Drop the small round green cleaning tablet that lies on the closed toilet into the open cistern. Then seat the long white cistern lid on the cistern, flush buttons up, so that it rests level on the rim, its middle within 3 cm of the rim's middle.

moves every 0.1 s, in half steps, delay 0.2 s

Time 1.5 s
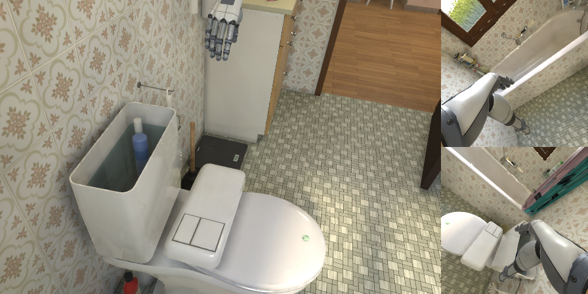C540 R512592464500600500473500404096t515488623i521606624m504606625r487607622l472604602e546543548 L647562344500600501527499596096t515512623i521394624m504394625r487393622l472396602e666545424

hold
E510494
E535480
E564463
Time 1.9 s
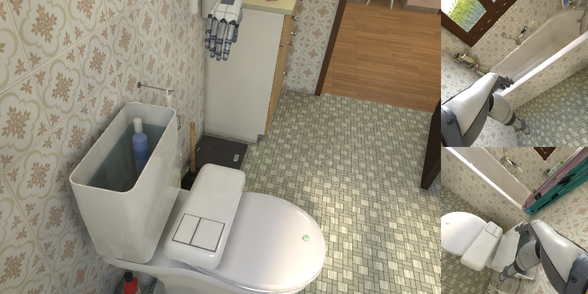C540 R512592464500600500473499404096t515488623i521606624m504606625r487607622l472604602e546543548 L647562344500600501527499596096t515512623i521394624m504394625r487393622l472396602e666545424

E582452
E579453
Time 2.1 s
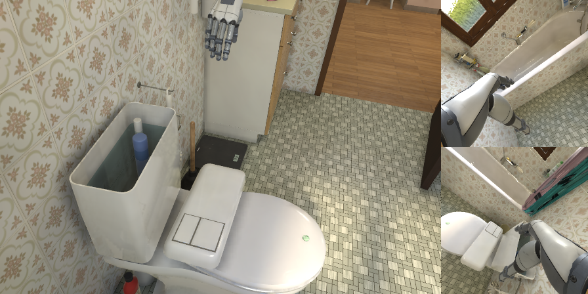C540 R512592464500600500473500404096t515488623i521606624m504606625r487607622l472604602e546543548 L647562344500600501527499596096t515512623i521394624m504394625r487393622l472396602e666545424

E554468
hold
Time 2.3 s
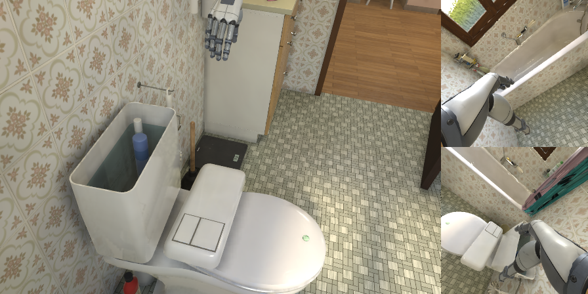C540 R512592464500600500473500404096t515488623i521606624m504606625r487607622l472604602e546543548 L647562344500600501527499596096t515512623i521394624m504394625r487393622l472396602e666545424

hold
hold
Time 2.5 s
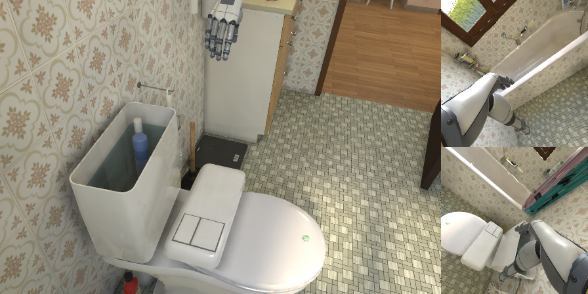C540 R512592464500600500473500404096t515488623i521606624m504606625r487607622l472604602e546543548 L647562344500600501527499596096t515512623i521394624m504394625r487393622l472396602e666545424

hold
hold
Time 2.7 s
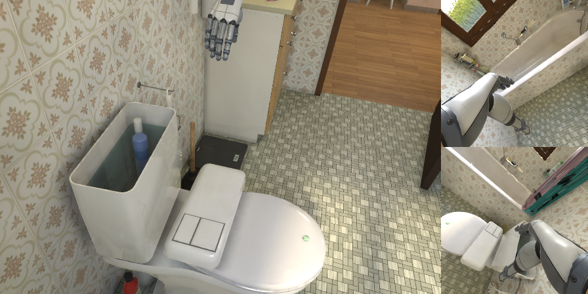C540 R512592464500600500473500404096t515488623i521606624m504606625r487607622l472604602e546543548 L647562344500600501527499596096t515512623i521394624m504394625r487393622l472396602e666545424

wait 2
R500504500 L500504500
R500512500e500512500 L500512500e500512500
R500520500e500522500 L500522500e500522500
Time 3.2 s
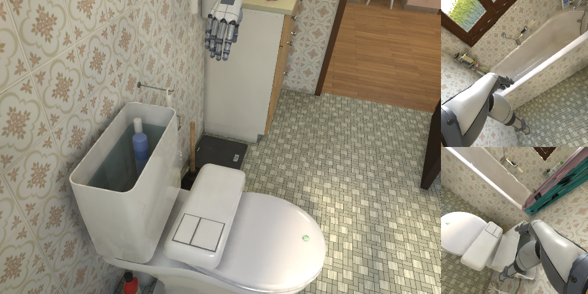C540 R512592464500600500473500404096t515488623i521606624m504606625r487607622l472604602e546543548 L647562344500600501527499596096t515512623i521394624m504394625r487393622l472396602e666545424

R500528500e500530500 L500528500e501530498
R500536500e500536500 L500534500e500536500
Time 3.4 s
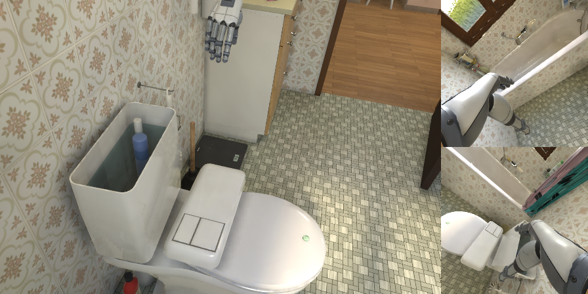C540 R512594464500600500473500404096t515488623i521606624m504606625r487607622l472604602e546544548 L647564344500600501527499596096t515512623i521394624m504394625r487393622l472396602e666546424

R500544500e500540500 L500544500e499542502
R500552500e503542499 L500552500e500544504
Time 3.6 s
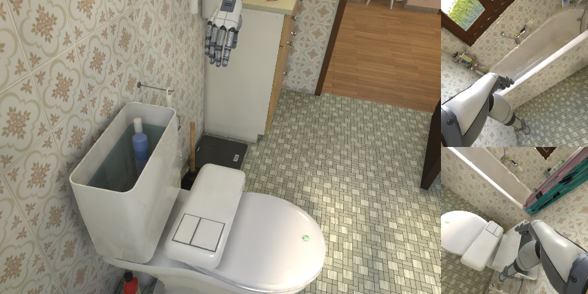C540 R512597464500600500473500404096t515488623i521606624m504606625r487607622l472604602e546548548 L647567344500600501527499596096t515512623i521394624m504394625r487393622l472396602e666549424

R500546500e503542499 L500546500e501542503
R500540500e500542500 L500542500e500540500
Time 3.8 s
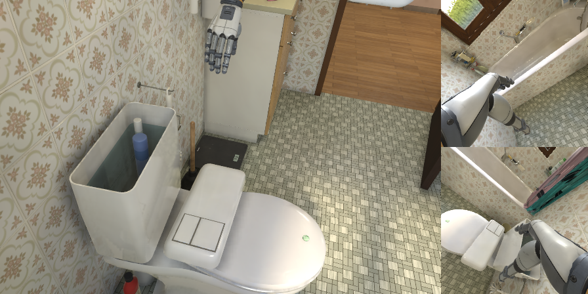C540 R512602464500600500473500404096t515488623i521606624m504606625r487607622l472604602e546552548 L647573344500600501527499596096t515512623i521394624m504394625r487393622l472396602e665554424

R500540500e500540500 L500540500e500540500
R500538500e500540500 L500538500e500540500
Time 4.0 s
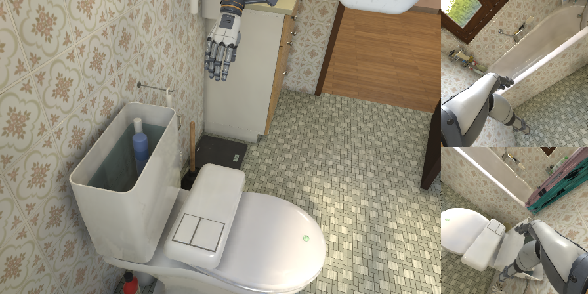C540 R512607464500600500473500404096t515488623i521606624m504606625r487607622l472604602e546557548 L647578344500600501527499596096t515512623i521394624m504394625r487393622l472396602e666559424

R500538500e500540500 L500538500e500540500
R500540500e500540500 L500540500e500540500
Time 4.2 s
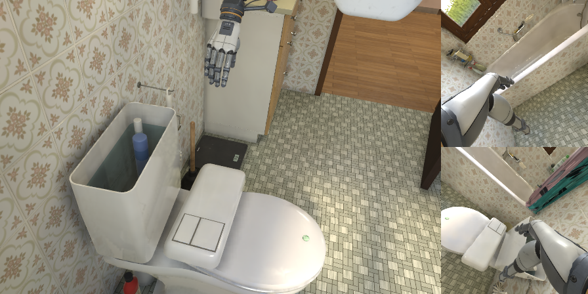C540 R512611464500600500473500404096t515488623i521606624m504606625r487607622l472604602e546561548 L647581344500600501527499596096t515512623i521394624m504394625r487393622l472396602e666563424

R500540500e500538500 L500540500e500540500
R500538500e498538499 L500538500e500538500
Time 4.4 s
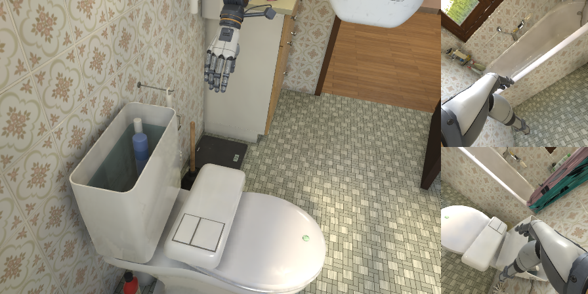C540 R512616464500600500473500404096t515488623i521606624m504606625r487607622l472604602e546566548 L647587344500600501527499596096t515512623i521394624m504394625r487393622l472396602e666567424

R500540500e500540500 L500540500e500540500
R500540500e500540500 L500540500e500540500
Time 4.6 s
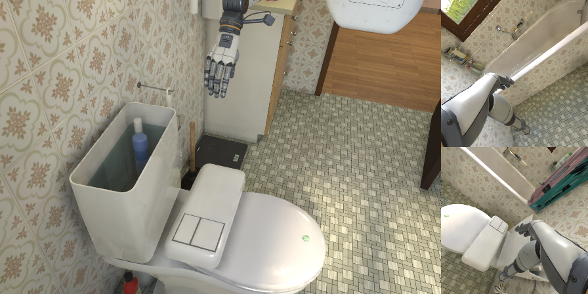C540 R512621464500600499473499404096t515488623i521606624m504606625r487607622l472604602e546570548 L647591344500600501527499596096t515512623i521394624m504394625r487393622l472396602e666572424

R500538500e500540500 L500538500e500540500
R500540500e500540500 L500540500e500540500
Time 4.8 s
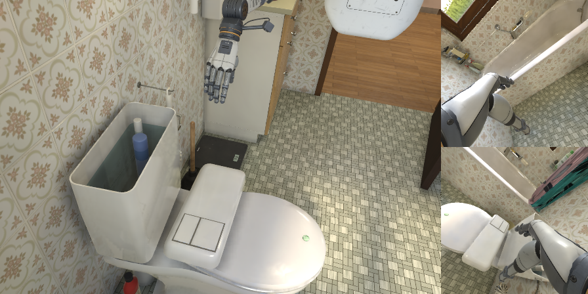C540 R512625464500600500473500404096t515488623i521606624m504606625r487607622l472604602e546574548 L647595344500600501527499596096t515512623i521394624m504394625r487393622l472396602e666576424

R500540500e500540500 L500540500e500540500
R500542500e500540500 L500542500e500540500
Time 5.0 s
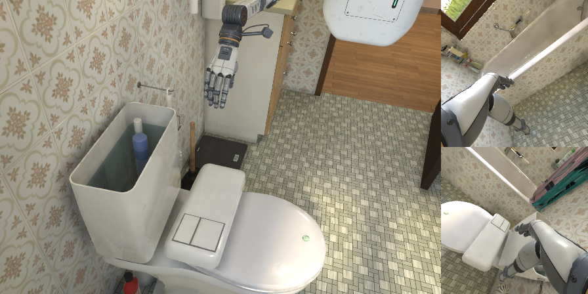C540 R512629464500600500473500404096t515488623i521606624m504606625r487607622l472604602e546579548 L647600344500600501527499596096t515512623i521394624m504394625r487393622l472396602e666581424

R500538500e500540500 L500538500e500538500
R500538500e500540500 L500538500e500540500
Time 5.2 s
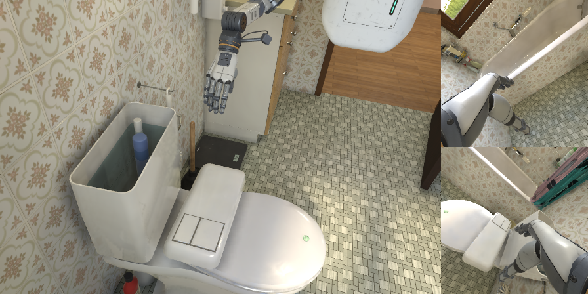C540 R512634464500600500473500404096t515488623i521606624m504606625r487607622l472604602e546583548 L647604344500600501527499596096t515512623i521394624m504394625r487393622l472396602e666585424

R500538500e500540500 L500538500e500540500
R500538500e498540499 L500538500e500540500
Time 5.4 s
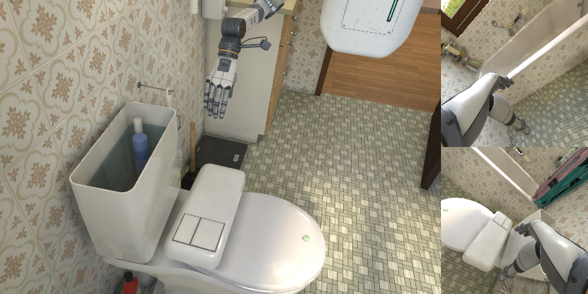C540 R512638464500600500473500404096t515488623i521606624m504606625r487607622l472604602e546588548 L647609344500600501527499596096t515512623i521394624m504394625r487393622l472396602e666589424

R500540500e500540500 L500540500e500540500
R500540500e500540500 L500540500e500540500
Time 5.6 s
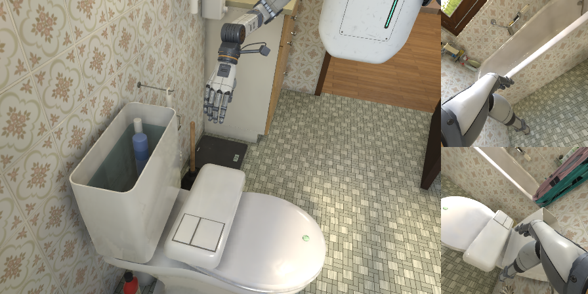C540 R512643464500600500473500404096t515488623i521606624m504606625r487607622l472604602e546592548 L647613344500600501527499596096t515512623i521394624m504394625r487393622l472396602e666594424

R500540500e500540500 L500540500e500540500
R500540500e500540500 L500540500e500540500
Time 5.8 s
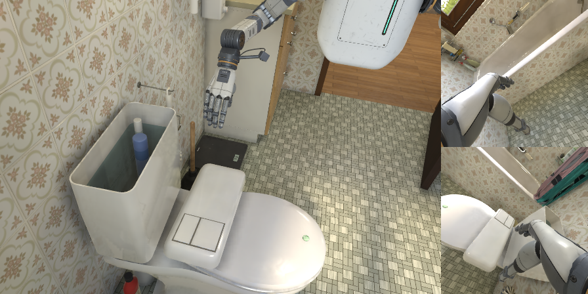C540 R512647464500600500473500404096t515488623i521606624m504606625r487607622l472604602e546596548 L647617344500600501527499596096t515512623i521394624m504394625r487393622l472396602e666598424

R500540500e500540500 L500540500e500540500
R500534500e497538501 L500534500e499538497
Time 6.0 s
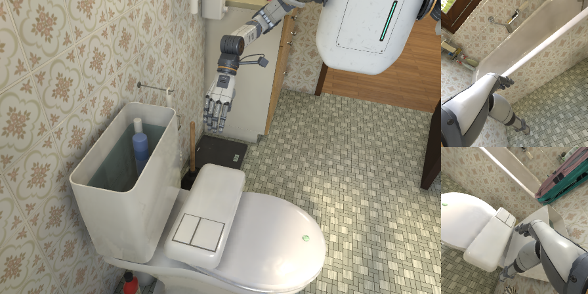C540 R512652464500600500473500404096t515488623i521606624m504606625r487607622l472604602e546601548 L647622344500600501527499596096t515512623i521394624m504394625r487393622l472396602e666603424

R500526500e496536503 L500526500e500534496
R500518500e497526501 L500516500e500522496
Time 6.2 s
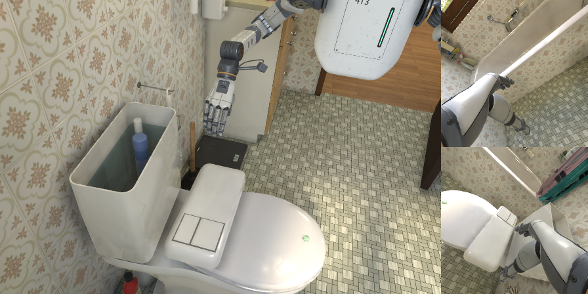C540 R512656464500600500473500404096t515488623i521606624m504606625r487607622l472604602e546605548 L647626344500600501527499596096t515512623i521394624m504394625r487393622l472396602e666607424

L500508500
hold
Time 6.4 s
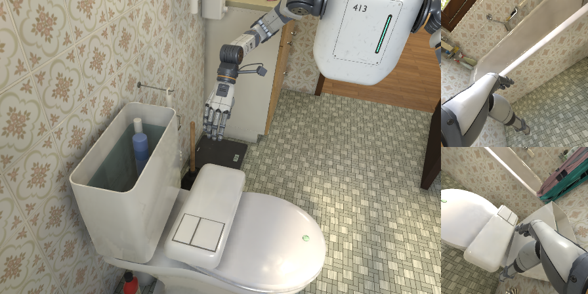C540 R512658464500600499473499404096t515488623i521606624m504606625r487607622l472604602e546609548 L647629344500600501527499596096t515512623i521394624m504394625r487393622l472396602e666611424

hold
hold
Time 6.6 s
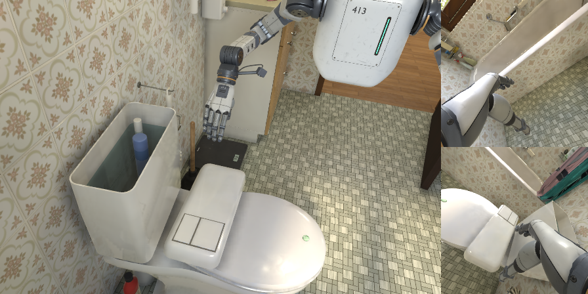C540 R512659464500600499473499404096t515488623i521606624m504606625r487607622l472604602e546611548 L647629344500600501527499596096t515512623i521394624m504394625r487393622l472396602e666612424

hold
hold
Rm500497500
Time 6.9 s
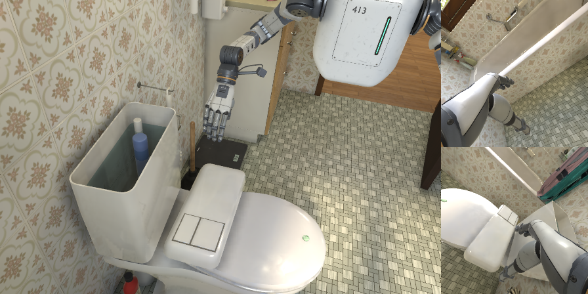C540 R512659464500600500473500404096t515488623i521606624m504606625r487607622l472604602e546611548 L647629344500600501527499596096t515512623i521394624m504394625r487393622l472396602e666612424

Ri498500500m500480498r500487501l500497502
Ri496500500m501453483r500460494l502476507
Ri495500500m502444459r502439468l506444494
Rm502460454r503449451l507439465
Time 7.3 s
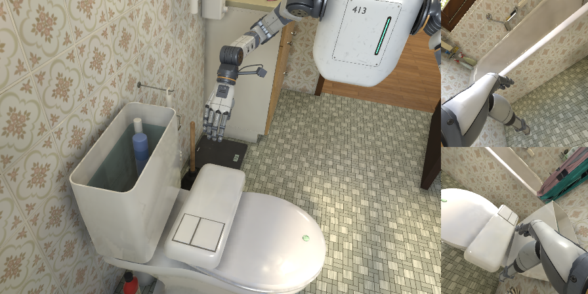C540 R512659464500600500473500404096t515488623i521606624m504600625r487604622l472604603e546611548 L647629344500600501527499596096t515512623i521394624m504394625r487393622l472396602e666612424

Ri498500500m501484467r502475452l504461454
Rm501497486r501495473l502490464
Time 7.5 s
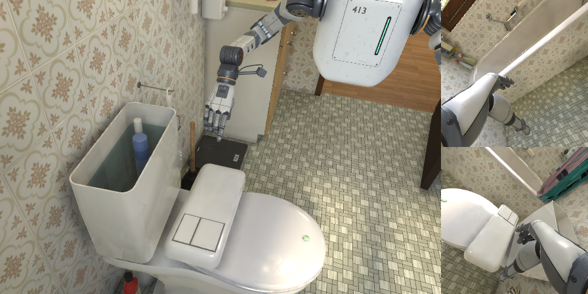C540 R512659464500600500473500404079t515488623i517606624m505560608r487565614l474577609e546611548 L647629344500600501527499596096t515512623i521394624m504394625r487393622l472396602e666612424

Rl500500488
Rt500502501i499498501l501501495
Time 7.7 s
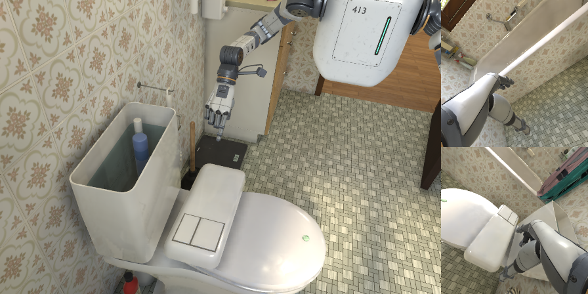C540 R512659464500600500473499404071t515488623i516604624m506544579r490540576l479538575e546611548 L647629344500600501527499596096t515512623i521394624m504394625r487393622l472396602e666612424

R511504492500498500500t500512501i500489501
R527510477500494500500i500488501
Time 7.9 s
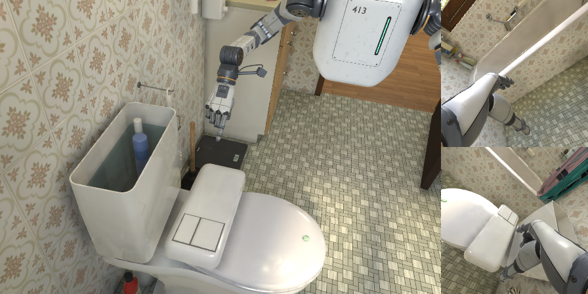C540 R512659464500600500473500404071t515488623i516605624m506544575r490540567l478538562e546611548 L647629344500600501527499596096t515512623i521394624m504394625r487393622l472396602e666612424

R543514463500490500500t500513501i500488499
R556518454500486500500i500488489l500500499
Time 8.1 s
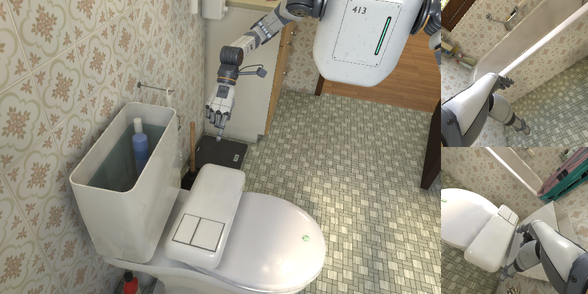C540 R513659464500600500474500403067t515490624i515601625m506544575r490540566l479539561e546611548 L647629344500600501527499596096t515512623i521394624m504394625r487393622l472396602e666612424

R568520444500484500500t500503498i501486483
R575522439500482500500t500506493i501489484
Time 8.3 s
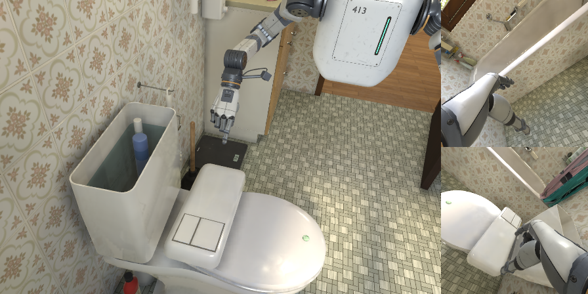C540 R516660461500600500476500403055t515499626i515594625m506544575r490540566l479539560e546613546 L647629344500600501527499596096t515512623i521394624m504394625r487393622l472396602e666612424

R581524435500482500500t500510486i501492492
R580526437500482500500t500511484i500497498
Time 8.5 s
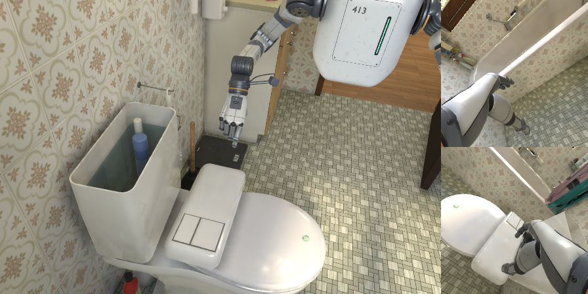C540 R524663454500600500483500401044t515503625i516581616m506544575r490540566l479539560e546617542 L647629344500600501527499596096t515512623i521394624m504394625r487393622l472396602e666612424

R581526435500482500500t501510488i500497500e523544440
R581526435501482498500t499501500i500496499m500500499e525540436
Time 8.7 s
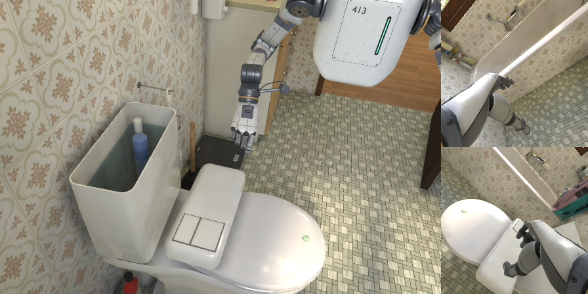C540 R533665447500600500490500400035t516509619i516576608m506544575r490540566l479539560e547622537 L647629344500600501527499596096t515512623i521394624m504394625r487393622l472396602e666612424

R582524433499480497500t499496503i500499500e525534436
R581524435498480499500t500503498
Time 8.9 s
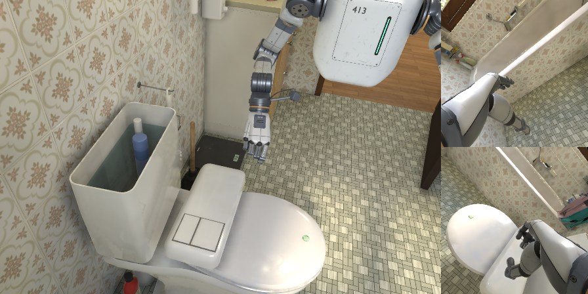C540 R542668440500600500497500400028t516516609i516574608m506544575r490540566l479539560e549627530 L647629344500600501527499596096t515512623i521394624m504394625r487393622l472396602e666612424

R578522436500482500500t501512494i501494498m500500498r500500498l500501498e508522435
R579522434500482500500t502519491i502487494m500500497r500500497l501500497e491516431
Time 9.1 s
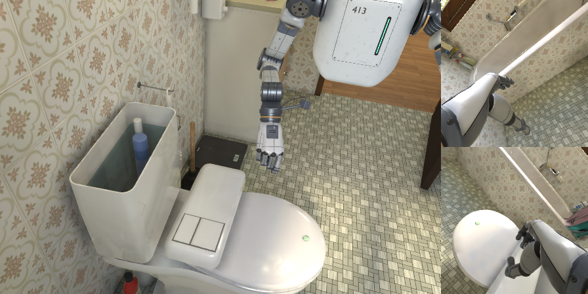C540 R551671432500600500505500400028t515515611i517572607m506544574r490540566l479539560e552630523 L647629344500600501527499596096t515512623i521394624m504394625r487393622l472396602e666612424

R579524434498482499500t501499499i500501501m500499500r500500499l501500500e487512427
R579526434498482499500t500495501m500500502r500500502e486506424
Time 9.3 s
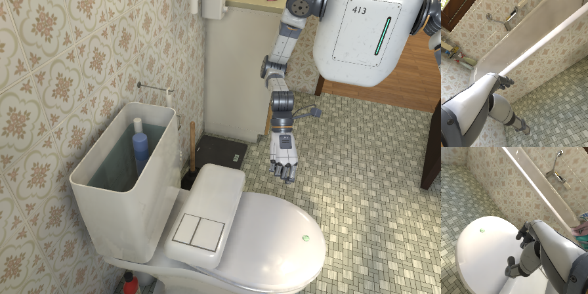C540 R560673425500600500512500401023t516520608i517572607m506544574r490540566l478539559e553633515 L647629344500600501527499596096t515512623i521394624m504394625r487393622l472396602e666612424

R568542444498480499500r500500502l500500502e475500428
R553564455499480497500e480496437
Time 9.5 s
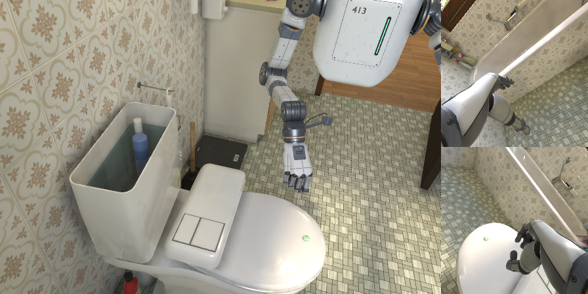C540 R569676418500600500519500402010t517529604i518564604m506544572r490540564l479539558e552634507 L647629344500600501527499596096t515512623i521394624m504394625r487393622l472396602e666612424

R530586475501480498500i500501500
R513596491499480497500
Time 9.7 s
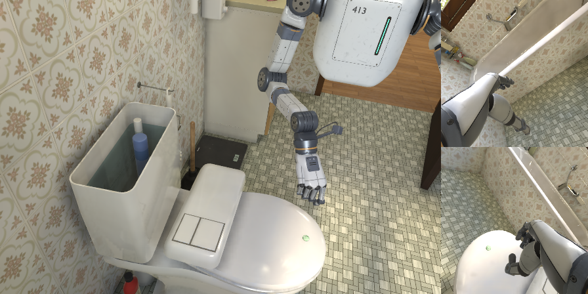C540 R577680411499600500526500404021t516521606i517572608m506544574r490540566l479539559e549635498 L647629344500600501527499596096t515512623i521394624m504394625r487393622l472396602e666612424

R502596501499484497500
R497584501498488499500
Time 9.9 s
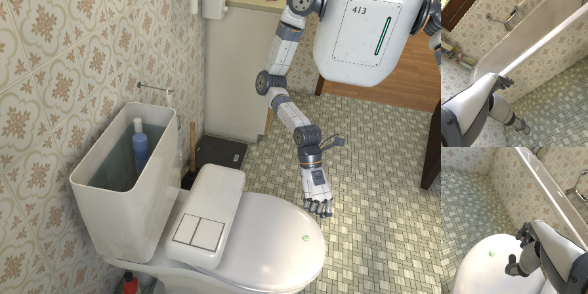C540 R580689408499600501534501406022t516521607i517573608m506544574r490540566l479539559e549634493 L647629344500600501527499596096t515512623i521394624m504394625r487393622l472396602e666612424

R497566501498490499500
R499548502498492499500
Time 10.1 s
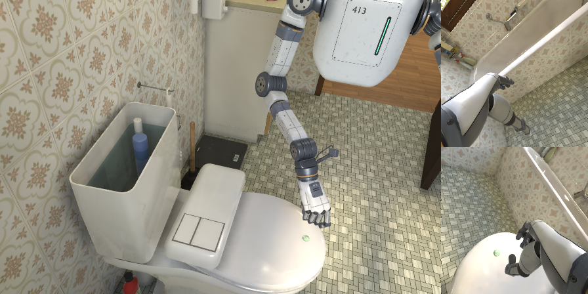C540 R581700408500600501540501408022t516521607i517573608m506544574r490540566l479539559e548634490 L647629344500600501527499596096t515512623i521394624m504394625r487393622l472396602e666612424

R499526502
hold
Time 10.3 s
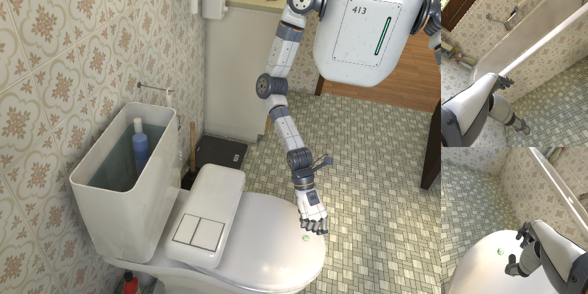C540 R581708407500600500544500410022t516521607i517573608m506544574r490540566l479539559e548633486 L647629344500600501527499596096t515512623i521394624m504394625r487393622l472396602e666612424

hold
hold
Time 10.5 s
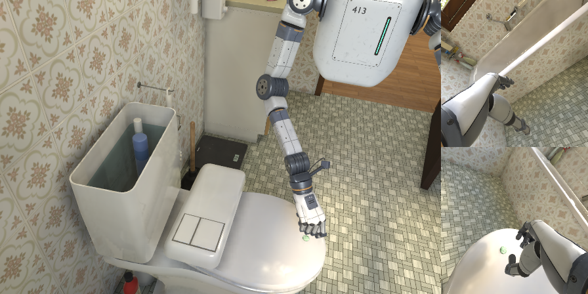C540 R581711408500600500546500411022t516521607i517573608m506544574r490540566l479539559e549633485 L647629344500600501527499596096t515512623i521394624m504394625r487393622l472396602e666612424

R500514500
R502526501
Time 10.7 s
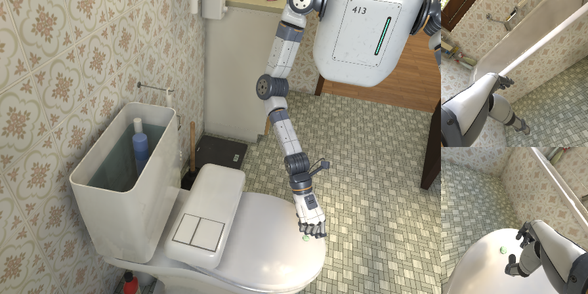C540 R581711408500600500546500411022t516521607i517573608m506544574r490540566l479539559e549633485 L647629344500600501527499596096t515512623i521394624m504394625r487393622l472396602e666612424

R504534502
R504538502500498500500
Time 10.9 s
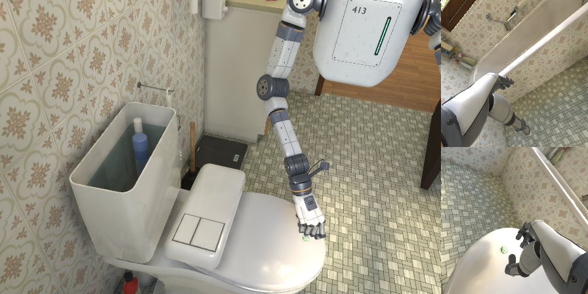C540 R581713408500600500546500411022t516521607i517573608m506544574r490540566l479539559e549633484 L647629344500600501527499596096t515512623i521394624m504394625r487393622l472396602e666612424

R504534502
R500526500
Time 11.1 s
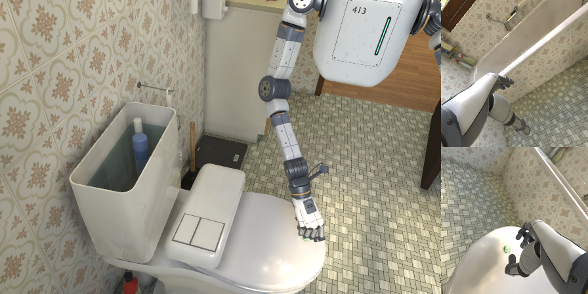C540 R581716408500600500546500411022t516521607i517573608m506544574r490540566l479539559e550633482 L647629344500600501527499596096t515512623i521394624m504394625r487393622l472396602e666612424

R500514500
R500504500
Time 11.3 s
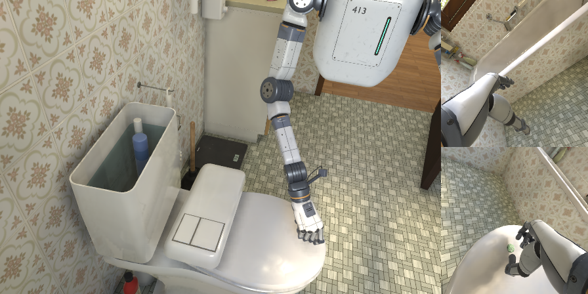C540 R581721408500600500546500411022t516521607i517573608m506544574r490540566l479539559e551632479 L647629344500600501527499596096t515512623i521394624m504394625r487393622l472396602e666612424

hold
hold
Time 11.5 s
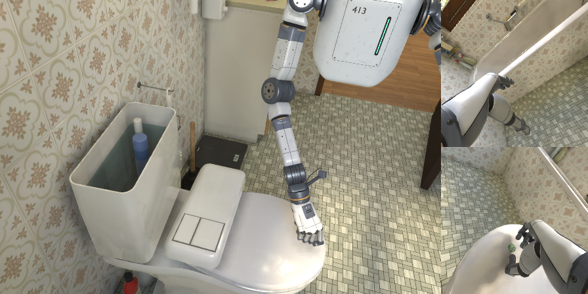C540 R581722408500600500546500411022t516521607i517573608m506544574r490540566l479539559e552632478 L647629344500600501527499596096t515512623i521394624m504394625r487393622l472396602e666612424

Rt500501500i500499500
R500504500502502501500t500503499i500496499m500500499l500500499
R500510500t500501500i500499500m499500500l501500500
R502510501t501504499i501496499m500500499r500500499l500500499
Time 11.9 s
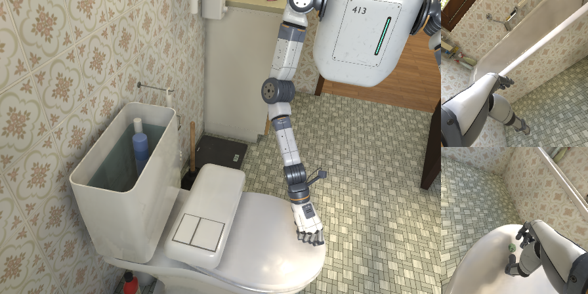C540 R582722408500600500546500411022t516521607i517573608m506544574r490540566l479539559e552632478 L647629344500600501527499596096t515512623i521394624m504394625r487393622l472396602e666612424

R500510500t501500500i500501500m500500501r500500501l500500501
R501510498
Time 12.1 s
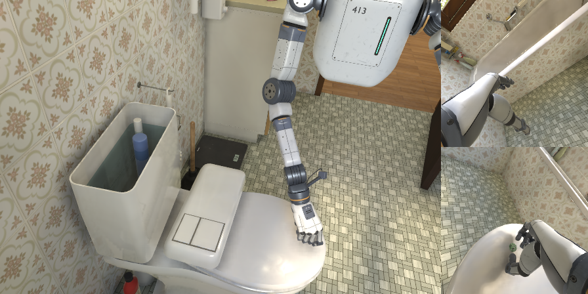C540 R581723408500600501546501411019t516523606i517571607m506544574r490540566l479539559e553632477 L647629344500600501527499596096t515512623i521394624m504394625r487393622l472396602e666612424

R501512498r500500501
R500512500
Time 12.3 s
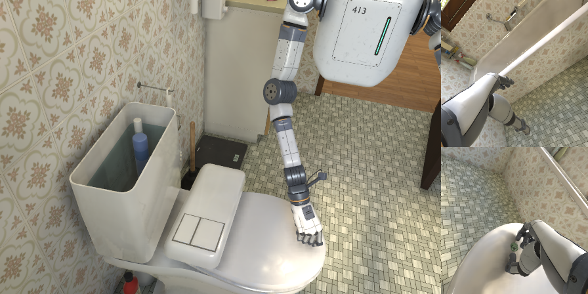C540 R582724408500600501546501411018t517524606i517570607m506544574r490540565l479539559e554631476 L647629344500600501527499596096t515512623i521394624m504394625r487393622l472396602e666612424

R500510500
R499500502
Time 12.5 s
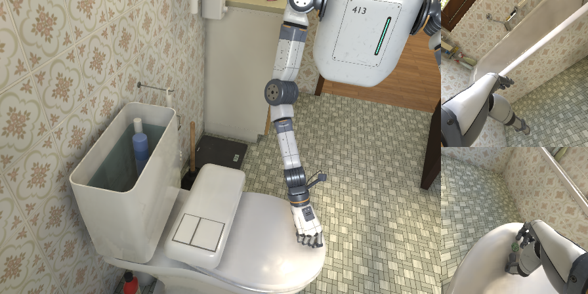C540 R582725408500600501546501411019t517523606i517571607m506544575r490540566l478539560e554631474 L647629344500600501527499596096t515512623i521394624m504394625r487393622l472396602e666612424

R498498504t499500501i499502502
hold
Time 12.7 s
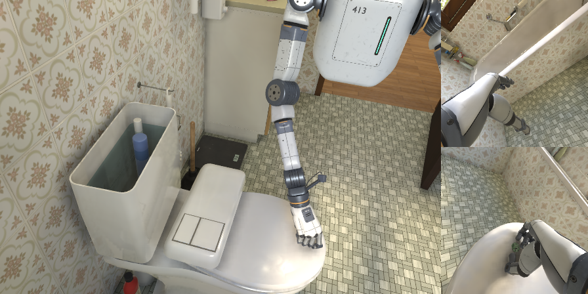C540 R582726407500600500546500411019t517523605i517570606m506544575r490540566l478539560e555630473 L647629344500600501527499596096t515512623i521394624m504394625r487393622l472396602e666612424

hold
hold
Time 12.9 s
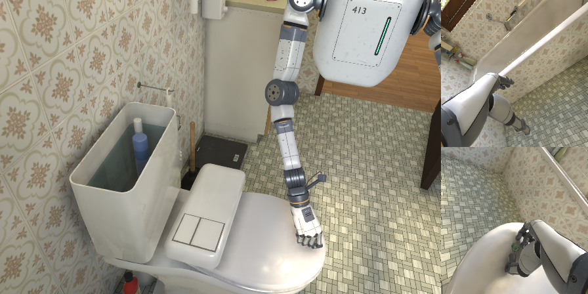C540 R582725408500600501546501411019t517523606i517571607m506544575r490540566l478539560e554631474 L647629344500600501527499596096t515512623i521394624m504394625r487393622l472396602e666612424

hold
Rt501505500i501496501
R498502499
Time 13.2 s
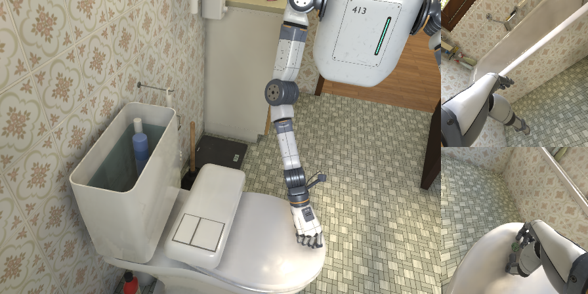C540 R582725408500600500546500411019t516523606i517571607m506544575r490540566l478539560e554631474 L647629344500600501527499596096t515512623i521394624m504394625r487393622l472396602e666612424

R496502498i501495500
Ri500495500
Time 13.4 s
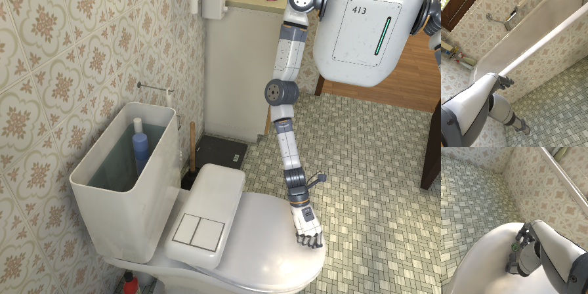C540 R582725408500600500546500411016t517525606i517569608m506544575r490540566l478539560e554631474 L647629344500600501527499596096t515512623i521394624m504394625r487393622l472396602e666612424

Rt500501500i500495500
Rt500501500i500496500
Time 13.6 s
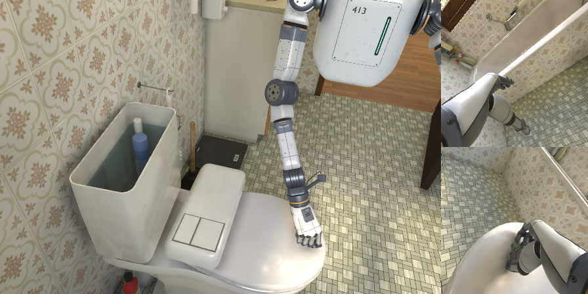C540 R581725407500600500546500411012t517527606i518566607m506544575r490540566l478539560e554630473 L647629344500600501527499596096t515512623i521394624m504394625r487393622l472396602e666612424

Rt500503500i500496500
Rt500504500i500496501
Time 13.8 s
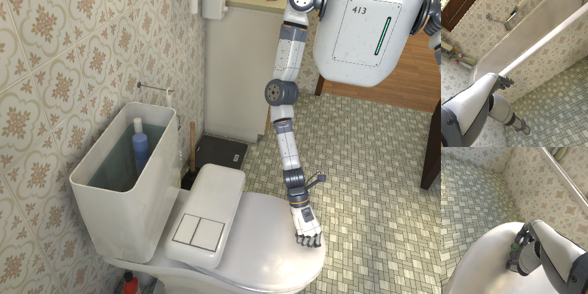C540 R581725407500600501546501411010t517528606i518563607m506544575r490540566l478539560e554630473 L647629344500600501527499596096t515512623i521394624m504394625r487393622l472396602e666612424

Rt500500499i500499500
Rt500501499i500499499m500500497r500500498l501500498
Rr500500497l501500497
Rt500503499i500498499m500500497r500500497
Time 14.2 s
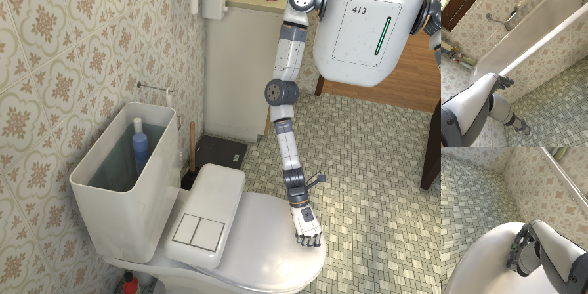C540 R581725407500600501546501411009t517529606i518562608m506544575r490540566l478539560e554630473 L647629344500600501527499596096t515512623i521394624m504394625r487393622l472396602e666612424

Rt500502500m500500497r500500497l500500498
Rm500500497l500501498
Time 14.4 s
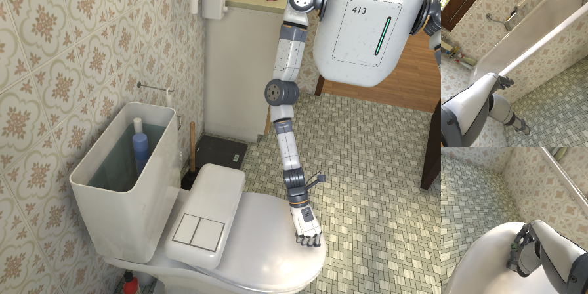C540 R581725407500600501546501411008t517529606i518562607m506544572r490540564l479539558e554630473 L647629344500600501527499596096t515512623i521394624m504394625r487393622l472396602e666612424

Rr500501498
R500498500
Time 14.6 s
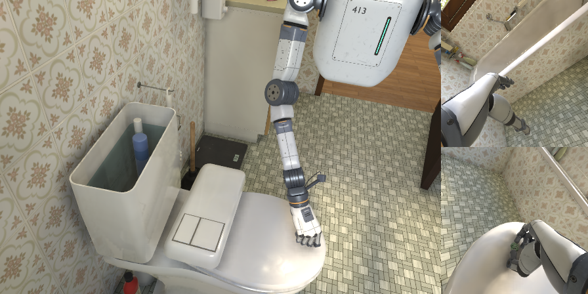C540 R581725407500600501546501411008t517530606i518562607m506544570r490540563l479539557e554630473 L647629344500600501527499596096t515512623i521394624m504394625r487393622l472396602e666612424

R500490500
R502478501498500499500t500500499
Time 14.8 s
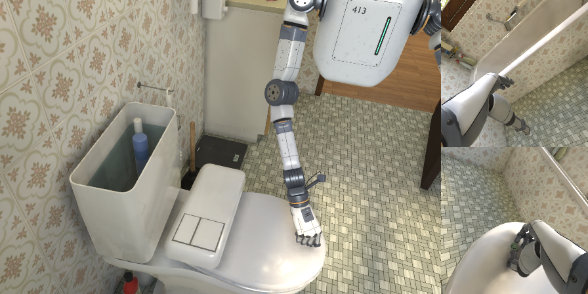C540 R581725408500600501546501411007t517530606i518562607m506544569r490540562l479540556e554630473 L647629344500600501527499596096t515512623i521394624m504394625r487393622l472396602e666612424

R500464500
R492450498
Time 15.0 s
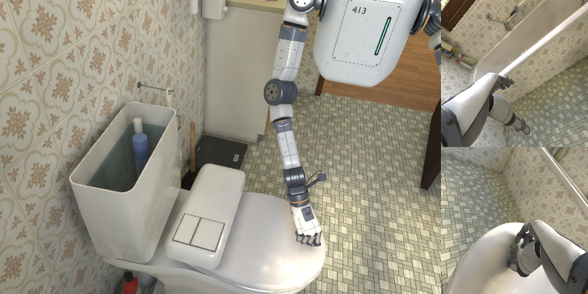C540 R581724408500600501546501411007t517530607i518562607m506544569r490541561l479540555e554631475 L647629344500600501527499596096t515512623i521394624m504394625r487393622l472396602e666612424

R479436498498504499500i500498500m500500501
R462428501497508501500
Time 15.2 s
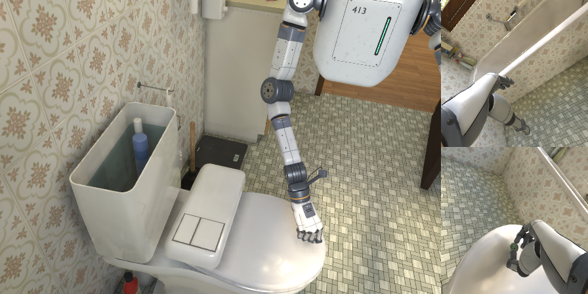C540 R581719408500600500546500411008t517530606i518562607m506544569r490541561l479540555e552632479 L647629344500600501527499596096t515512623i521394624m504394625r487393622l472396602e666612424

R440426504497510501500t500501500r500500501l500500501
R427428504497512501500
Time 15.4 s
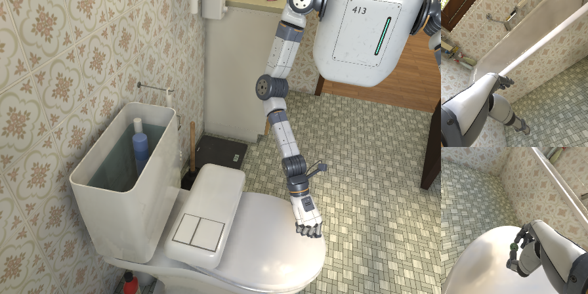C540 R578712408500600499544499410008t517530606i518562608m506544569r490541561l479540555e548633484 L647629344500600501527499596096t515512623i521394624m504394625r487393622l472396602e666612424

R420430505496514503500
R420430505495516502500
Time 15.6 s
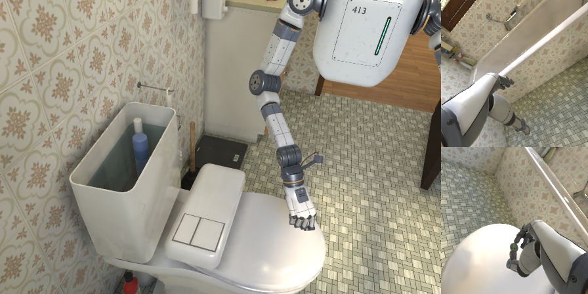C540 R571703408499600498540498408008t517530606i518562608m506544570r490541562l479540556e543632490 L647629344500600501527499596096t515512623i521394624m504394625r487393622l472396602e666612424

R418430504495516502500
R418430504496514503500
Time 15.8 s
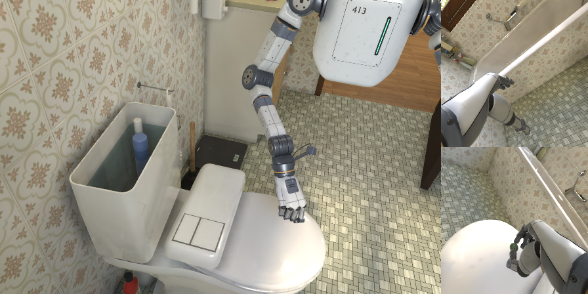C540 R562696409498600496535497406008t517530607i518562608m506544570r490541562l478540556e537631494 L647629344500600501527499596096t515512623i521394624m504394625r487393622l472396602e666612424

R418432504497514501500
R418432504496514500500
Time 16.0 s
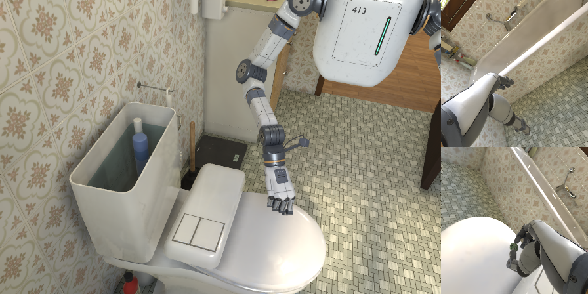C540 R553688409497600494529495404008t517530607i518562608m506544570r490541562l478540556e532629498 L647629344500600501527499596096t515512623i521394624m504394625r487393622l472396602e666612424

R418430504495514502500
R420432505496516503500
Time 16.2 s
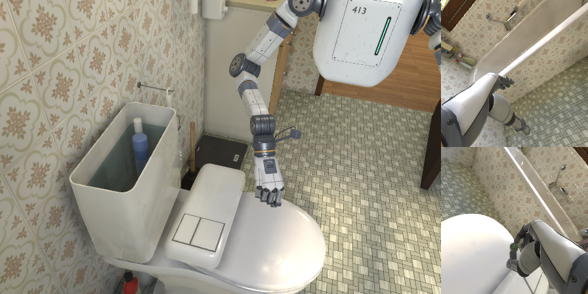C540 R544680410496600493524494403008t517530607i518562608m506544570r490541562l478540556e527626501 L647629344500600501527499596096t515512623i521394624m504394625r487393622l472396602e666612424

R418430504496516503500
R418430504495514502500
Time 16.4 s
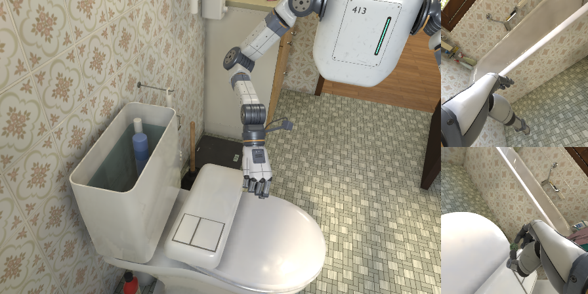C540 R535673411495599491519492402008t517530607i518562608m506544570r490541562l478540556e522622504 L647629344500600501527499596096t515512623i521394624m504394625r487393622l472396602e666612424

R420432505495514502500
R418430504496516503500
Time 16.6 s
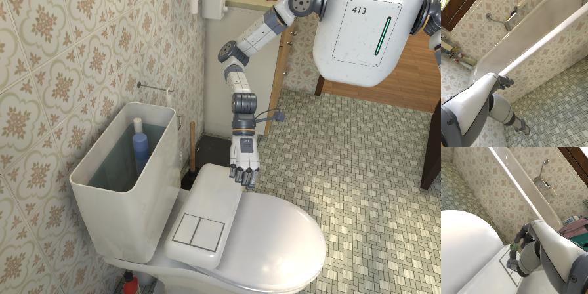C540 R526665411494599490513491401008t517530607i518562608m506544570r490541562l478540556e517618506 L647629344500600501527499596096t515512623i521394624m504394625r487393622l472396602e666612424

R420430505496516503500
R420428505495514502500
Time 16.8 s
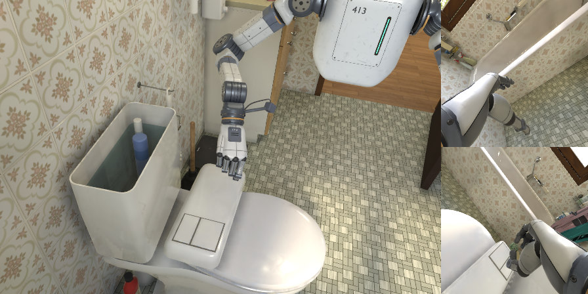C540 R516657412492599488507489401008t517530607i518562608m506544570r490541562l478540556e513614508 L647629344500600501527499596096t515512623i521394624m504394625r487393622l472396602e666612424

R420432505495514502500
R418432504496516503500e479466506
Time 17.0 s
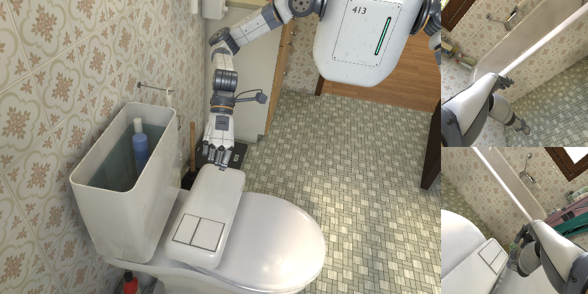C540 R507650412491599487502487401008t517530607i518562608m506544570r490541562l478540556e509609509 L647629344500600501527499596096t515512623i521394624m504394625r487393622l472396602e666612424

R418434504496516503500
R412440506495514502500
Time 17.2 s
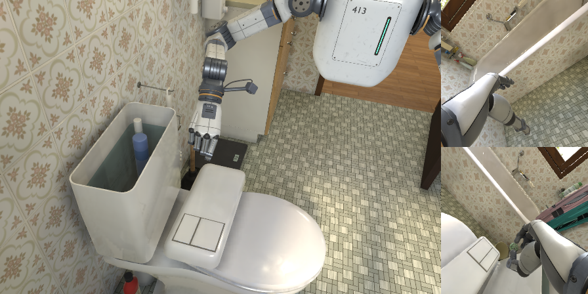C540 R498642413489598486496485401008t517530607i518562608m506544570r490541562l478540556e506604510 L647629344500600501527499596096t515512623i521394624m504394625r487393622l472396602e666612424

R405458507495514502500
R399476506495516502500
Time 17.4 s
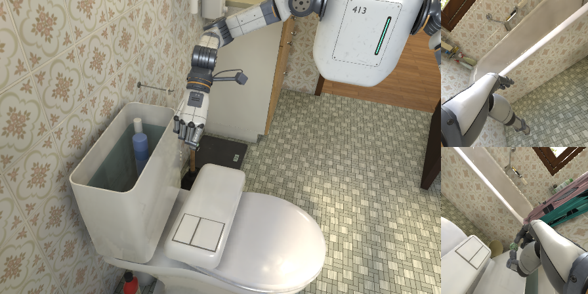C540 R489635413488598485490484402008t517530607i518562608m506544570r490541562l478540556e504601510 L647629344500600501527499596096t515512623i521394624m504394625r487393622l472396602e666612424

R394490506495516502500
R394498506496516503500
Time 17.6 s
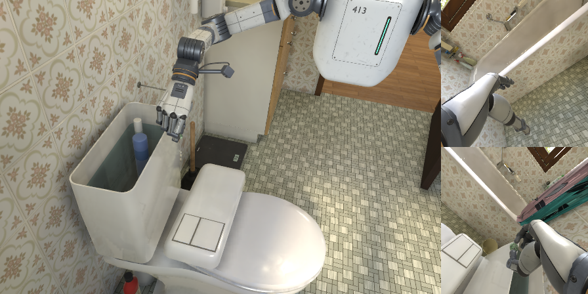C540 R478631414487598484485482403008t517530607i518562608m506544570r490541562l478540556e502597510 L647629344500600501527499596096t515512623i521394624m504394625r487393622l472396602e666612424

R394502506496516505500
R402516505496514505500
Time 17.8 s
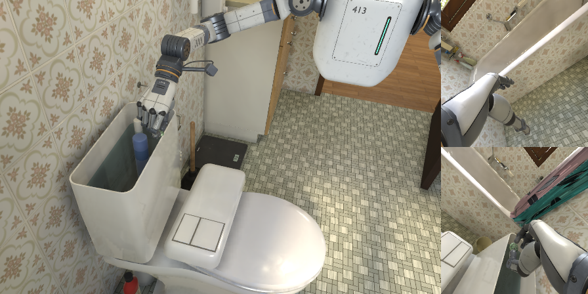C540 R466630415485597483479480404008t517530607i518562608m506544570r490541562l478540556e501596509 L647629344500600501527499596096t515512623i521394624m504394625r487393622l472396602e666612424

R420548505496510503500
R443578503497508501500
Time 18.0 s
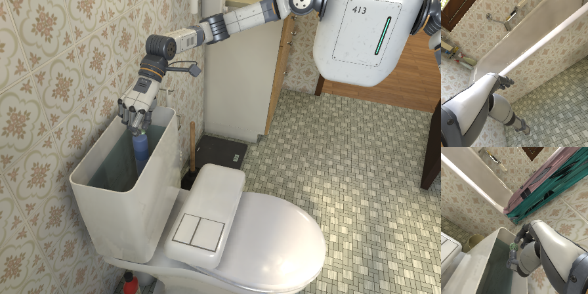C540 R455630415483597482474478406008t517530607i518562608m506544570r490541562l478540556e501596505 L647629344500600501527499596096t515512623i521394624m504394625r487393622l472396602e666612424

R470598501499504502500
R488604501
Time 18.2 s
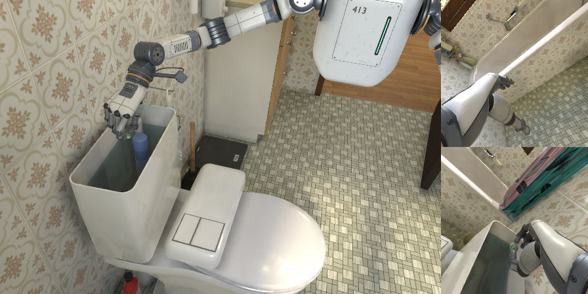C540 R447637416482597482471477407008t517530607i518562608m506544570r490541562l478540556e501597501 L647629344500600501527499596096t515512623i521394624m504394625r487393622l472396602e666612424

R495596502
R496576503
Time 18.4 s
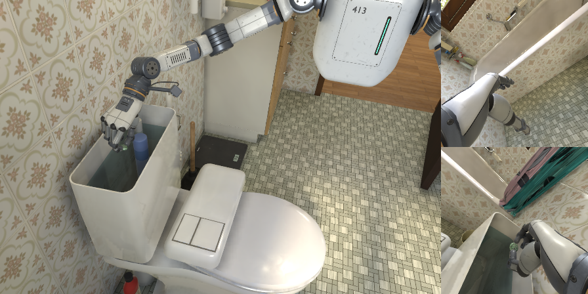C540 R444647416482597482470477407008t517530607i518562608m506544570r490541562l478540556e503601497 L647629344500600501527499596096t515512623i521394624m504394625r487393622l472396602e666612424

R497554501
R498536499
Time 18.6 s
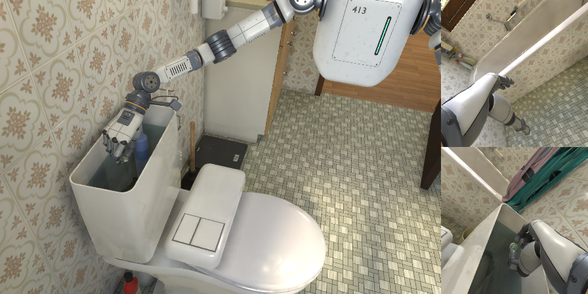C540 R443657416482597482470477407008t517530607i518562608m506544570r490541562l478540556e505604493 L647629344500600501527499596096t515512623i521394624m504394625r487393622l472396602e666612424

R500518500t500500499i500499500
Rt500498500i500502500
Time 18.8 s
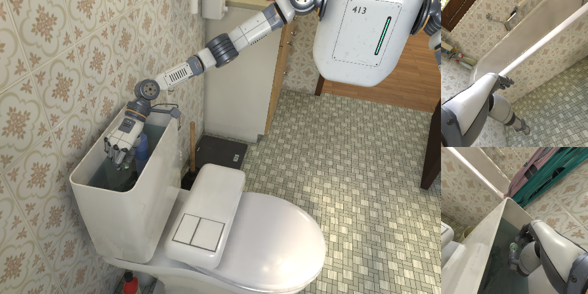C540 R443662416481596481470476407008t517530607i518562608m506544570r490541562l478540556e507606489 L647629344500600501527499596096t515512623i521394624m504394625r487393622l472396602e666612424

Rt500495502i500504500
Rt499493500i499509500m500500501r500500501
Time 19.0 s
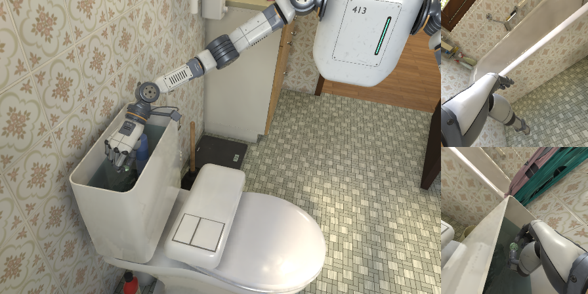C540 R443664416481596481470476407008t517530607i518562608m506544570r490541562l478540556e507606488 L647629344500600501527499596096t515512623i521394624m504394625r487393622l472396602e666612424

Rt499495500i499507500m500500503r500500502l500500501
Rm500500503l500500502
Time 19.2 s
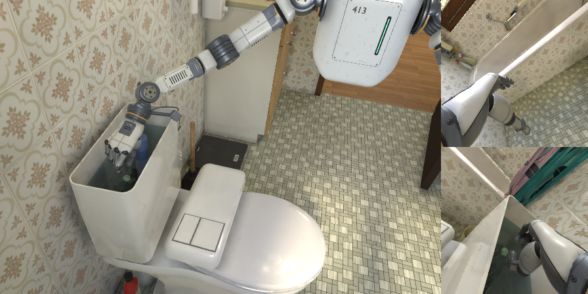C540 R443664416481596481470476407012t517527608i518565608m506544570r490541562l478540556e507606488 L647629344500600501527499596096t515512623i521394624m504394625r487393622l472396602e666612424

Rt500500499m500500503r500500502
Rr500500502
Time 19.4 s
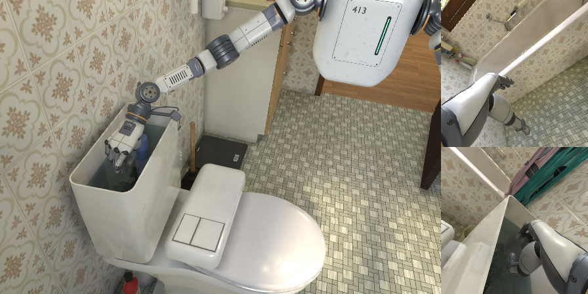C540 R443664416481596482470476407018t517523607i517570608m506544571r490541564l478540557e507606488 L647629344500600501527499596096t515512623i521394624m504394625r487393622l472396602e666612424

Rl500499501
R500494500m500500501
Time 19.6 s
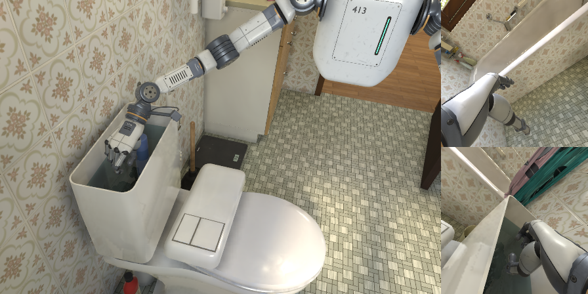C540 R443664416481596482470476407019t517523607i517571608m506544573r490541565l478540558e507606488 L647629344500600501527499596096t515512623i521394624m504394625r487393622l472396602e666612424

R500472500
R502448501l501500501
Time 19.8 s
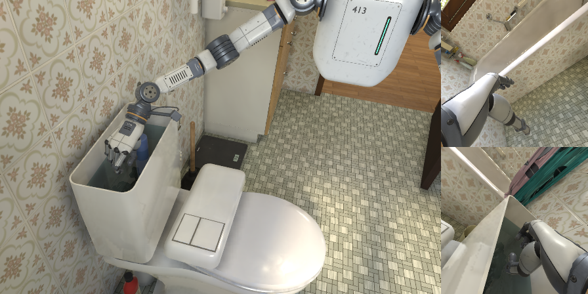C540 R443663416481596482470476407019t517523606i517571608m506544574r490541566l478540559e507606488 L647629344500600501527499596096t515512623i521394624m504394625r487393622l472396602e666612424

R506424501
R509406500
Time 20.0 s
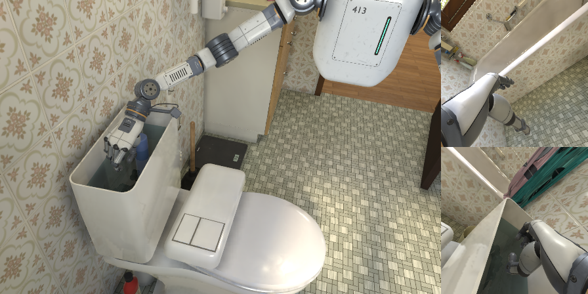C540 R443659416481596482470476408018t517523606i517571608m506544574r490541566l478539559e507606490 L647629344500600501527499596096t515512623i521394624m504394625r487393622l472396602e666612424

R509390500
R514392507504496502500t499493501i499508500
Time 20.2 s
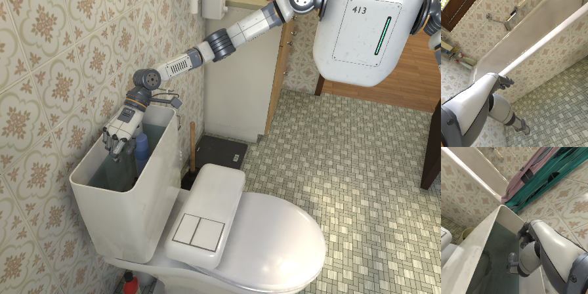C540 R444650416481596482470477407018t517523606i517571608m506544574r490541566l479539560e505604494 L647629344500600501527499596096t515512623i521394624m504394625r487393622l472396602e666612424

R534418521512486508500t498487510i498517513
R553456533519476516500t499480517i498528517
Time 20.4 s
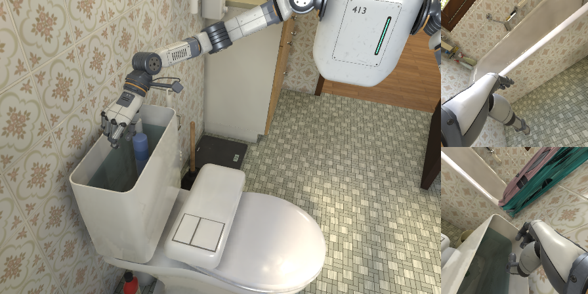C540 R445638417481596482471477407019t517523606i517571608m506544574r490541566l479539560e502600499 L647629344500600501527499596096t515512623i521394624m504394625r487393622l472396602e666612424

R562496537523470520500t499472515i500527512
R565524541527468522500
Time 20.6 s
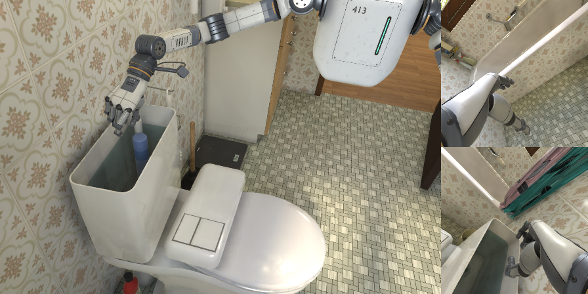C540 R449631420477596486478481404034t516514612i515583617m506544574r490541566l479539560e500595504 L647629344500600501527499596096t515512623i521394624m504394625r487393622l472396602e666612424

R566536543528468520500t500486500
R567538546528466520500t500495499
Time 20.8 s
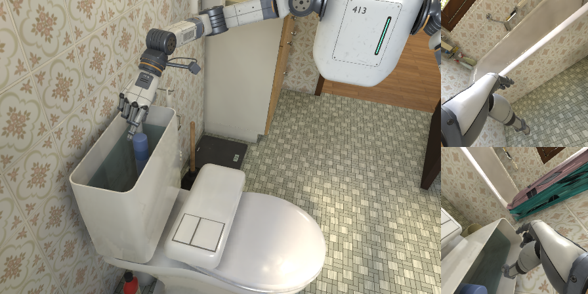C540 R456631424470595492490489401061t515497624i515603624m506544574r490541566l479539560e500592511 L647629344500600501527499596096t515512623i521394624m504394625r487393622l472396602e666612424

R566538548529466523500
R564536547529468523500
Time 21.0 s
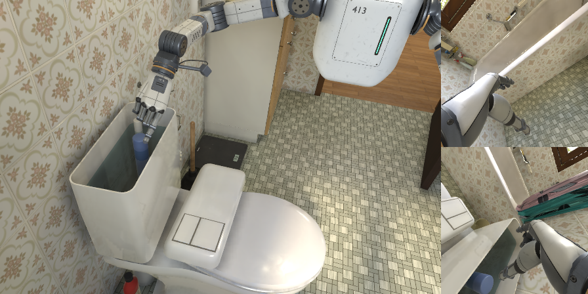C540 R463635429463593498503499400070t515489623i515605624m506544574r490541566l479539560e500590516 L647629344500600501527499596096t515512623i521394624m504394625r487393622l472396602e666612424

R565538545529468523500
R567538546527468522500
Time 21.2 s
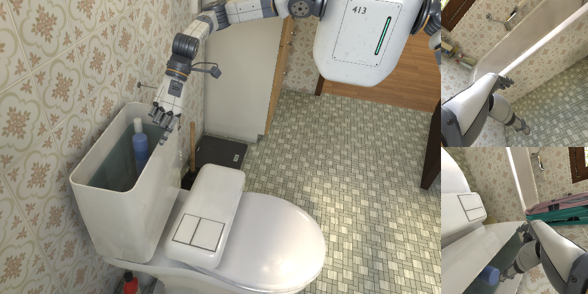C540 R470639435455589502515510402071t515488623i516605624m506544574r490541566l479539560e502591520 L647629344500600501527499596096t515512623i521394624m504394625r487393622l472396602e666612424

R566538548528468520500
R566538548530468521500
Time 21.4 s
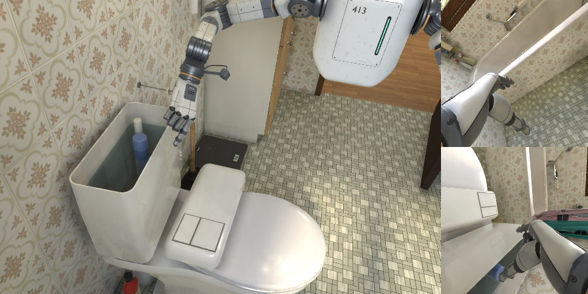C540 R477643440446584505526522406071t515488623i516605624m506544574r490541566l479539560e504591524 L647629344500600501527499596096t515512623i521394624m504394625r487393622l472396602e666612424

R564536547529468523500
R566538548529466523500
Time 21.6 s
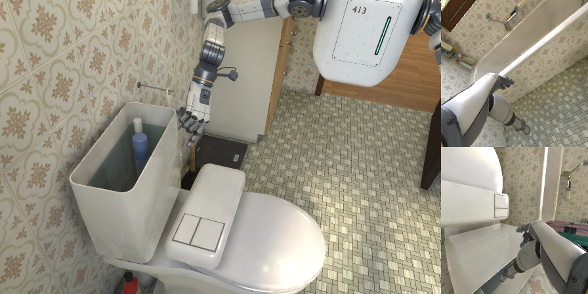C540 R484647445439579507535534413071t515488623i516605624m506544574r490541566l479539560e506592527 L647629344500600501527499596096t515512623i521394624m504394625r487393622l472396602e666612424

R566538548527468522500
R566538548527468522500
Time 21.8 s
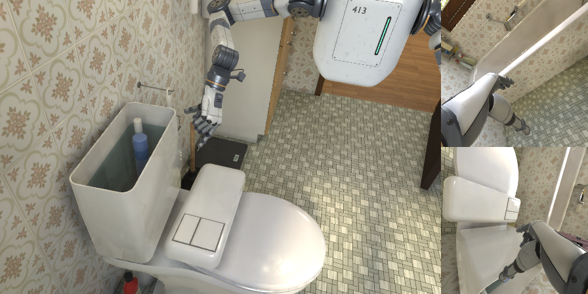C540 R490649449433574507540544419071t515488623i516605624m506544574r490541566l479539560e506591529 L647629344500600501527499596096t515512623i521394624m504394625r487393622l472396602e666612424

R565538550530468521500
R563538549529468523500
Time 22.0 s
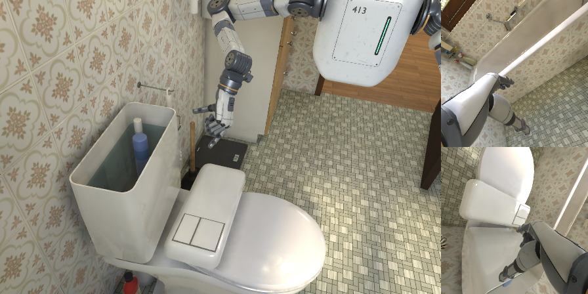C540 R498654456424565505546558432071t515488623i516605624m506544574r490541566l479539560e507591530 L647629344500600501527499596096t515512623i521394624m504394625r487393622l472396602e666612424

R563538549529468523500
R564540551527468522500
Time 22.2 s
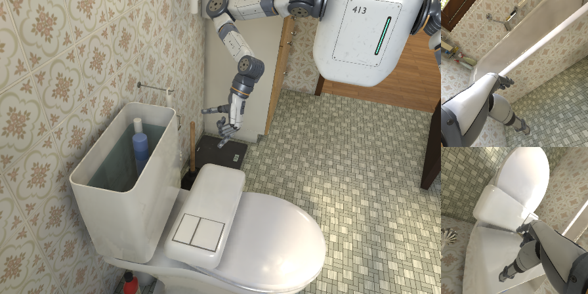C540 R504657460420560502548566442071t515488623i516605624m506544574r490541566l479539560e506590529 L647629344500600501527499596096t515512623i521394624m504394625r487393622l472396602e666612424

R562544551526466524500
R557552548523464525500
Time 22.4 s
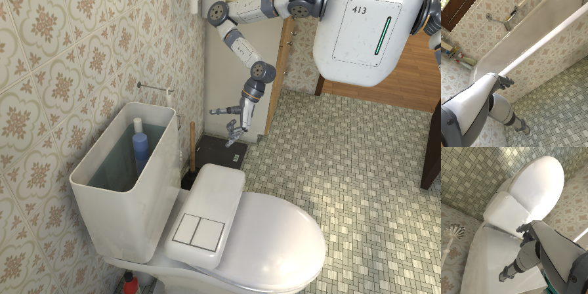C540 R512662466414551497547578459071t515488623i516605624m506544574r490541566l479539560e507595528 L647629344500600501527499596096t515512623i521394624m504394625r487393622l472396602e666612424

R547564545516464526500
R538574545512462526500
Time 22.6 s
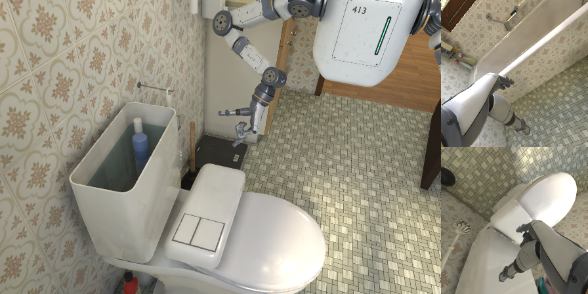C540 R518666471410543490544585472071t515488623i516605624m506544574r490541566l479539560e512601529 L647629344500600501527499596096t515512623i521394624m504394625r487393622l472396602e666612424

R532580543509462527500
R531584542507460526500
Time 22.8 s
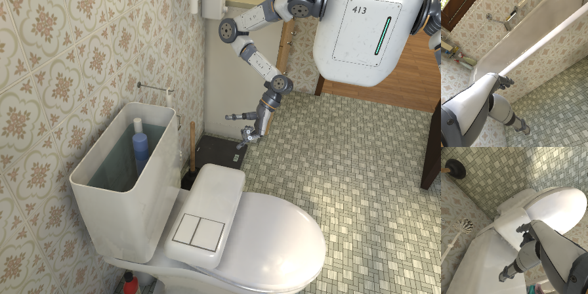C540 R523673476408534479538591483071t515488623i516605624m506544574r490541566l479539560e517606531 L647629344500600501527499596096t515512623i521394624m504394625r487393622l472396602e666612424

R529582541506460525500
R527582540507460526500
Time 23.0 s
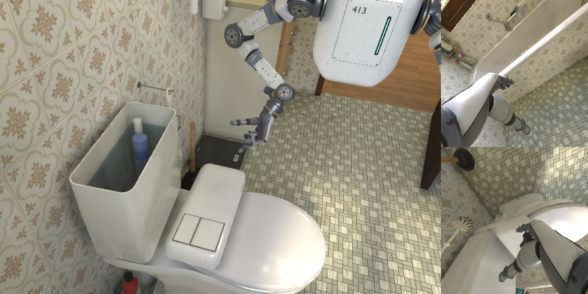C540 R527682480409525467530595491071t515488623i516605624m506544574r490541566l479539560e522610533 L647629344500600501527499596096t515512623i521394624m504394625r487393622l472396602e666612424

R524588537506460528500
R517588524506464525500
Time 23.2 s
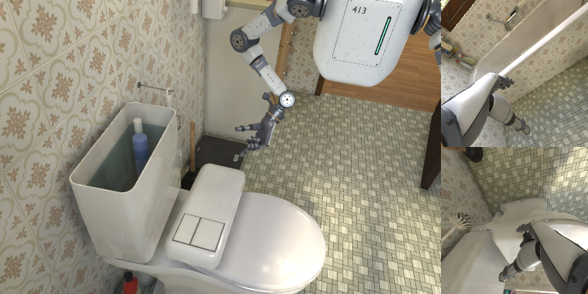C540 R530691484413517454521598497071t515488623i516605624m506544574r490541566l479539560e527614534 L647629344500600501527499596096t515512623i521394624m504394625r487393622l472396602e666612424

R503580499505476516500
R489570477505486509500
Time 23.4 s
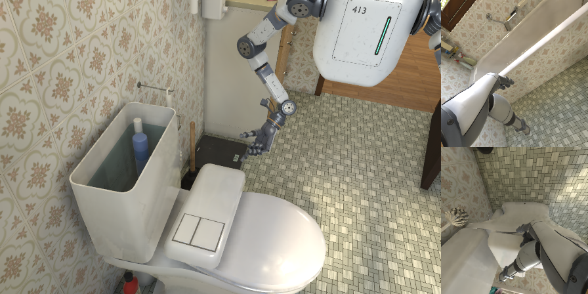C540 R533700487420509441510599501071t515488623i516605624m506544574r490541566l479539560e534619533 L647629344500600501527499596096t515512623i521394624m504394625r487393622l472396602e666612424

R485550471
R487532476
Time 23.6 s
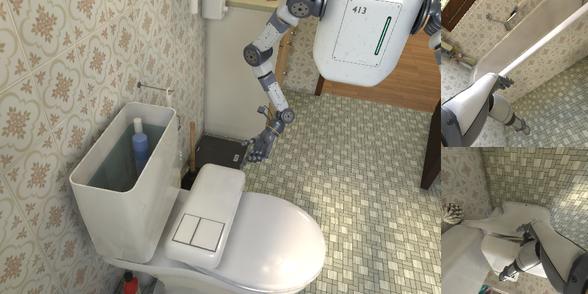C540 R533709485424505435505600502071t515488623i516605624m506544574r490541566l479539560e540624530 L647629344500600501527499596096t515512623i521394624m504394625r487393622l472396602e666612424

R493514488
R497504496501500498500
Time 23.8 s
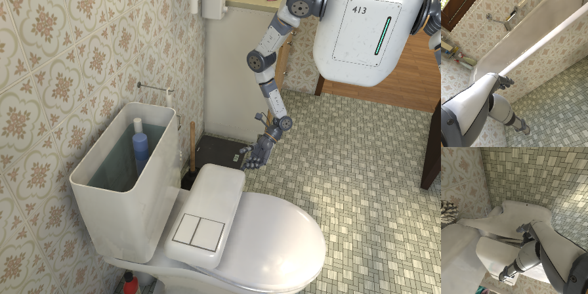C540 R532713482425504434503600503071t515488623i516605624m506544574r490541566l479539560e543627525 L647629344500600501527499596096t515512623i521394624m504394625r487393622l472396602e666612424

hold
hold
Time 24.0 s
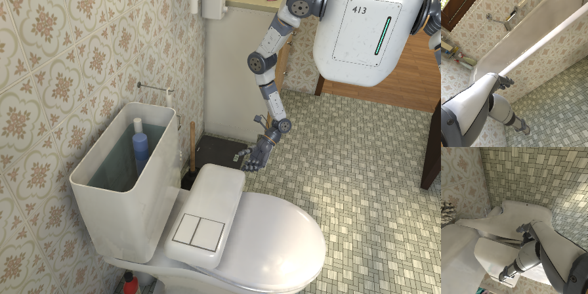C540 R531715480425505434504600503071t515488623i516605624m506544574r490541566l479539560e544628524 L647629344500600501527499596096t515512623i521394624m504394625r487393622l472396602e666612424

hold
Ri501500500m499500507r500499502
Ri503500500m498508527r500496515l501497507
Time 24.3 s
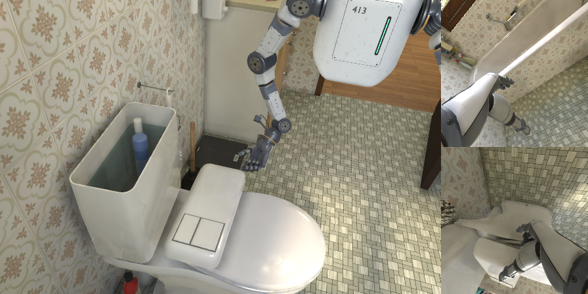C540 R531715480425505434504600503071t515488623i516605624m506544574r490541566l479539560e543628524 L647629344500600501527499596096t515512623i521394624m504394625r487393622l472396602e666612424

Ri505501500m498534546r498515544l500503530
Rm498558542r496553553l496530547
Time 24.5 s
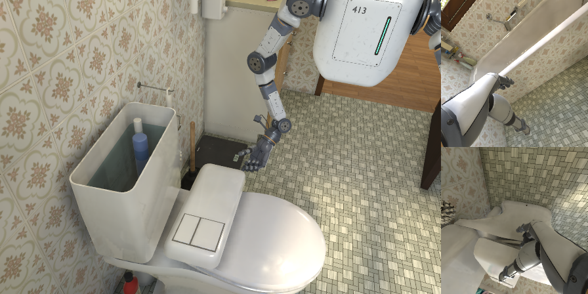C540 R531715480425505434504600503071t515488623i516605624m506543578r490540567l479539560e543628524 L647629344500600501527499596096t515512623i521394624m504394625r487393622l472396602e666612424

Rm499553523r497568537l491558537
Rm501531505l492560513
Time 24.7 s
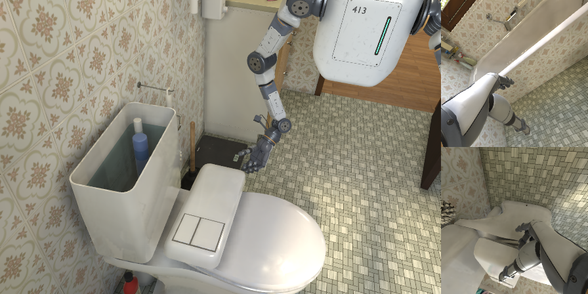C540 R531715480425505434504600503080t515488623i519606624m504561613r489542597l482538579e543628524 L647629344500600501527499596096t515512623i521394624m504394625r487393622l472396602e666612424

Rm500512499r501519499l498535497
Rr501507499l501513495
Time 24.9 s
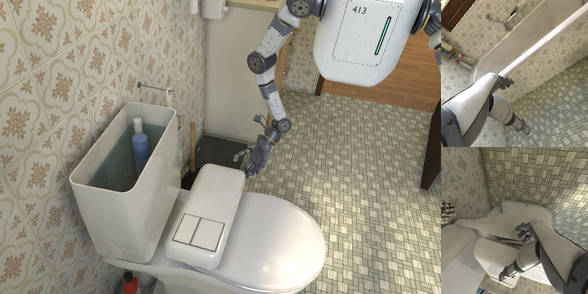C540 R531715480425505434504600503096t515488623i521606624m504599626r487594623l472578610e543628524 L647629344500600501527499596096t515512623i521394624m504394625r487393622l472396602e666612424

R498500495t500508501i500490501m500496499r500496499l501499501
R491500473t500510501m500495500
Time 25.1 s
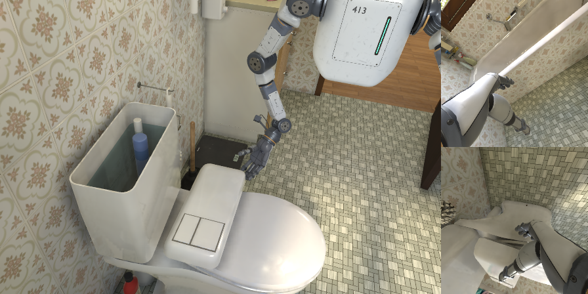C540 R531715480425505434504600503096t515488623i521606624m504604626r487604622l471598606e543628524 L647629344500600501527499596096t515512623i521394624m504394625r487393622l472396602e666612424

R483500454t500508501i500492501m500495500r500496500
R481500448t500502500m500499500r500496500
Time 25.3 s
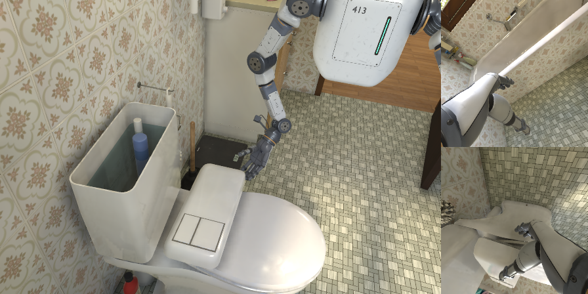C540 R531715479425506434504600504094t515492624i521600625m504603625r488602622l472599605e543628524 L647629344500600501527499596096t515512623i521394624m504394625r487393622l472396602e666612424

R482498451t500501500m500495500
R486500460
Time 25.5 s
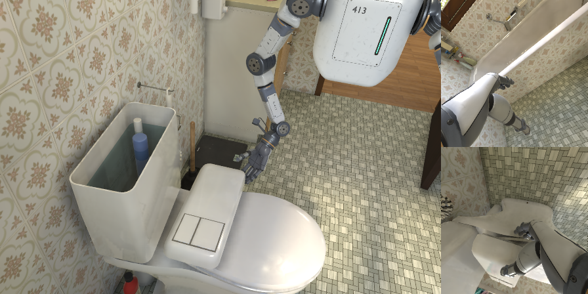C540 R529715474425505434504600503086t515497624i521596625m504600625r487600622l472597606e542628522 L647629344500600501527499596096t515512623i521394624m504394625r487393622l472396602e666612424

R491500473t500509500i500492500m500492500r500493500l500496502
R494500486t500513500i500488500m500488500r500488500l500493503
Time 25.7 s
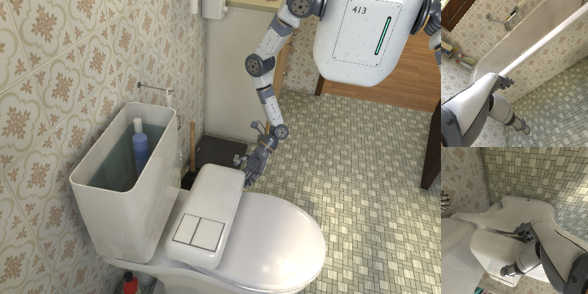C540 R527714469425505434504600503084t515497624i521596625m504598625r487597621l472597606e541629519 L647629344500600501527499596096t515512623i521394624m504394625r487393622l472396602e666612424

Ri500489500m500488500r500488500l500492503
R499498497t500503500i500500501m500501500r500498500l500497501
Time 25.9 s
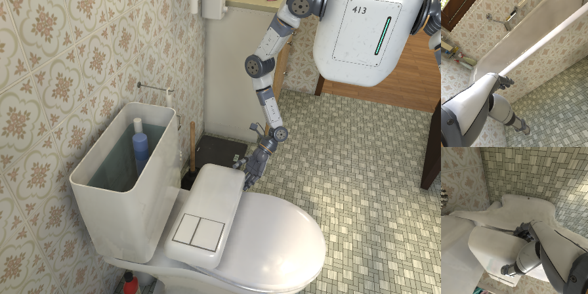C540 R526715466425505434504600503076t515502624i521592625m504594625r487593621l472596607e541629518 L647629344500600501527499596096t515512623i521394624m504394625r487393622l472396602e666612424

Rt501514500i500496501m500501500r500499500
Rt501528498i500489501m500498500
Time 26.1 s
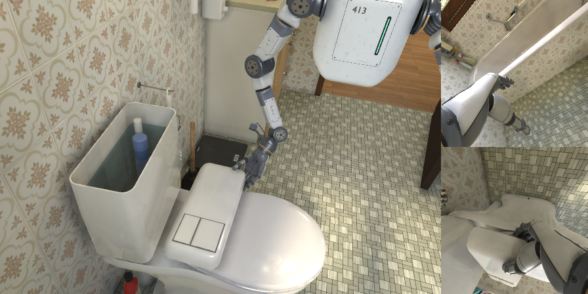C540 R526715466425506434504600504067t515506624i521588625m504588625r487588621l472590609e541629518 L647629344500600501527499596096t515512623i521394624m504394625r487393622l472396602e666612424

R500498504t501530497i500483500m500492500r500495500
R506496523t501530495i500479498m500486498r500493500l501499500
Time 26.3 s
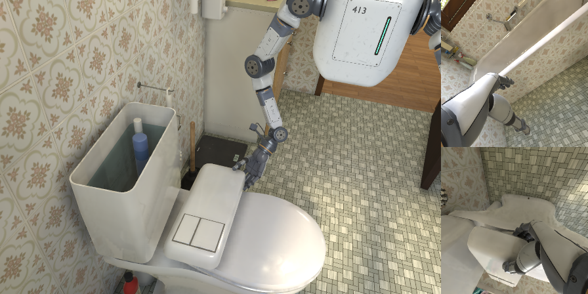C540 R526715466425506434504600504067t516509625i521591626m504591625r487590621l472591609e541629518 L647629344500600501527499596096t515512623i521394624m504394625r487393622l472396602e666612424

R511496541t501530494i500477498l501495501
R516498550
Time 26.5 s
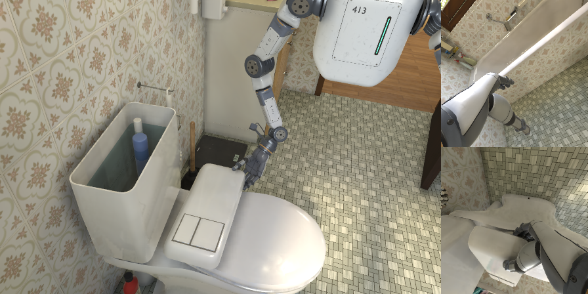C540 R526714466425505434504600503065t516511625i521591626m504591625r487591621l472591609e541629518 L647629344500600501527499596096t515512623i521394624m504394625r487393622l472396602e666612424

R514502545t500521498i500486500m501492500r500496500l500498500
R508502529t500506500i500498500m500499500r500500501l500503499
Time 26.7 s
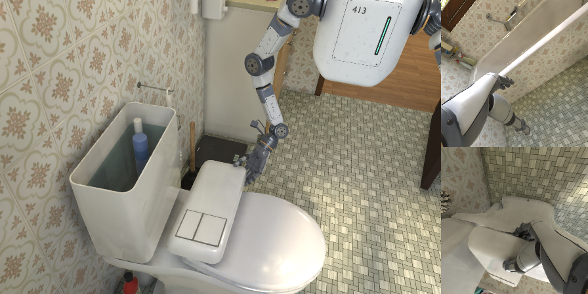C540 R528714472425505434504600503064t516509625i521589626m504589625r487589621l473588609e541628520 L647629344500600501527499596096t515512623i521394624m504394625r487393622l472396602e666612424

R504500511t500499500i500503500m500503500r500503500l500503500
Rt500498500i500505500m500505500r500505500l500506499
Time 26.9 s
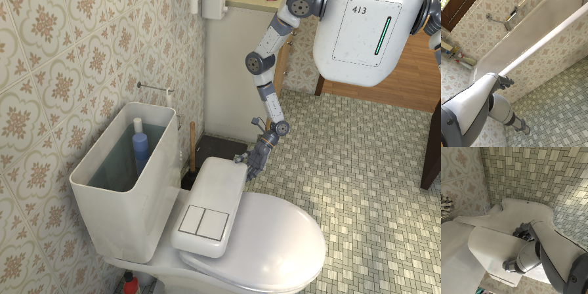C540 R529714476425505434504600503065t516509625i521589626m504589625r487589621l473586609e542628522 L647629344500600501527499596096t515512623i521394624m504394625r487393622l472396602e666612424

R500500496499500502500t500491500i500507500m500507500r500507500l500507498
R496500480495500506500t500486500i500511499m500511500r500511500l500510496
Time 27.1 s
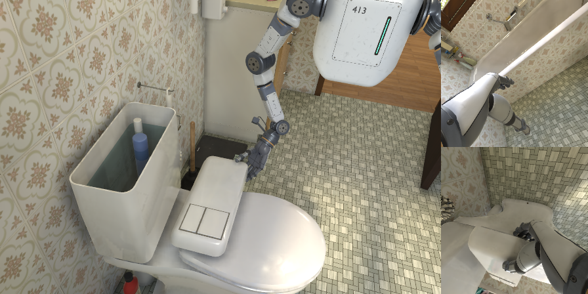C540 R529714477425505434504600503068t516508625i521592625m504592625r487592622l473590609e542628523 L647629344500600501527499596096t515512623i521394624m504394625r487393622l472396602e666612424

R492502467490500511500i500508499m500507500r500507500
R489502463488500514500i500501500m500502500r500503500
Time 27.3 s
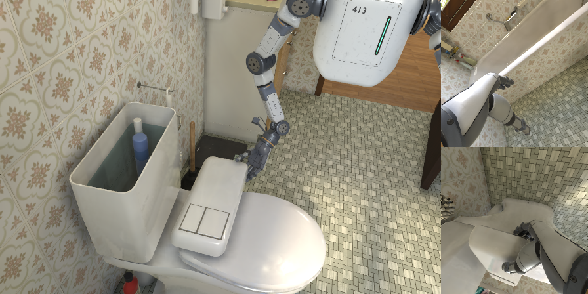C540 R529714476425504434503600502078t516504625i521597626m504596625r487596622l473594607e542628522 L647629344500600501527499596096t515512623i521394624m504394625r487393622l472396602e666612424

R490502466488500514500t499503499i500493500m500495500r500495500l500495502
R495502482486500515500t499503499l500496502
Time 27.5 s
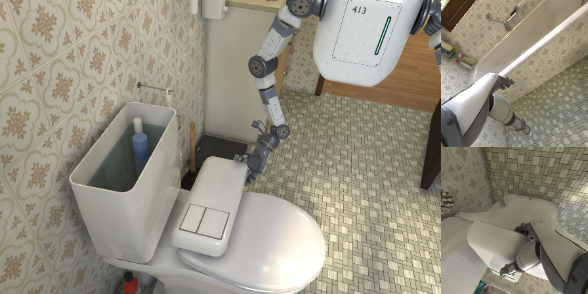C540 R528714472425497434498600498092t516495625i521603625m504602625r487602622l473599605e544630519 L647629344500600501527499596096t515512623i521394624m504394625r487393622l472396602e666612424

R498502495487500514500t500503499i500500501m500495500r500496500l500495502
R501500498t500504500i500503500m500495500r500495500l499495502
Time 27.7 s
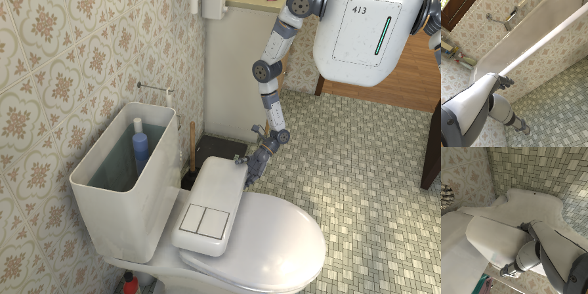C540 R527714468426490434492599493086t515497625i521598625m504599625r487599622l473595607e548632515 L647629344500600501527499596096t515512623i521394624m504394625r487393622l472396602e666612424

R500500500499500502500t500506500i500502500m500495500l500496501
Rt500507500i500501500m500501500r500495500l500493501
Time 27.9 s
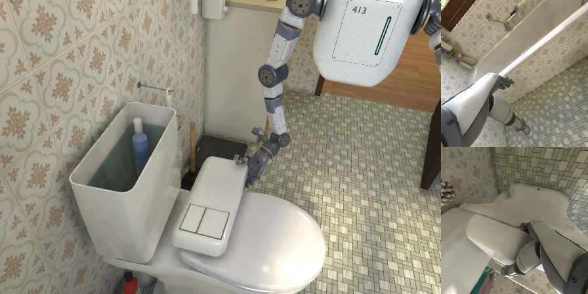C540 R527714468426483434487599489085t515498624i521600626m504597625r487597622l473593608e553634511 L647629344500600501527499596096t515512623i521394624m504394625r487393622l472396602e666612424

Rt500504500m500499500r501500500l500504498
R500498500500500500500t500515501i500495501m500496500r500501500l499508497
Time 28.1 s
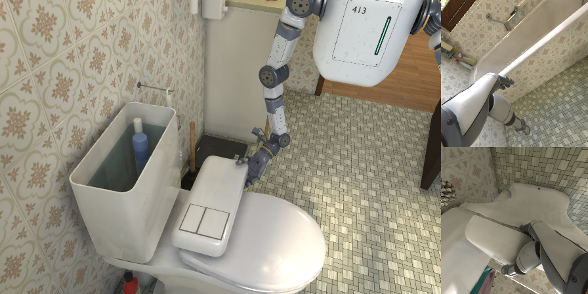C540 R527714468426483435487598489080t515501624i521599626m504594625r487594622l473589609e553634510 L647629344500600501527499596096t515512623i521394624m504394625r487393622l472396602e666612424

Rt501527499i500485503m500491500r500498500
Rt501532496i499481503m501489499r500495500
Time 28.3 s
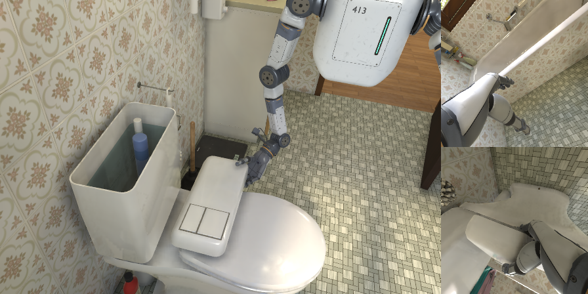C540 R527714468426483435487599489079t515504624i521602625m504595625r487594622l473587610e553634510 L647629344500600501527499596096t515512623i521394624m504394625r487393622l472396602e666612424

hold
Ri499486502m500489499r500499500
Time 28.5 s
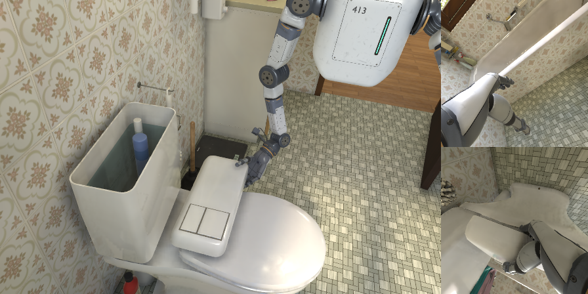C540 R527714468426483435487598488072t515508624i521598627m504593625r487593622l473591609e553634510 L647629344500600501527499596096t515512623i521394624m504394625r487393622l472396602e666612424

Rt502529497m500490500r500501500
R500498500
R500488500r500499500
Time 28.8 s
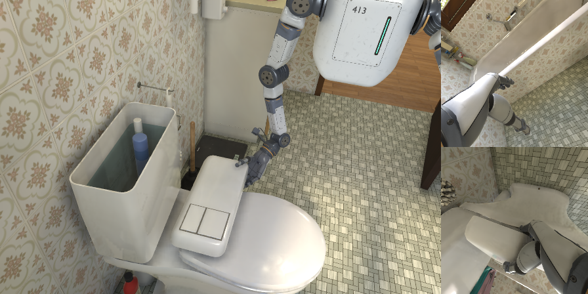C540 R527714468426483434487599489071t515508624i521597627m504592625r487593622l473591609e553634510 L647629344500600501527499596096t515512623i521394624m504394625r487393622l472396602e666612424

R500472500
R498456499
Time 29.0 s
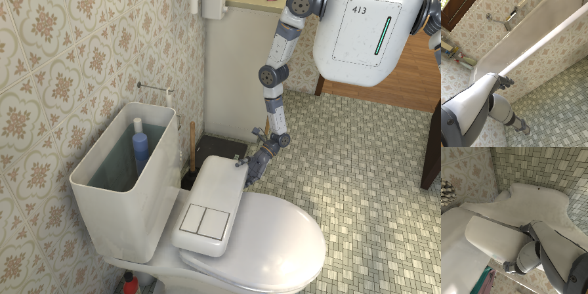C540 R527714468426483434487599489071t515508624i521597627m504592625r487593622l473591609e553634511 L647629344500600501527499596096t515512623i521394624m504394625r487393622l472396602e666612424

R496440494
R491422487t505529497i499487502r500496501
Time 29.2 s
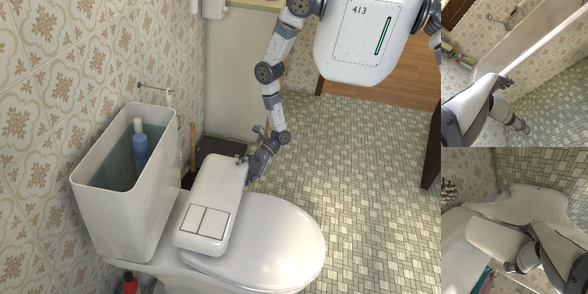C540 R527710468426485434488599490071t514509624i521597627m504593625r487594621l473591608e550633514 L647629344500600501527499596096t515512623i521394624m504394625r487393622l472396602e666612424

R487410480494498504500
R484402474
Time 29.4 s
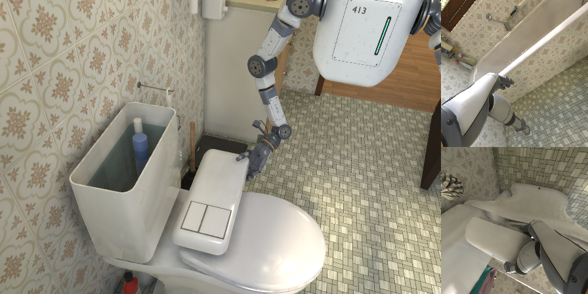C540 R526704468426486434489599491071t513509624i521597627m504593625r487594621l473591608e544630519 L647629344500600501527499596096t515512623i521394624m504394625r487393622l472396602e666612424

R482398469491498505500
R478398467490496506500
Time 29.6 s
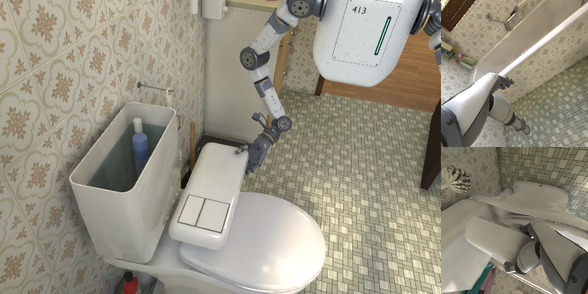C540 R525694466427486434489599492071t514509624i521597627m504593625r487593622l473591608e537625524 L647629344500600501527499596096t515512623i521394624m504394625r487393622l472396602e666612424

R478400467t506529497i499488502r500496500e449462504
R480400468493498505500e452462499
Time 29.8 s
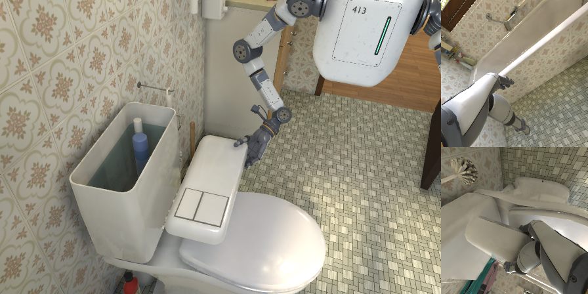C540 R522683463427486433489599491071t514509624i521597627m504593625r487593622l473591608e530620527 L647629344500600501527499596096t515512623i521394624m504394625r487393622l472396602e666612424

R478400467493498505500
R477400469491498505500
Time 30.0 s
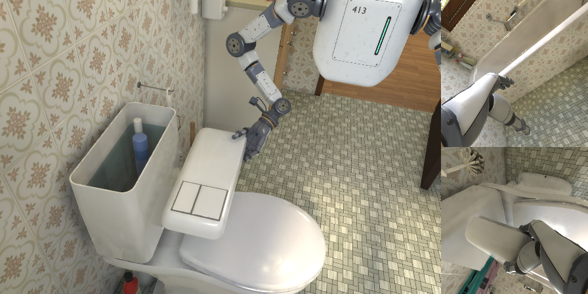C540 R520672460428485432488599491071t514509624i521597627m504593625r487593622l473591608e524616528 L647629344500600501527499596096t515512623i521394624m504394625r487393622l472396602e666612424

R477398469491498505500
R479400470
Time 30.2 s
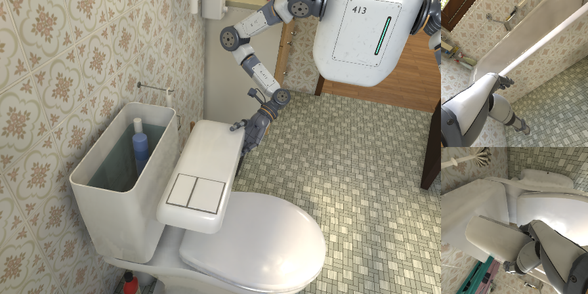C540 R518662456428485432488599491071t515509624i521597627m504593625r487593622l473591608e519611528 L647629344500600501527499596096t515512623i521394624m504394625r487393622l472396602e666612424

R475404474491498505500
R463410493491498505500
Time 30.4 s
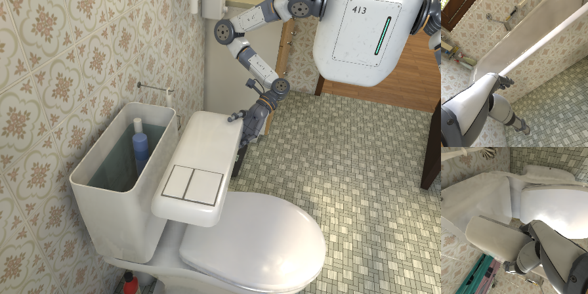C540 R515651453429485431488599491071t515509624i521597627m504593625r487593622l473591608e513605527 L647629344500600501527499596096t515512623i521394624m504394625r487393622l472396602e666612424

R451424518493498505500
R441452547
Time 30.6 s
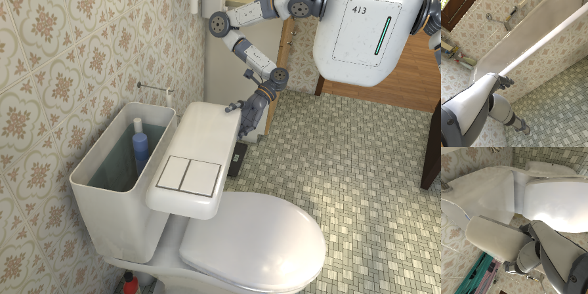C540 R512641451430484431488599490071t515509624i521597627m504593625r487593622l473592608e509599525 L647629344500600501527499596096t515512623i521394624m504394625r487393622l472396602e666612424

R435472564
R432482571494500504500
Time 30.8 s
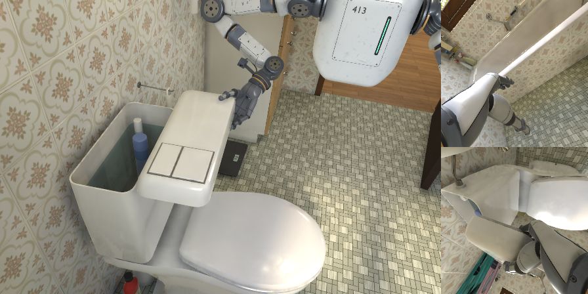C540 R506634455430484430488599490071t515509624i521597627m504593625r487593622l473592608e502587523 L647629344500600501527499596096t515512623i521394624m504394625r487393622l472396602e666612424

R425488570
R420494568494500504500
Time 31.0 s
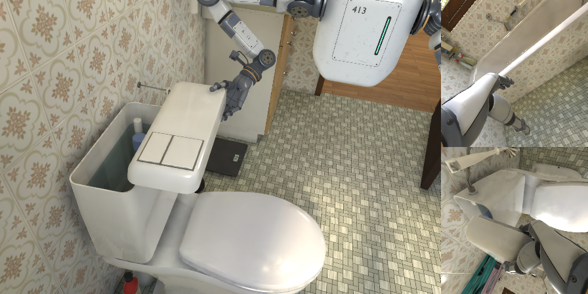C540 R499632463430485430488599490071t515509624i521597627m504593625r487593622l473592608e496571515 L647629344500600501527499596096t515512623i521394624m504394625r487393622l472396602e666612424

R418500562
R427504553
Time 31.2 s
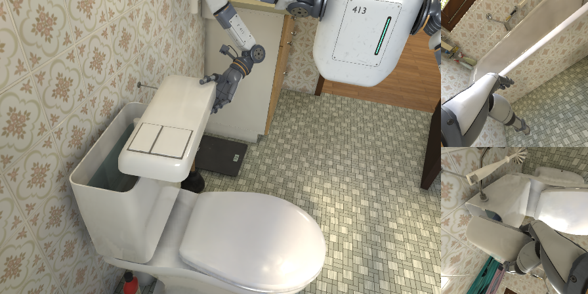C540 R491631471431484430488599490071t515509624i521597627m504593625r487593622l473592608e495560506 L647629344500600501527499596096t515512623i521394624m504394625r487393622l472396602e666612424

R436506544496502503500
R446504538
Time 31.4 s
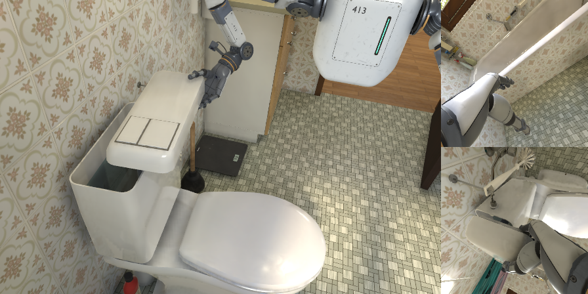C540 R483632477431484430488599490071t515509624i521597627m504593625r487593622l473592608e496555501 L647629344500600501527499596096t515512623i521394624m504394625r487393622l472396602e666612424

R456502530
R469500523t505528497i498488502r500497500
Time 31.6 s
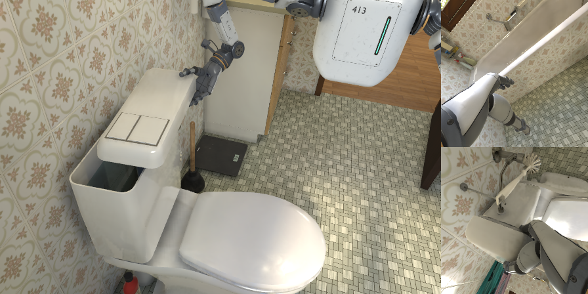C540 R476633482431485430488599491071t515509624i521597627m504594625r487593622l473592608e496554500 L647629344500600501527499596096t515512623i521394624m504394625r487393622l472396602e666612424

R480500514
R490498506
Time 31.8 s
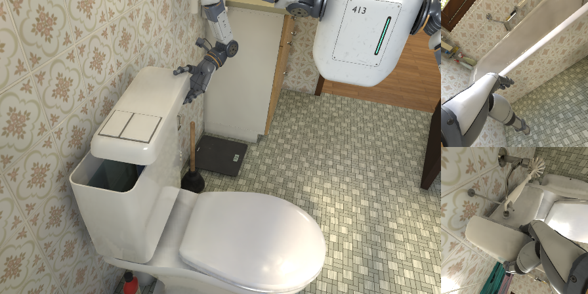C540 R472633485430485430488599491071t515509624i521597627m504594625r487593622l473592608e496554500 L647629344500600501527499596096t515512623i521394624m504394625r487393622l472396602e666612424

R497496501494500504500
hold
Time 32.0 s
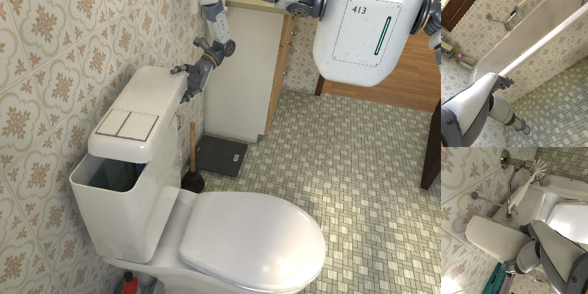C540 R470634486430485430488599491071t516509624i521598627m504594625r487593621l473592608e496554501 L647629344500600501527499596096t515512623i521394624m504394625r487393622l472396602e666612424

R500498500491500505500
R500498500
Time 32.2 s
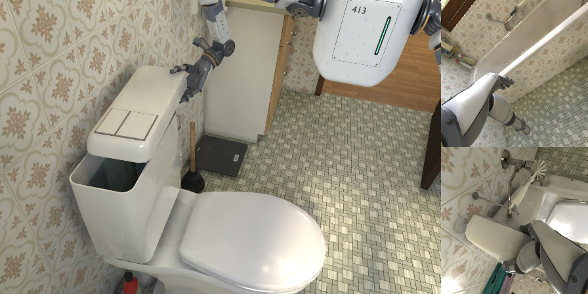C540 R470633486430485430488599491071t516509624i521598627m504594625r487593621l473592608e496554501 L647629344500600501527499596096t515512623i521394624m504394625r487393622l472396602e666612424

hold
hold
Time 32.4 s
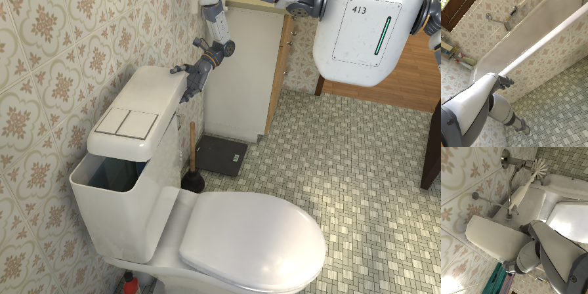C540 R470634487430484430487599490071t516509624i521598627m504594625r487593621l473592608e496555501 L647629344500600501527499596096t515512623i521394624m504394625r487393622l472396602e666612424

hold
R501496498494500504500
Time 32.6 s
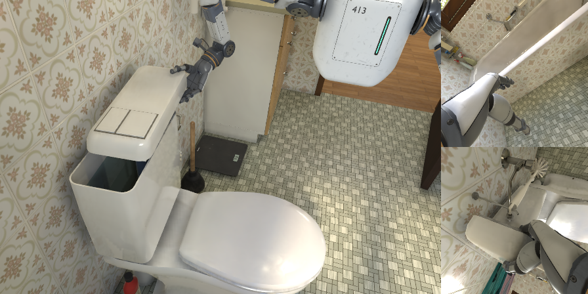C540 R470633486430483430487599490071t516509624i521598627m504594625r487593621l473593608e496555501 L647629344500600501527499596096t515512623i521394624m504394625r487393622l472396602e666612424

hold
Rt504528497i499489502
hold
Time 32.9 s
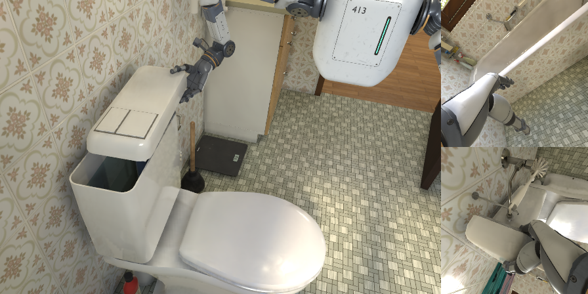C540 R470633486430483430487599489071t516509624i521598627m504594625r487593621l473593608e496555501 L647629344500600501527499596096t515512623i521394624m504394625r487393622l472396602e666612424

hold
R496502498495502502500
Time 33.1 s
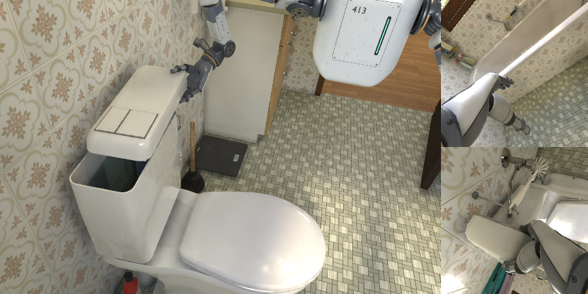C540 R470633486430483430487599489071t516510624i521598627m504594625r487594621l472593608e496555502 L647629344500600501527499596096t515512623i521394624m504394625r487393622l472396602e666612424

R495510497497502501500
R496516498497502501500
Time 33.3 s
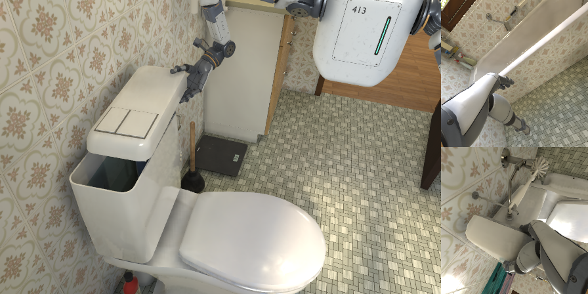C540 R470633486430483430487599489071t516510624i521598627m504594625r487594621l472593608e496555502 L647629344500600501527499596096t515512623i521394624m504394625r487393622l472396602e666612424

R498518499
R497516501
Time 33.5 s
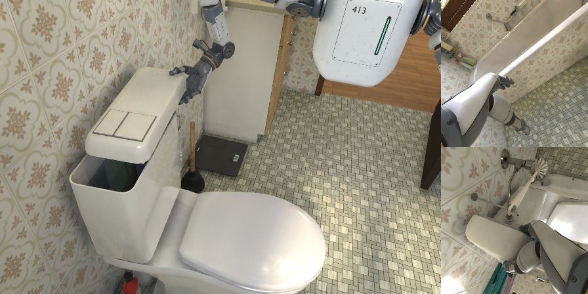C540 R469635486430484431487599491071t516510624i521598627m504594625r487594621l472593608e496556502 L647629344500600501527499596096t515512623i521394624m504394625r487393622l472396602e666612424

R496514500
R496510500
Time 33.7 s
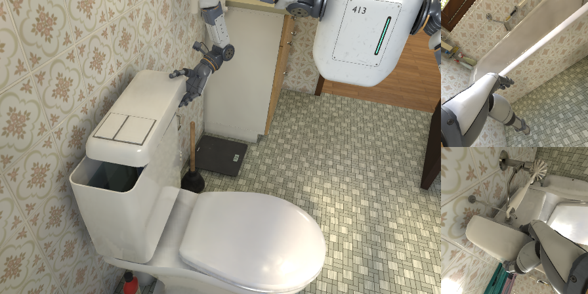C540 R469638486429485431488599491071t516510624i521598627m504594625r487594621l472593608e495557503 L647629344500600501527499596096t515512623i521394624m504394625r487393622l472396602e666612424

R493504501
R493502501
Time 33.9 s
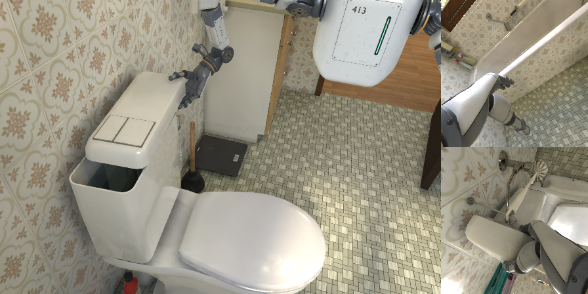C540 R469639486429485431488599491071t516510624i521598627m504594625r487594621l472593608e495559505 L647629344500600501527499596096t515512623i521394624m504394625r487393622l472396602e666612424

R496500500
R497498501
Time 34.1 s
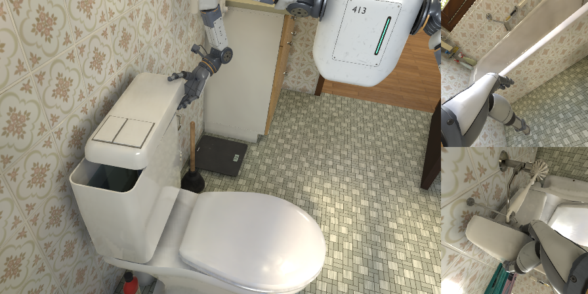C540 R468640486429485431487599491071t516510624i521598627m504594625r487594621l472593608e495559506 L647629344500600501527499596096t515512623i521394624m504394625r487393622l472396602e666612424

Rt503527497i500489502m499488499r501496501
R500498500
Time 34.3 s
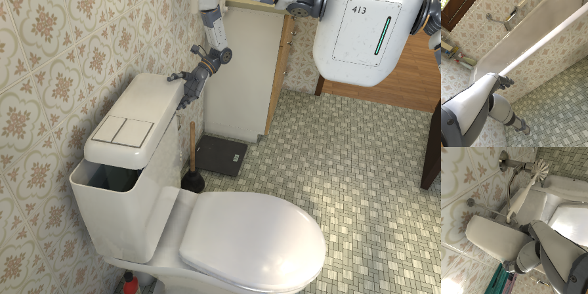C540 R467640486429484431487599490071t516510624i521598627m504594625r487594621l472593608e495560506 L647629344500600501527499596096t515512623i521394624m504394625r487393622l472396602e666612424

hold
R500500500500500500500t502521499i499492502m500491500
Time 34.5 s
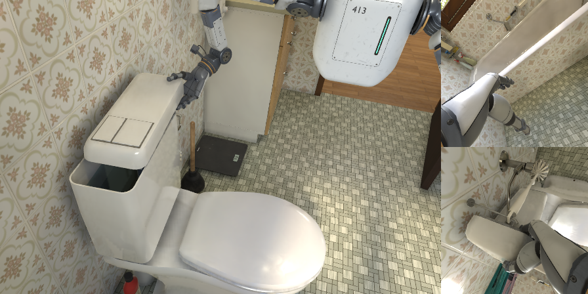C540 R467640487429484431487599490071t515510624i521599626m503594625r487594622l472593608e495560506 L647629344500600501527499596096t515512623i521394624m504394625r487393622l472396602e666612424

Rt501507500i500497501m500497500r500499500l500501500
R502502501t500499500i500501500m500501500r500502500
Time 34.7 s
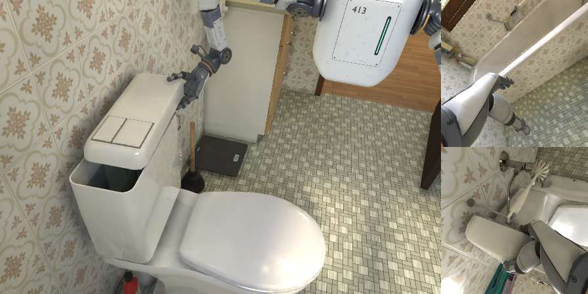C540 R467640487429485431488599491071t515510624i521599626m503594625r488594622l472593608e495560506 L647629344500600501527499596096t515512623i521394624m504394625r487393622l472396602e666612424

R502502501t500497500i500502500m500503500r500504500l500503499
R503500504t500496500m500505500r500505500l500504498
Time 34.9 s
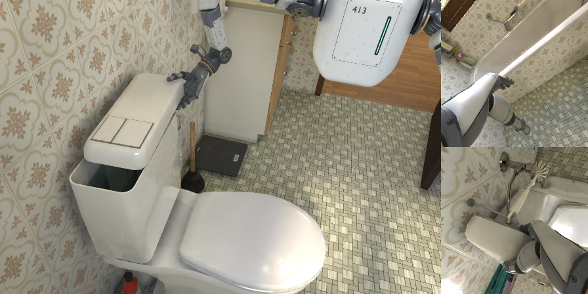C540 R467640486429485431488599491073t515509624i521600626m503594625r488594622l472594608e495559505 L647629344500600501527499596096t515512623i521394624m504394625r487393622l472396602e666612424

R516498517500500500500t500484500i500502499m500509500r500507500l500506497
R534498535t500483499i500504499m500506500r500503500
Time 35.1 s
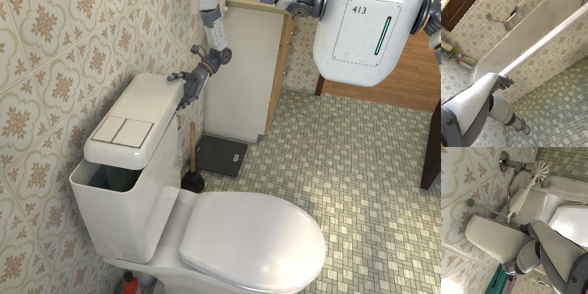C540 R467640487429484431487599491077t515506624i521601626m503596625r488596622l472595607e495560506 L647629344500600501527499596096t515512623i521394624m504394625r487393622l472396602e666612424

R549500551t500490499i500505498m501501500
R556500559t500499500i500503499m501497500
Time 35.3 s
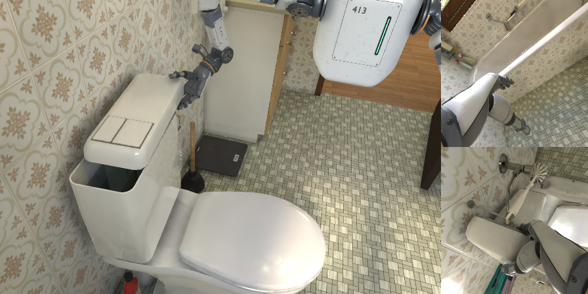C540 R469640489429485431487599491089t515497625i521602625m503602625r488601622l473596606e495560506 L647629344500600501527499596096t515512623i521394624m504394625r487393622l472396602e666612424

R549486551t500502501
R536470536i500499500
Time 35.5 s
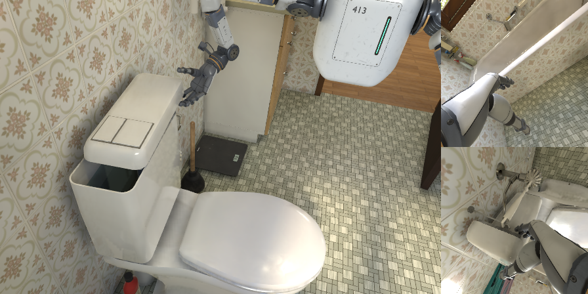C540 R475640495429485431488599491096t515491624i521604625m504602625r488600622l473598606e495562508 L647629344500600501527499596096t515512623i521394624m504394625r487393622l472396602e666612424

R519454516i500497500
R504446500t500501500i500498500e500460473
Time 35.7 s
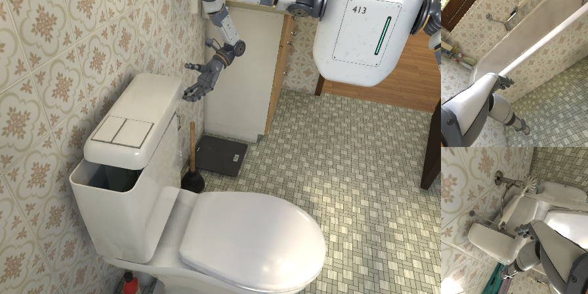C540 R480638500429485431488599491094t515492624i521603625m504600625r488600622l473598606e495564510 L647629344500600501527499596096t515512623i521394624m504394625r487393622l472396602e666612424

R495462484i500501499e503462481
R491488473e503476490
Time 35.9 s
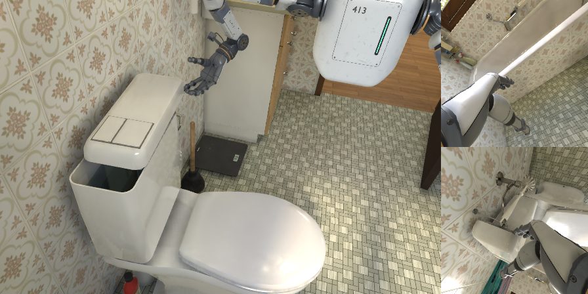C540 R482632501429485431488599491091t515493625i521598627m504600625r488600622l473598606e495562508 L647629344500600501527499596096t515512623i521394624m504394625r487393622l472396602e666612424

R490500466
R489500459
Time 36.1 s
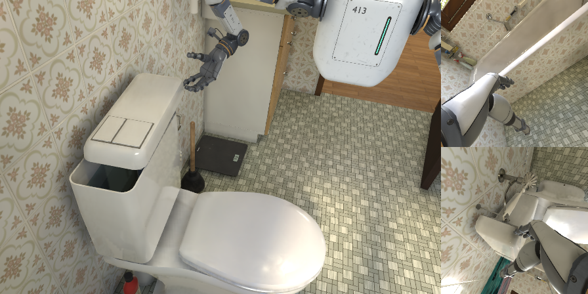C540 R481629499429485431488599491089t515494625i521596627m504600625r488600622l473598606e496557506 L647629344500600501527499596096t515512623i521394624m504394625r487393622l472396602e666612424

R488498456i500506497
R487500454i500507497
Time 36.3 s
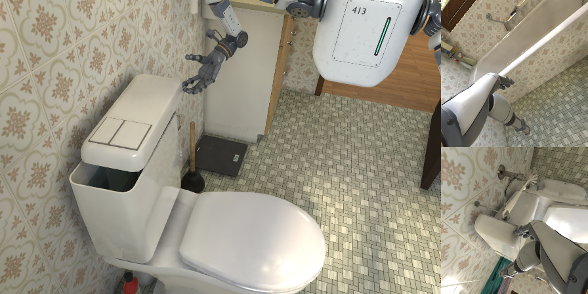C540 R480629495429485431488599491089t515494624i521596627m504600625r488600622l473598606e496556505 L647629344500600501527499596096t515512623i521394624m504394625r487393622l472396602e666612424

R489500454i500507496
R490500457i500507496
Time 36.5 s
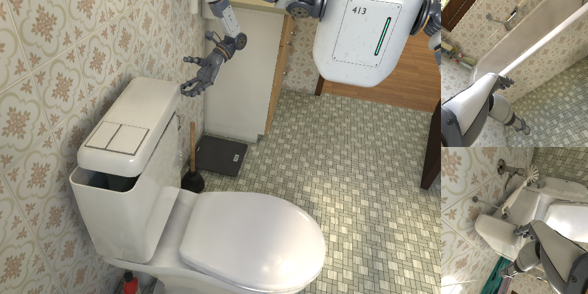C540 R479629490429485431487599491090t515494624i521597627m504600625r488600622l473598606e496554503 L647629344500600501527499596096t515512623i521394624m504394625r487393622l472396602e666612424

R493500474i500506495
Ri500505497
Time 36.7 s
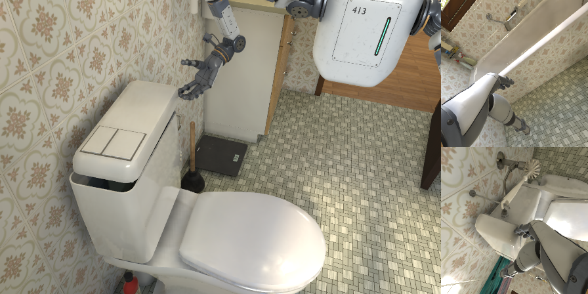C540 R478629485429485431487599491091t515494624i521600626m504600625r488600622l473598606e496552502 L647629344500600501527499596096t515512623i521394624m504394625r487393622l472396602e666612424

Ri500499501
Ri500496503
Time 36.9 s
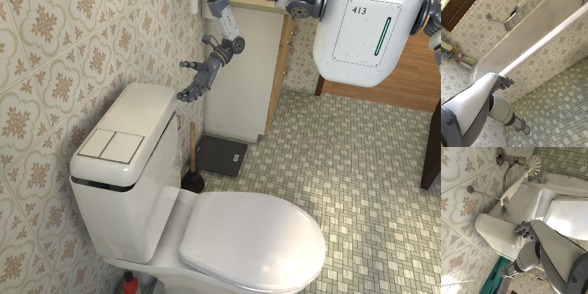C540 R477629483429485431487599491093t515494624i521604622m504600625r488600622l473598605e497551502 L647629344500600501527499596096t515512623i521394624m504394625r487393622l472396602e666612424

Ri500495503
Ri500495502m500501500
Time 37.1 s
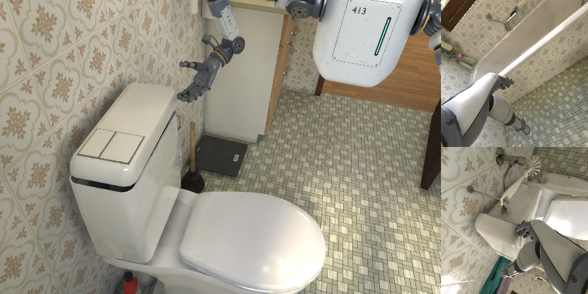C540 R477629483429485431488599491093t515494624i521605623m504600625r488600622l473598605e497551502 L647629344500600501527499596096t515512623i521394624m504394625r487393622l472396602e666612424

R498498495
R495498484i500496502
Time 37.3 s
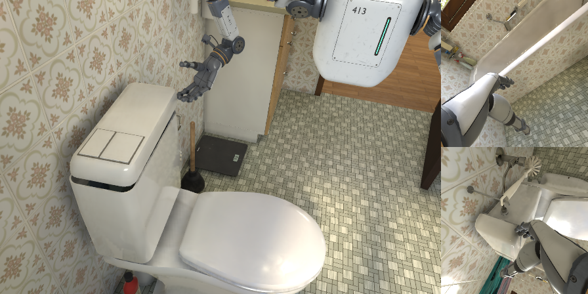C540 R477629483429485431488599491092t515494624i521603624m504600625r488600622l473599605e497551502 L647629344500600501527499596096t515512623i521394624m504394625r487393622l472396602e666612424

R491494478
R488490483i500496501
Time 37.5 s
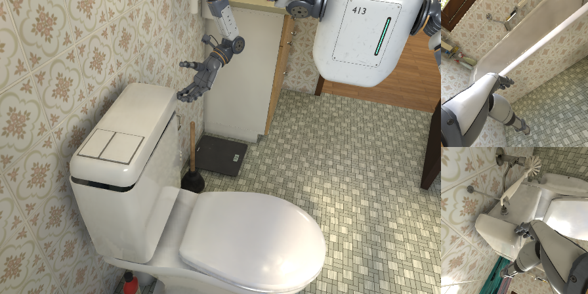C540 R477629483429485431488599491092t515494624i521602625m504600625r488600622l473599605e497551502 L647629344500600501527499596096t515512623i521394624m504394625r487393622l472396602e666612424

R489488490
R487482491m501499501
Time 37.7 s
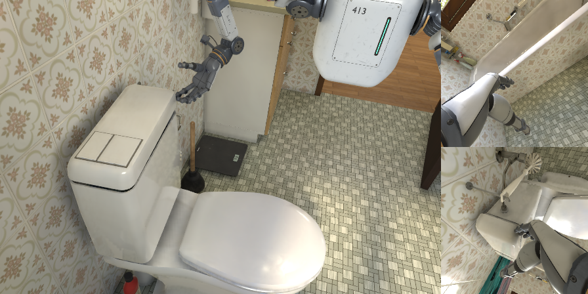C540 R476629481429485431488599491092t515494624i521601626m503601625r488600622l473599605e497549501 L647629344500600501527499596096t515512623i521394624m504394625r487393622l472396602e666612424

R485480490i500495501m501498501
R486482493
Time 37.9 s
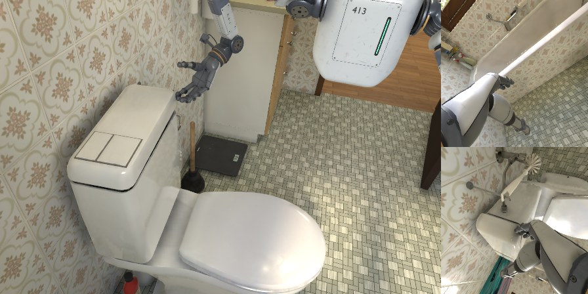C540 R476628480429487431489599492093t515494624i521602625m503601625r488600622l473599605e497548500 L647629344500600501527499596096t515512623i521394624m504394625r487393622l472396602e666612424

R495490497i500501500
Ri500503500
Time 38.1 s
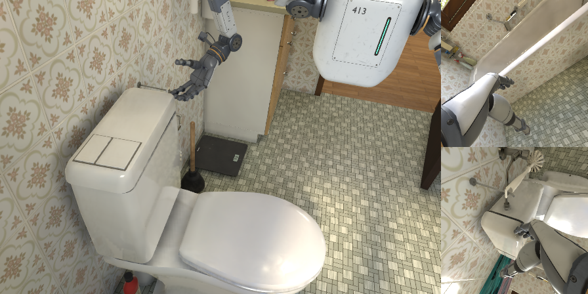C540 R474626479429485431488599491090t515494624i521597626m504600626r488600622l473599605e498546499 L647629344500600501527499596096t515512623i521394624m504394625r487393622l472396602e666612424

R500500500m500501500
hold
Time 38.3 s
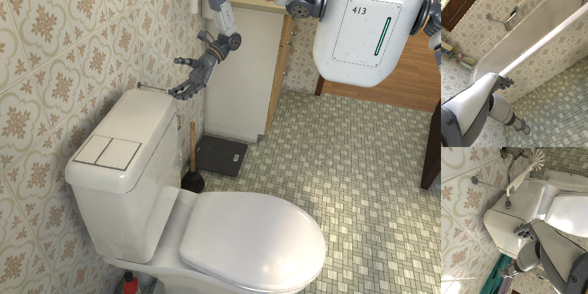C540 R473625479429485431488599491090t515494624i521598626m504599626r488600622l473599605e499544498 L647629344500600501527499596096t515512623i521394624m504394625r487393622l472396602e666612424

hold
hold
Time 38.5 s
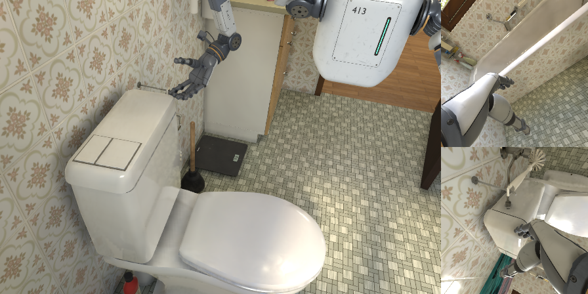C540 R473625479429485431487599491091t515494624i521600626m504600626r488600622l473599605e499544498 L647629344500600501527499596096t515512623i521394624m504394625r487393622l472396602e666612424

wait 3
R513502515
R529502532
R545500549
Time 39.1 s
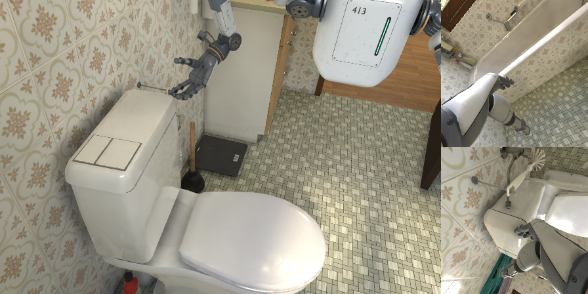C540 R473625479429485431487599491091t515494624i521600626m504600626r488600622l473599605e499544498 L647629344500600501527499596096t515512623i521394624m504394625r487393622l472396602e666612424

R553500555
R551500554
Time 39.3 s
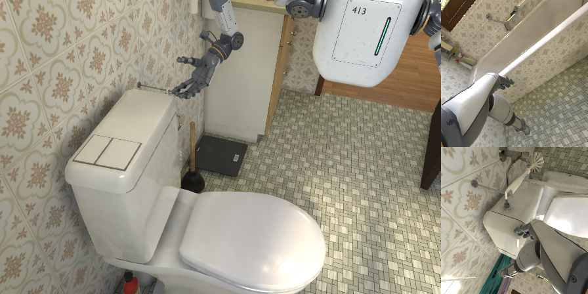C540 R475625481429485431487599491091t515494624i521600626m504600626r488600622l473599605e498546499 L647629344500600501527499596096t515512623i521394624m504394625r487393622l472396602e666612424

R542500545
R525500526
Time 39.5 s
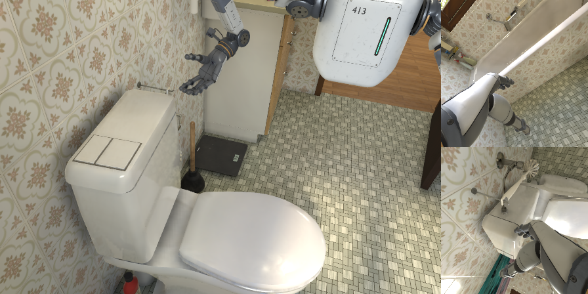C540 R482625488429485431488599491091t515494624i521600626m504600626r488600622l473599605e497550502 L647629344500600501527499596096t515512623i521394624m504394625r487393622l472396602e666612424

hold
hold
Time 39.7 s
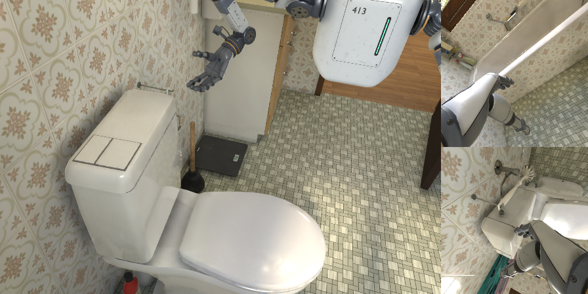C540 R487625493429485431488599491091t515494624i521600626m504600626r488600622l473599605e496553504 L647629344500600501527499596096t515512623i521394624m504394625r487393622l472396602e666612424

hold
hold
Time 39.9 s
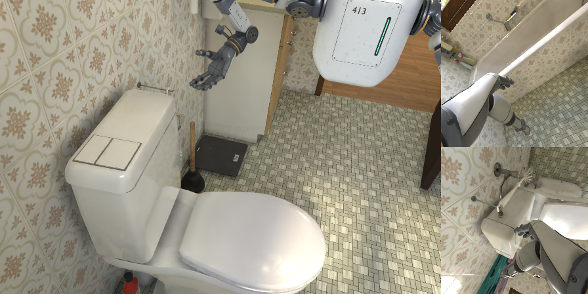C540 R488625494429485431488599491091t515494624i521600626m504600626r488600622l473599605e496554505 L647629344500600501527499596096t515512623i521394624m504394625r487393622l472396602e666612424

hold
hold
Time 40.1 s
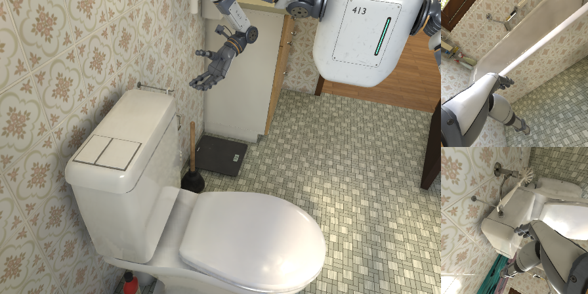C540 R488625494429485431487599491091t515494624i521600626m504600626r488600622l473599605e496554505 L647629344500600501527499596096t515512623i521394624m504394625r487393622l472396602e666612424

hold
hold
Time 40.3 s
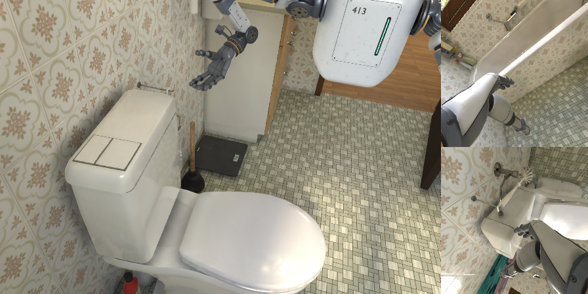C540 R488625494429485431487599491091t515494624i521600626m504600626r488600622l473599605e496554505 L647629344500600501527499596096t515512623i521394624m504394625r487393622l472396602e666612424

hold
hold
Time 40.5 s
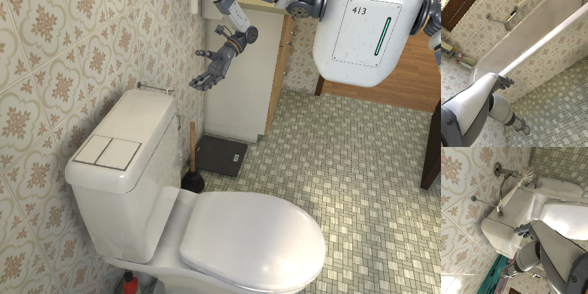C540 R488625494429484431487599491091t515494624i521600626m504600626r488600622l473599605e496554505 L647629344500600501527499596096t515512623i521394624m504394625r487393622l472396602e666612424

done
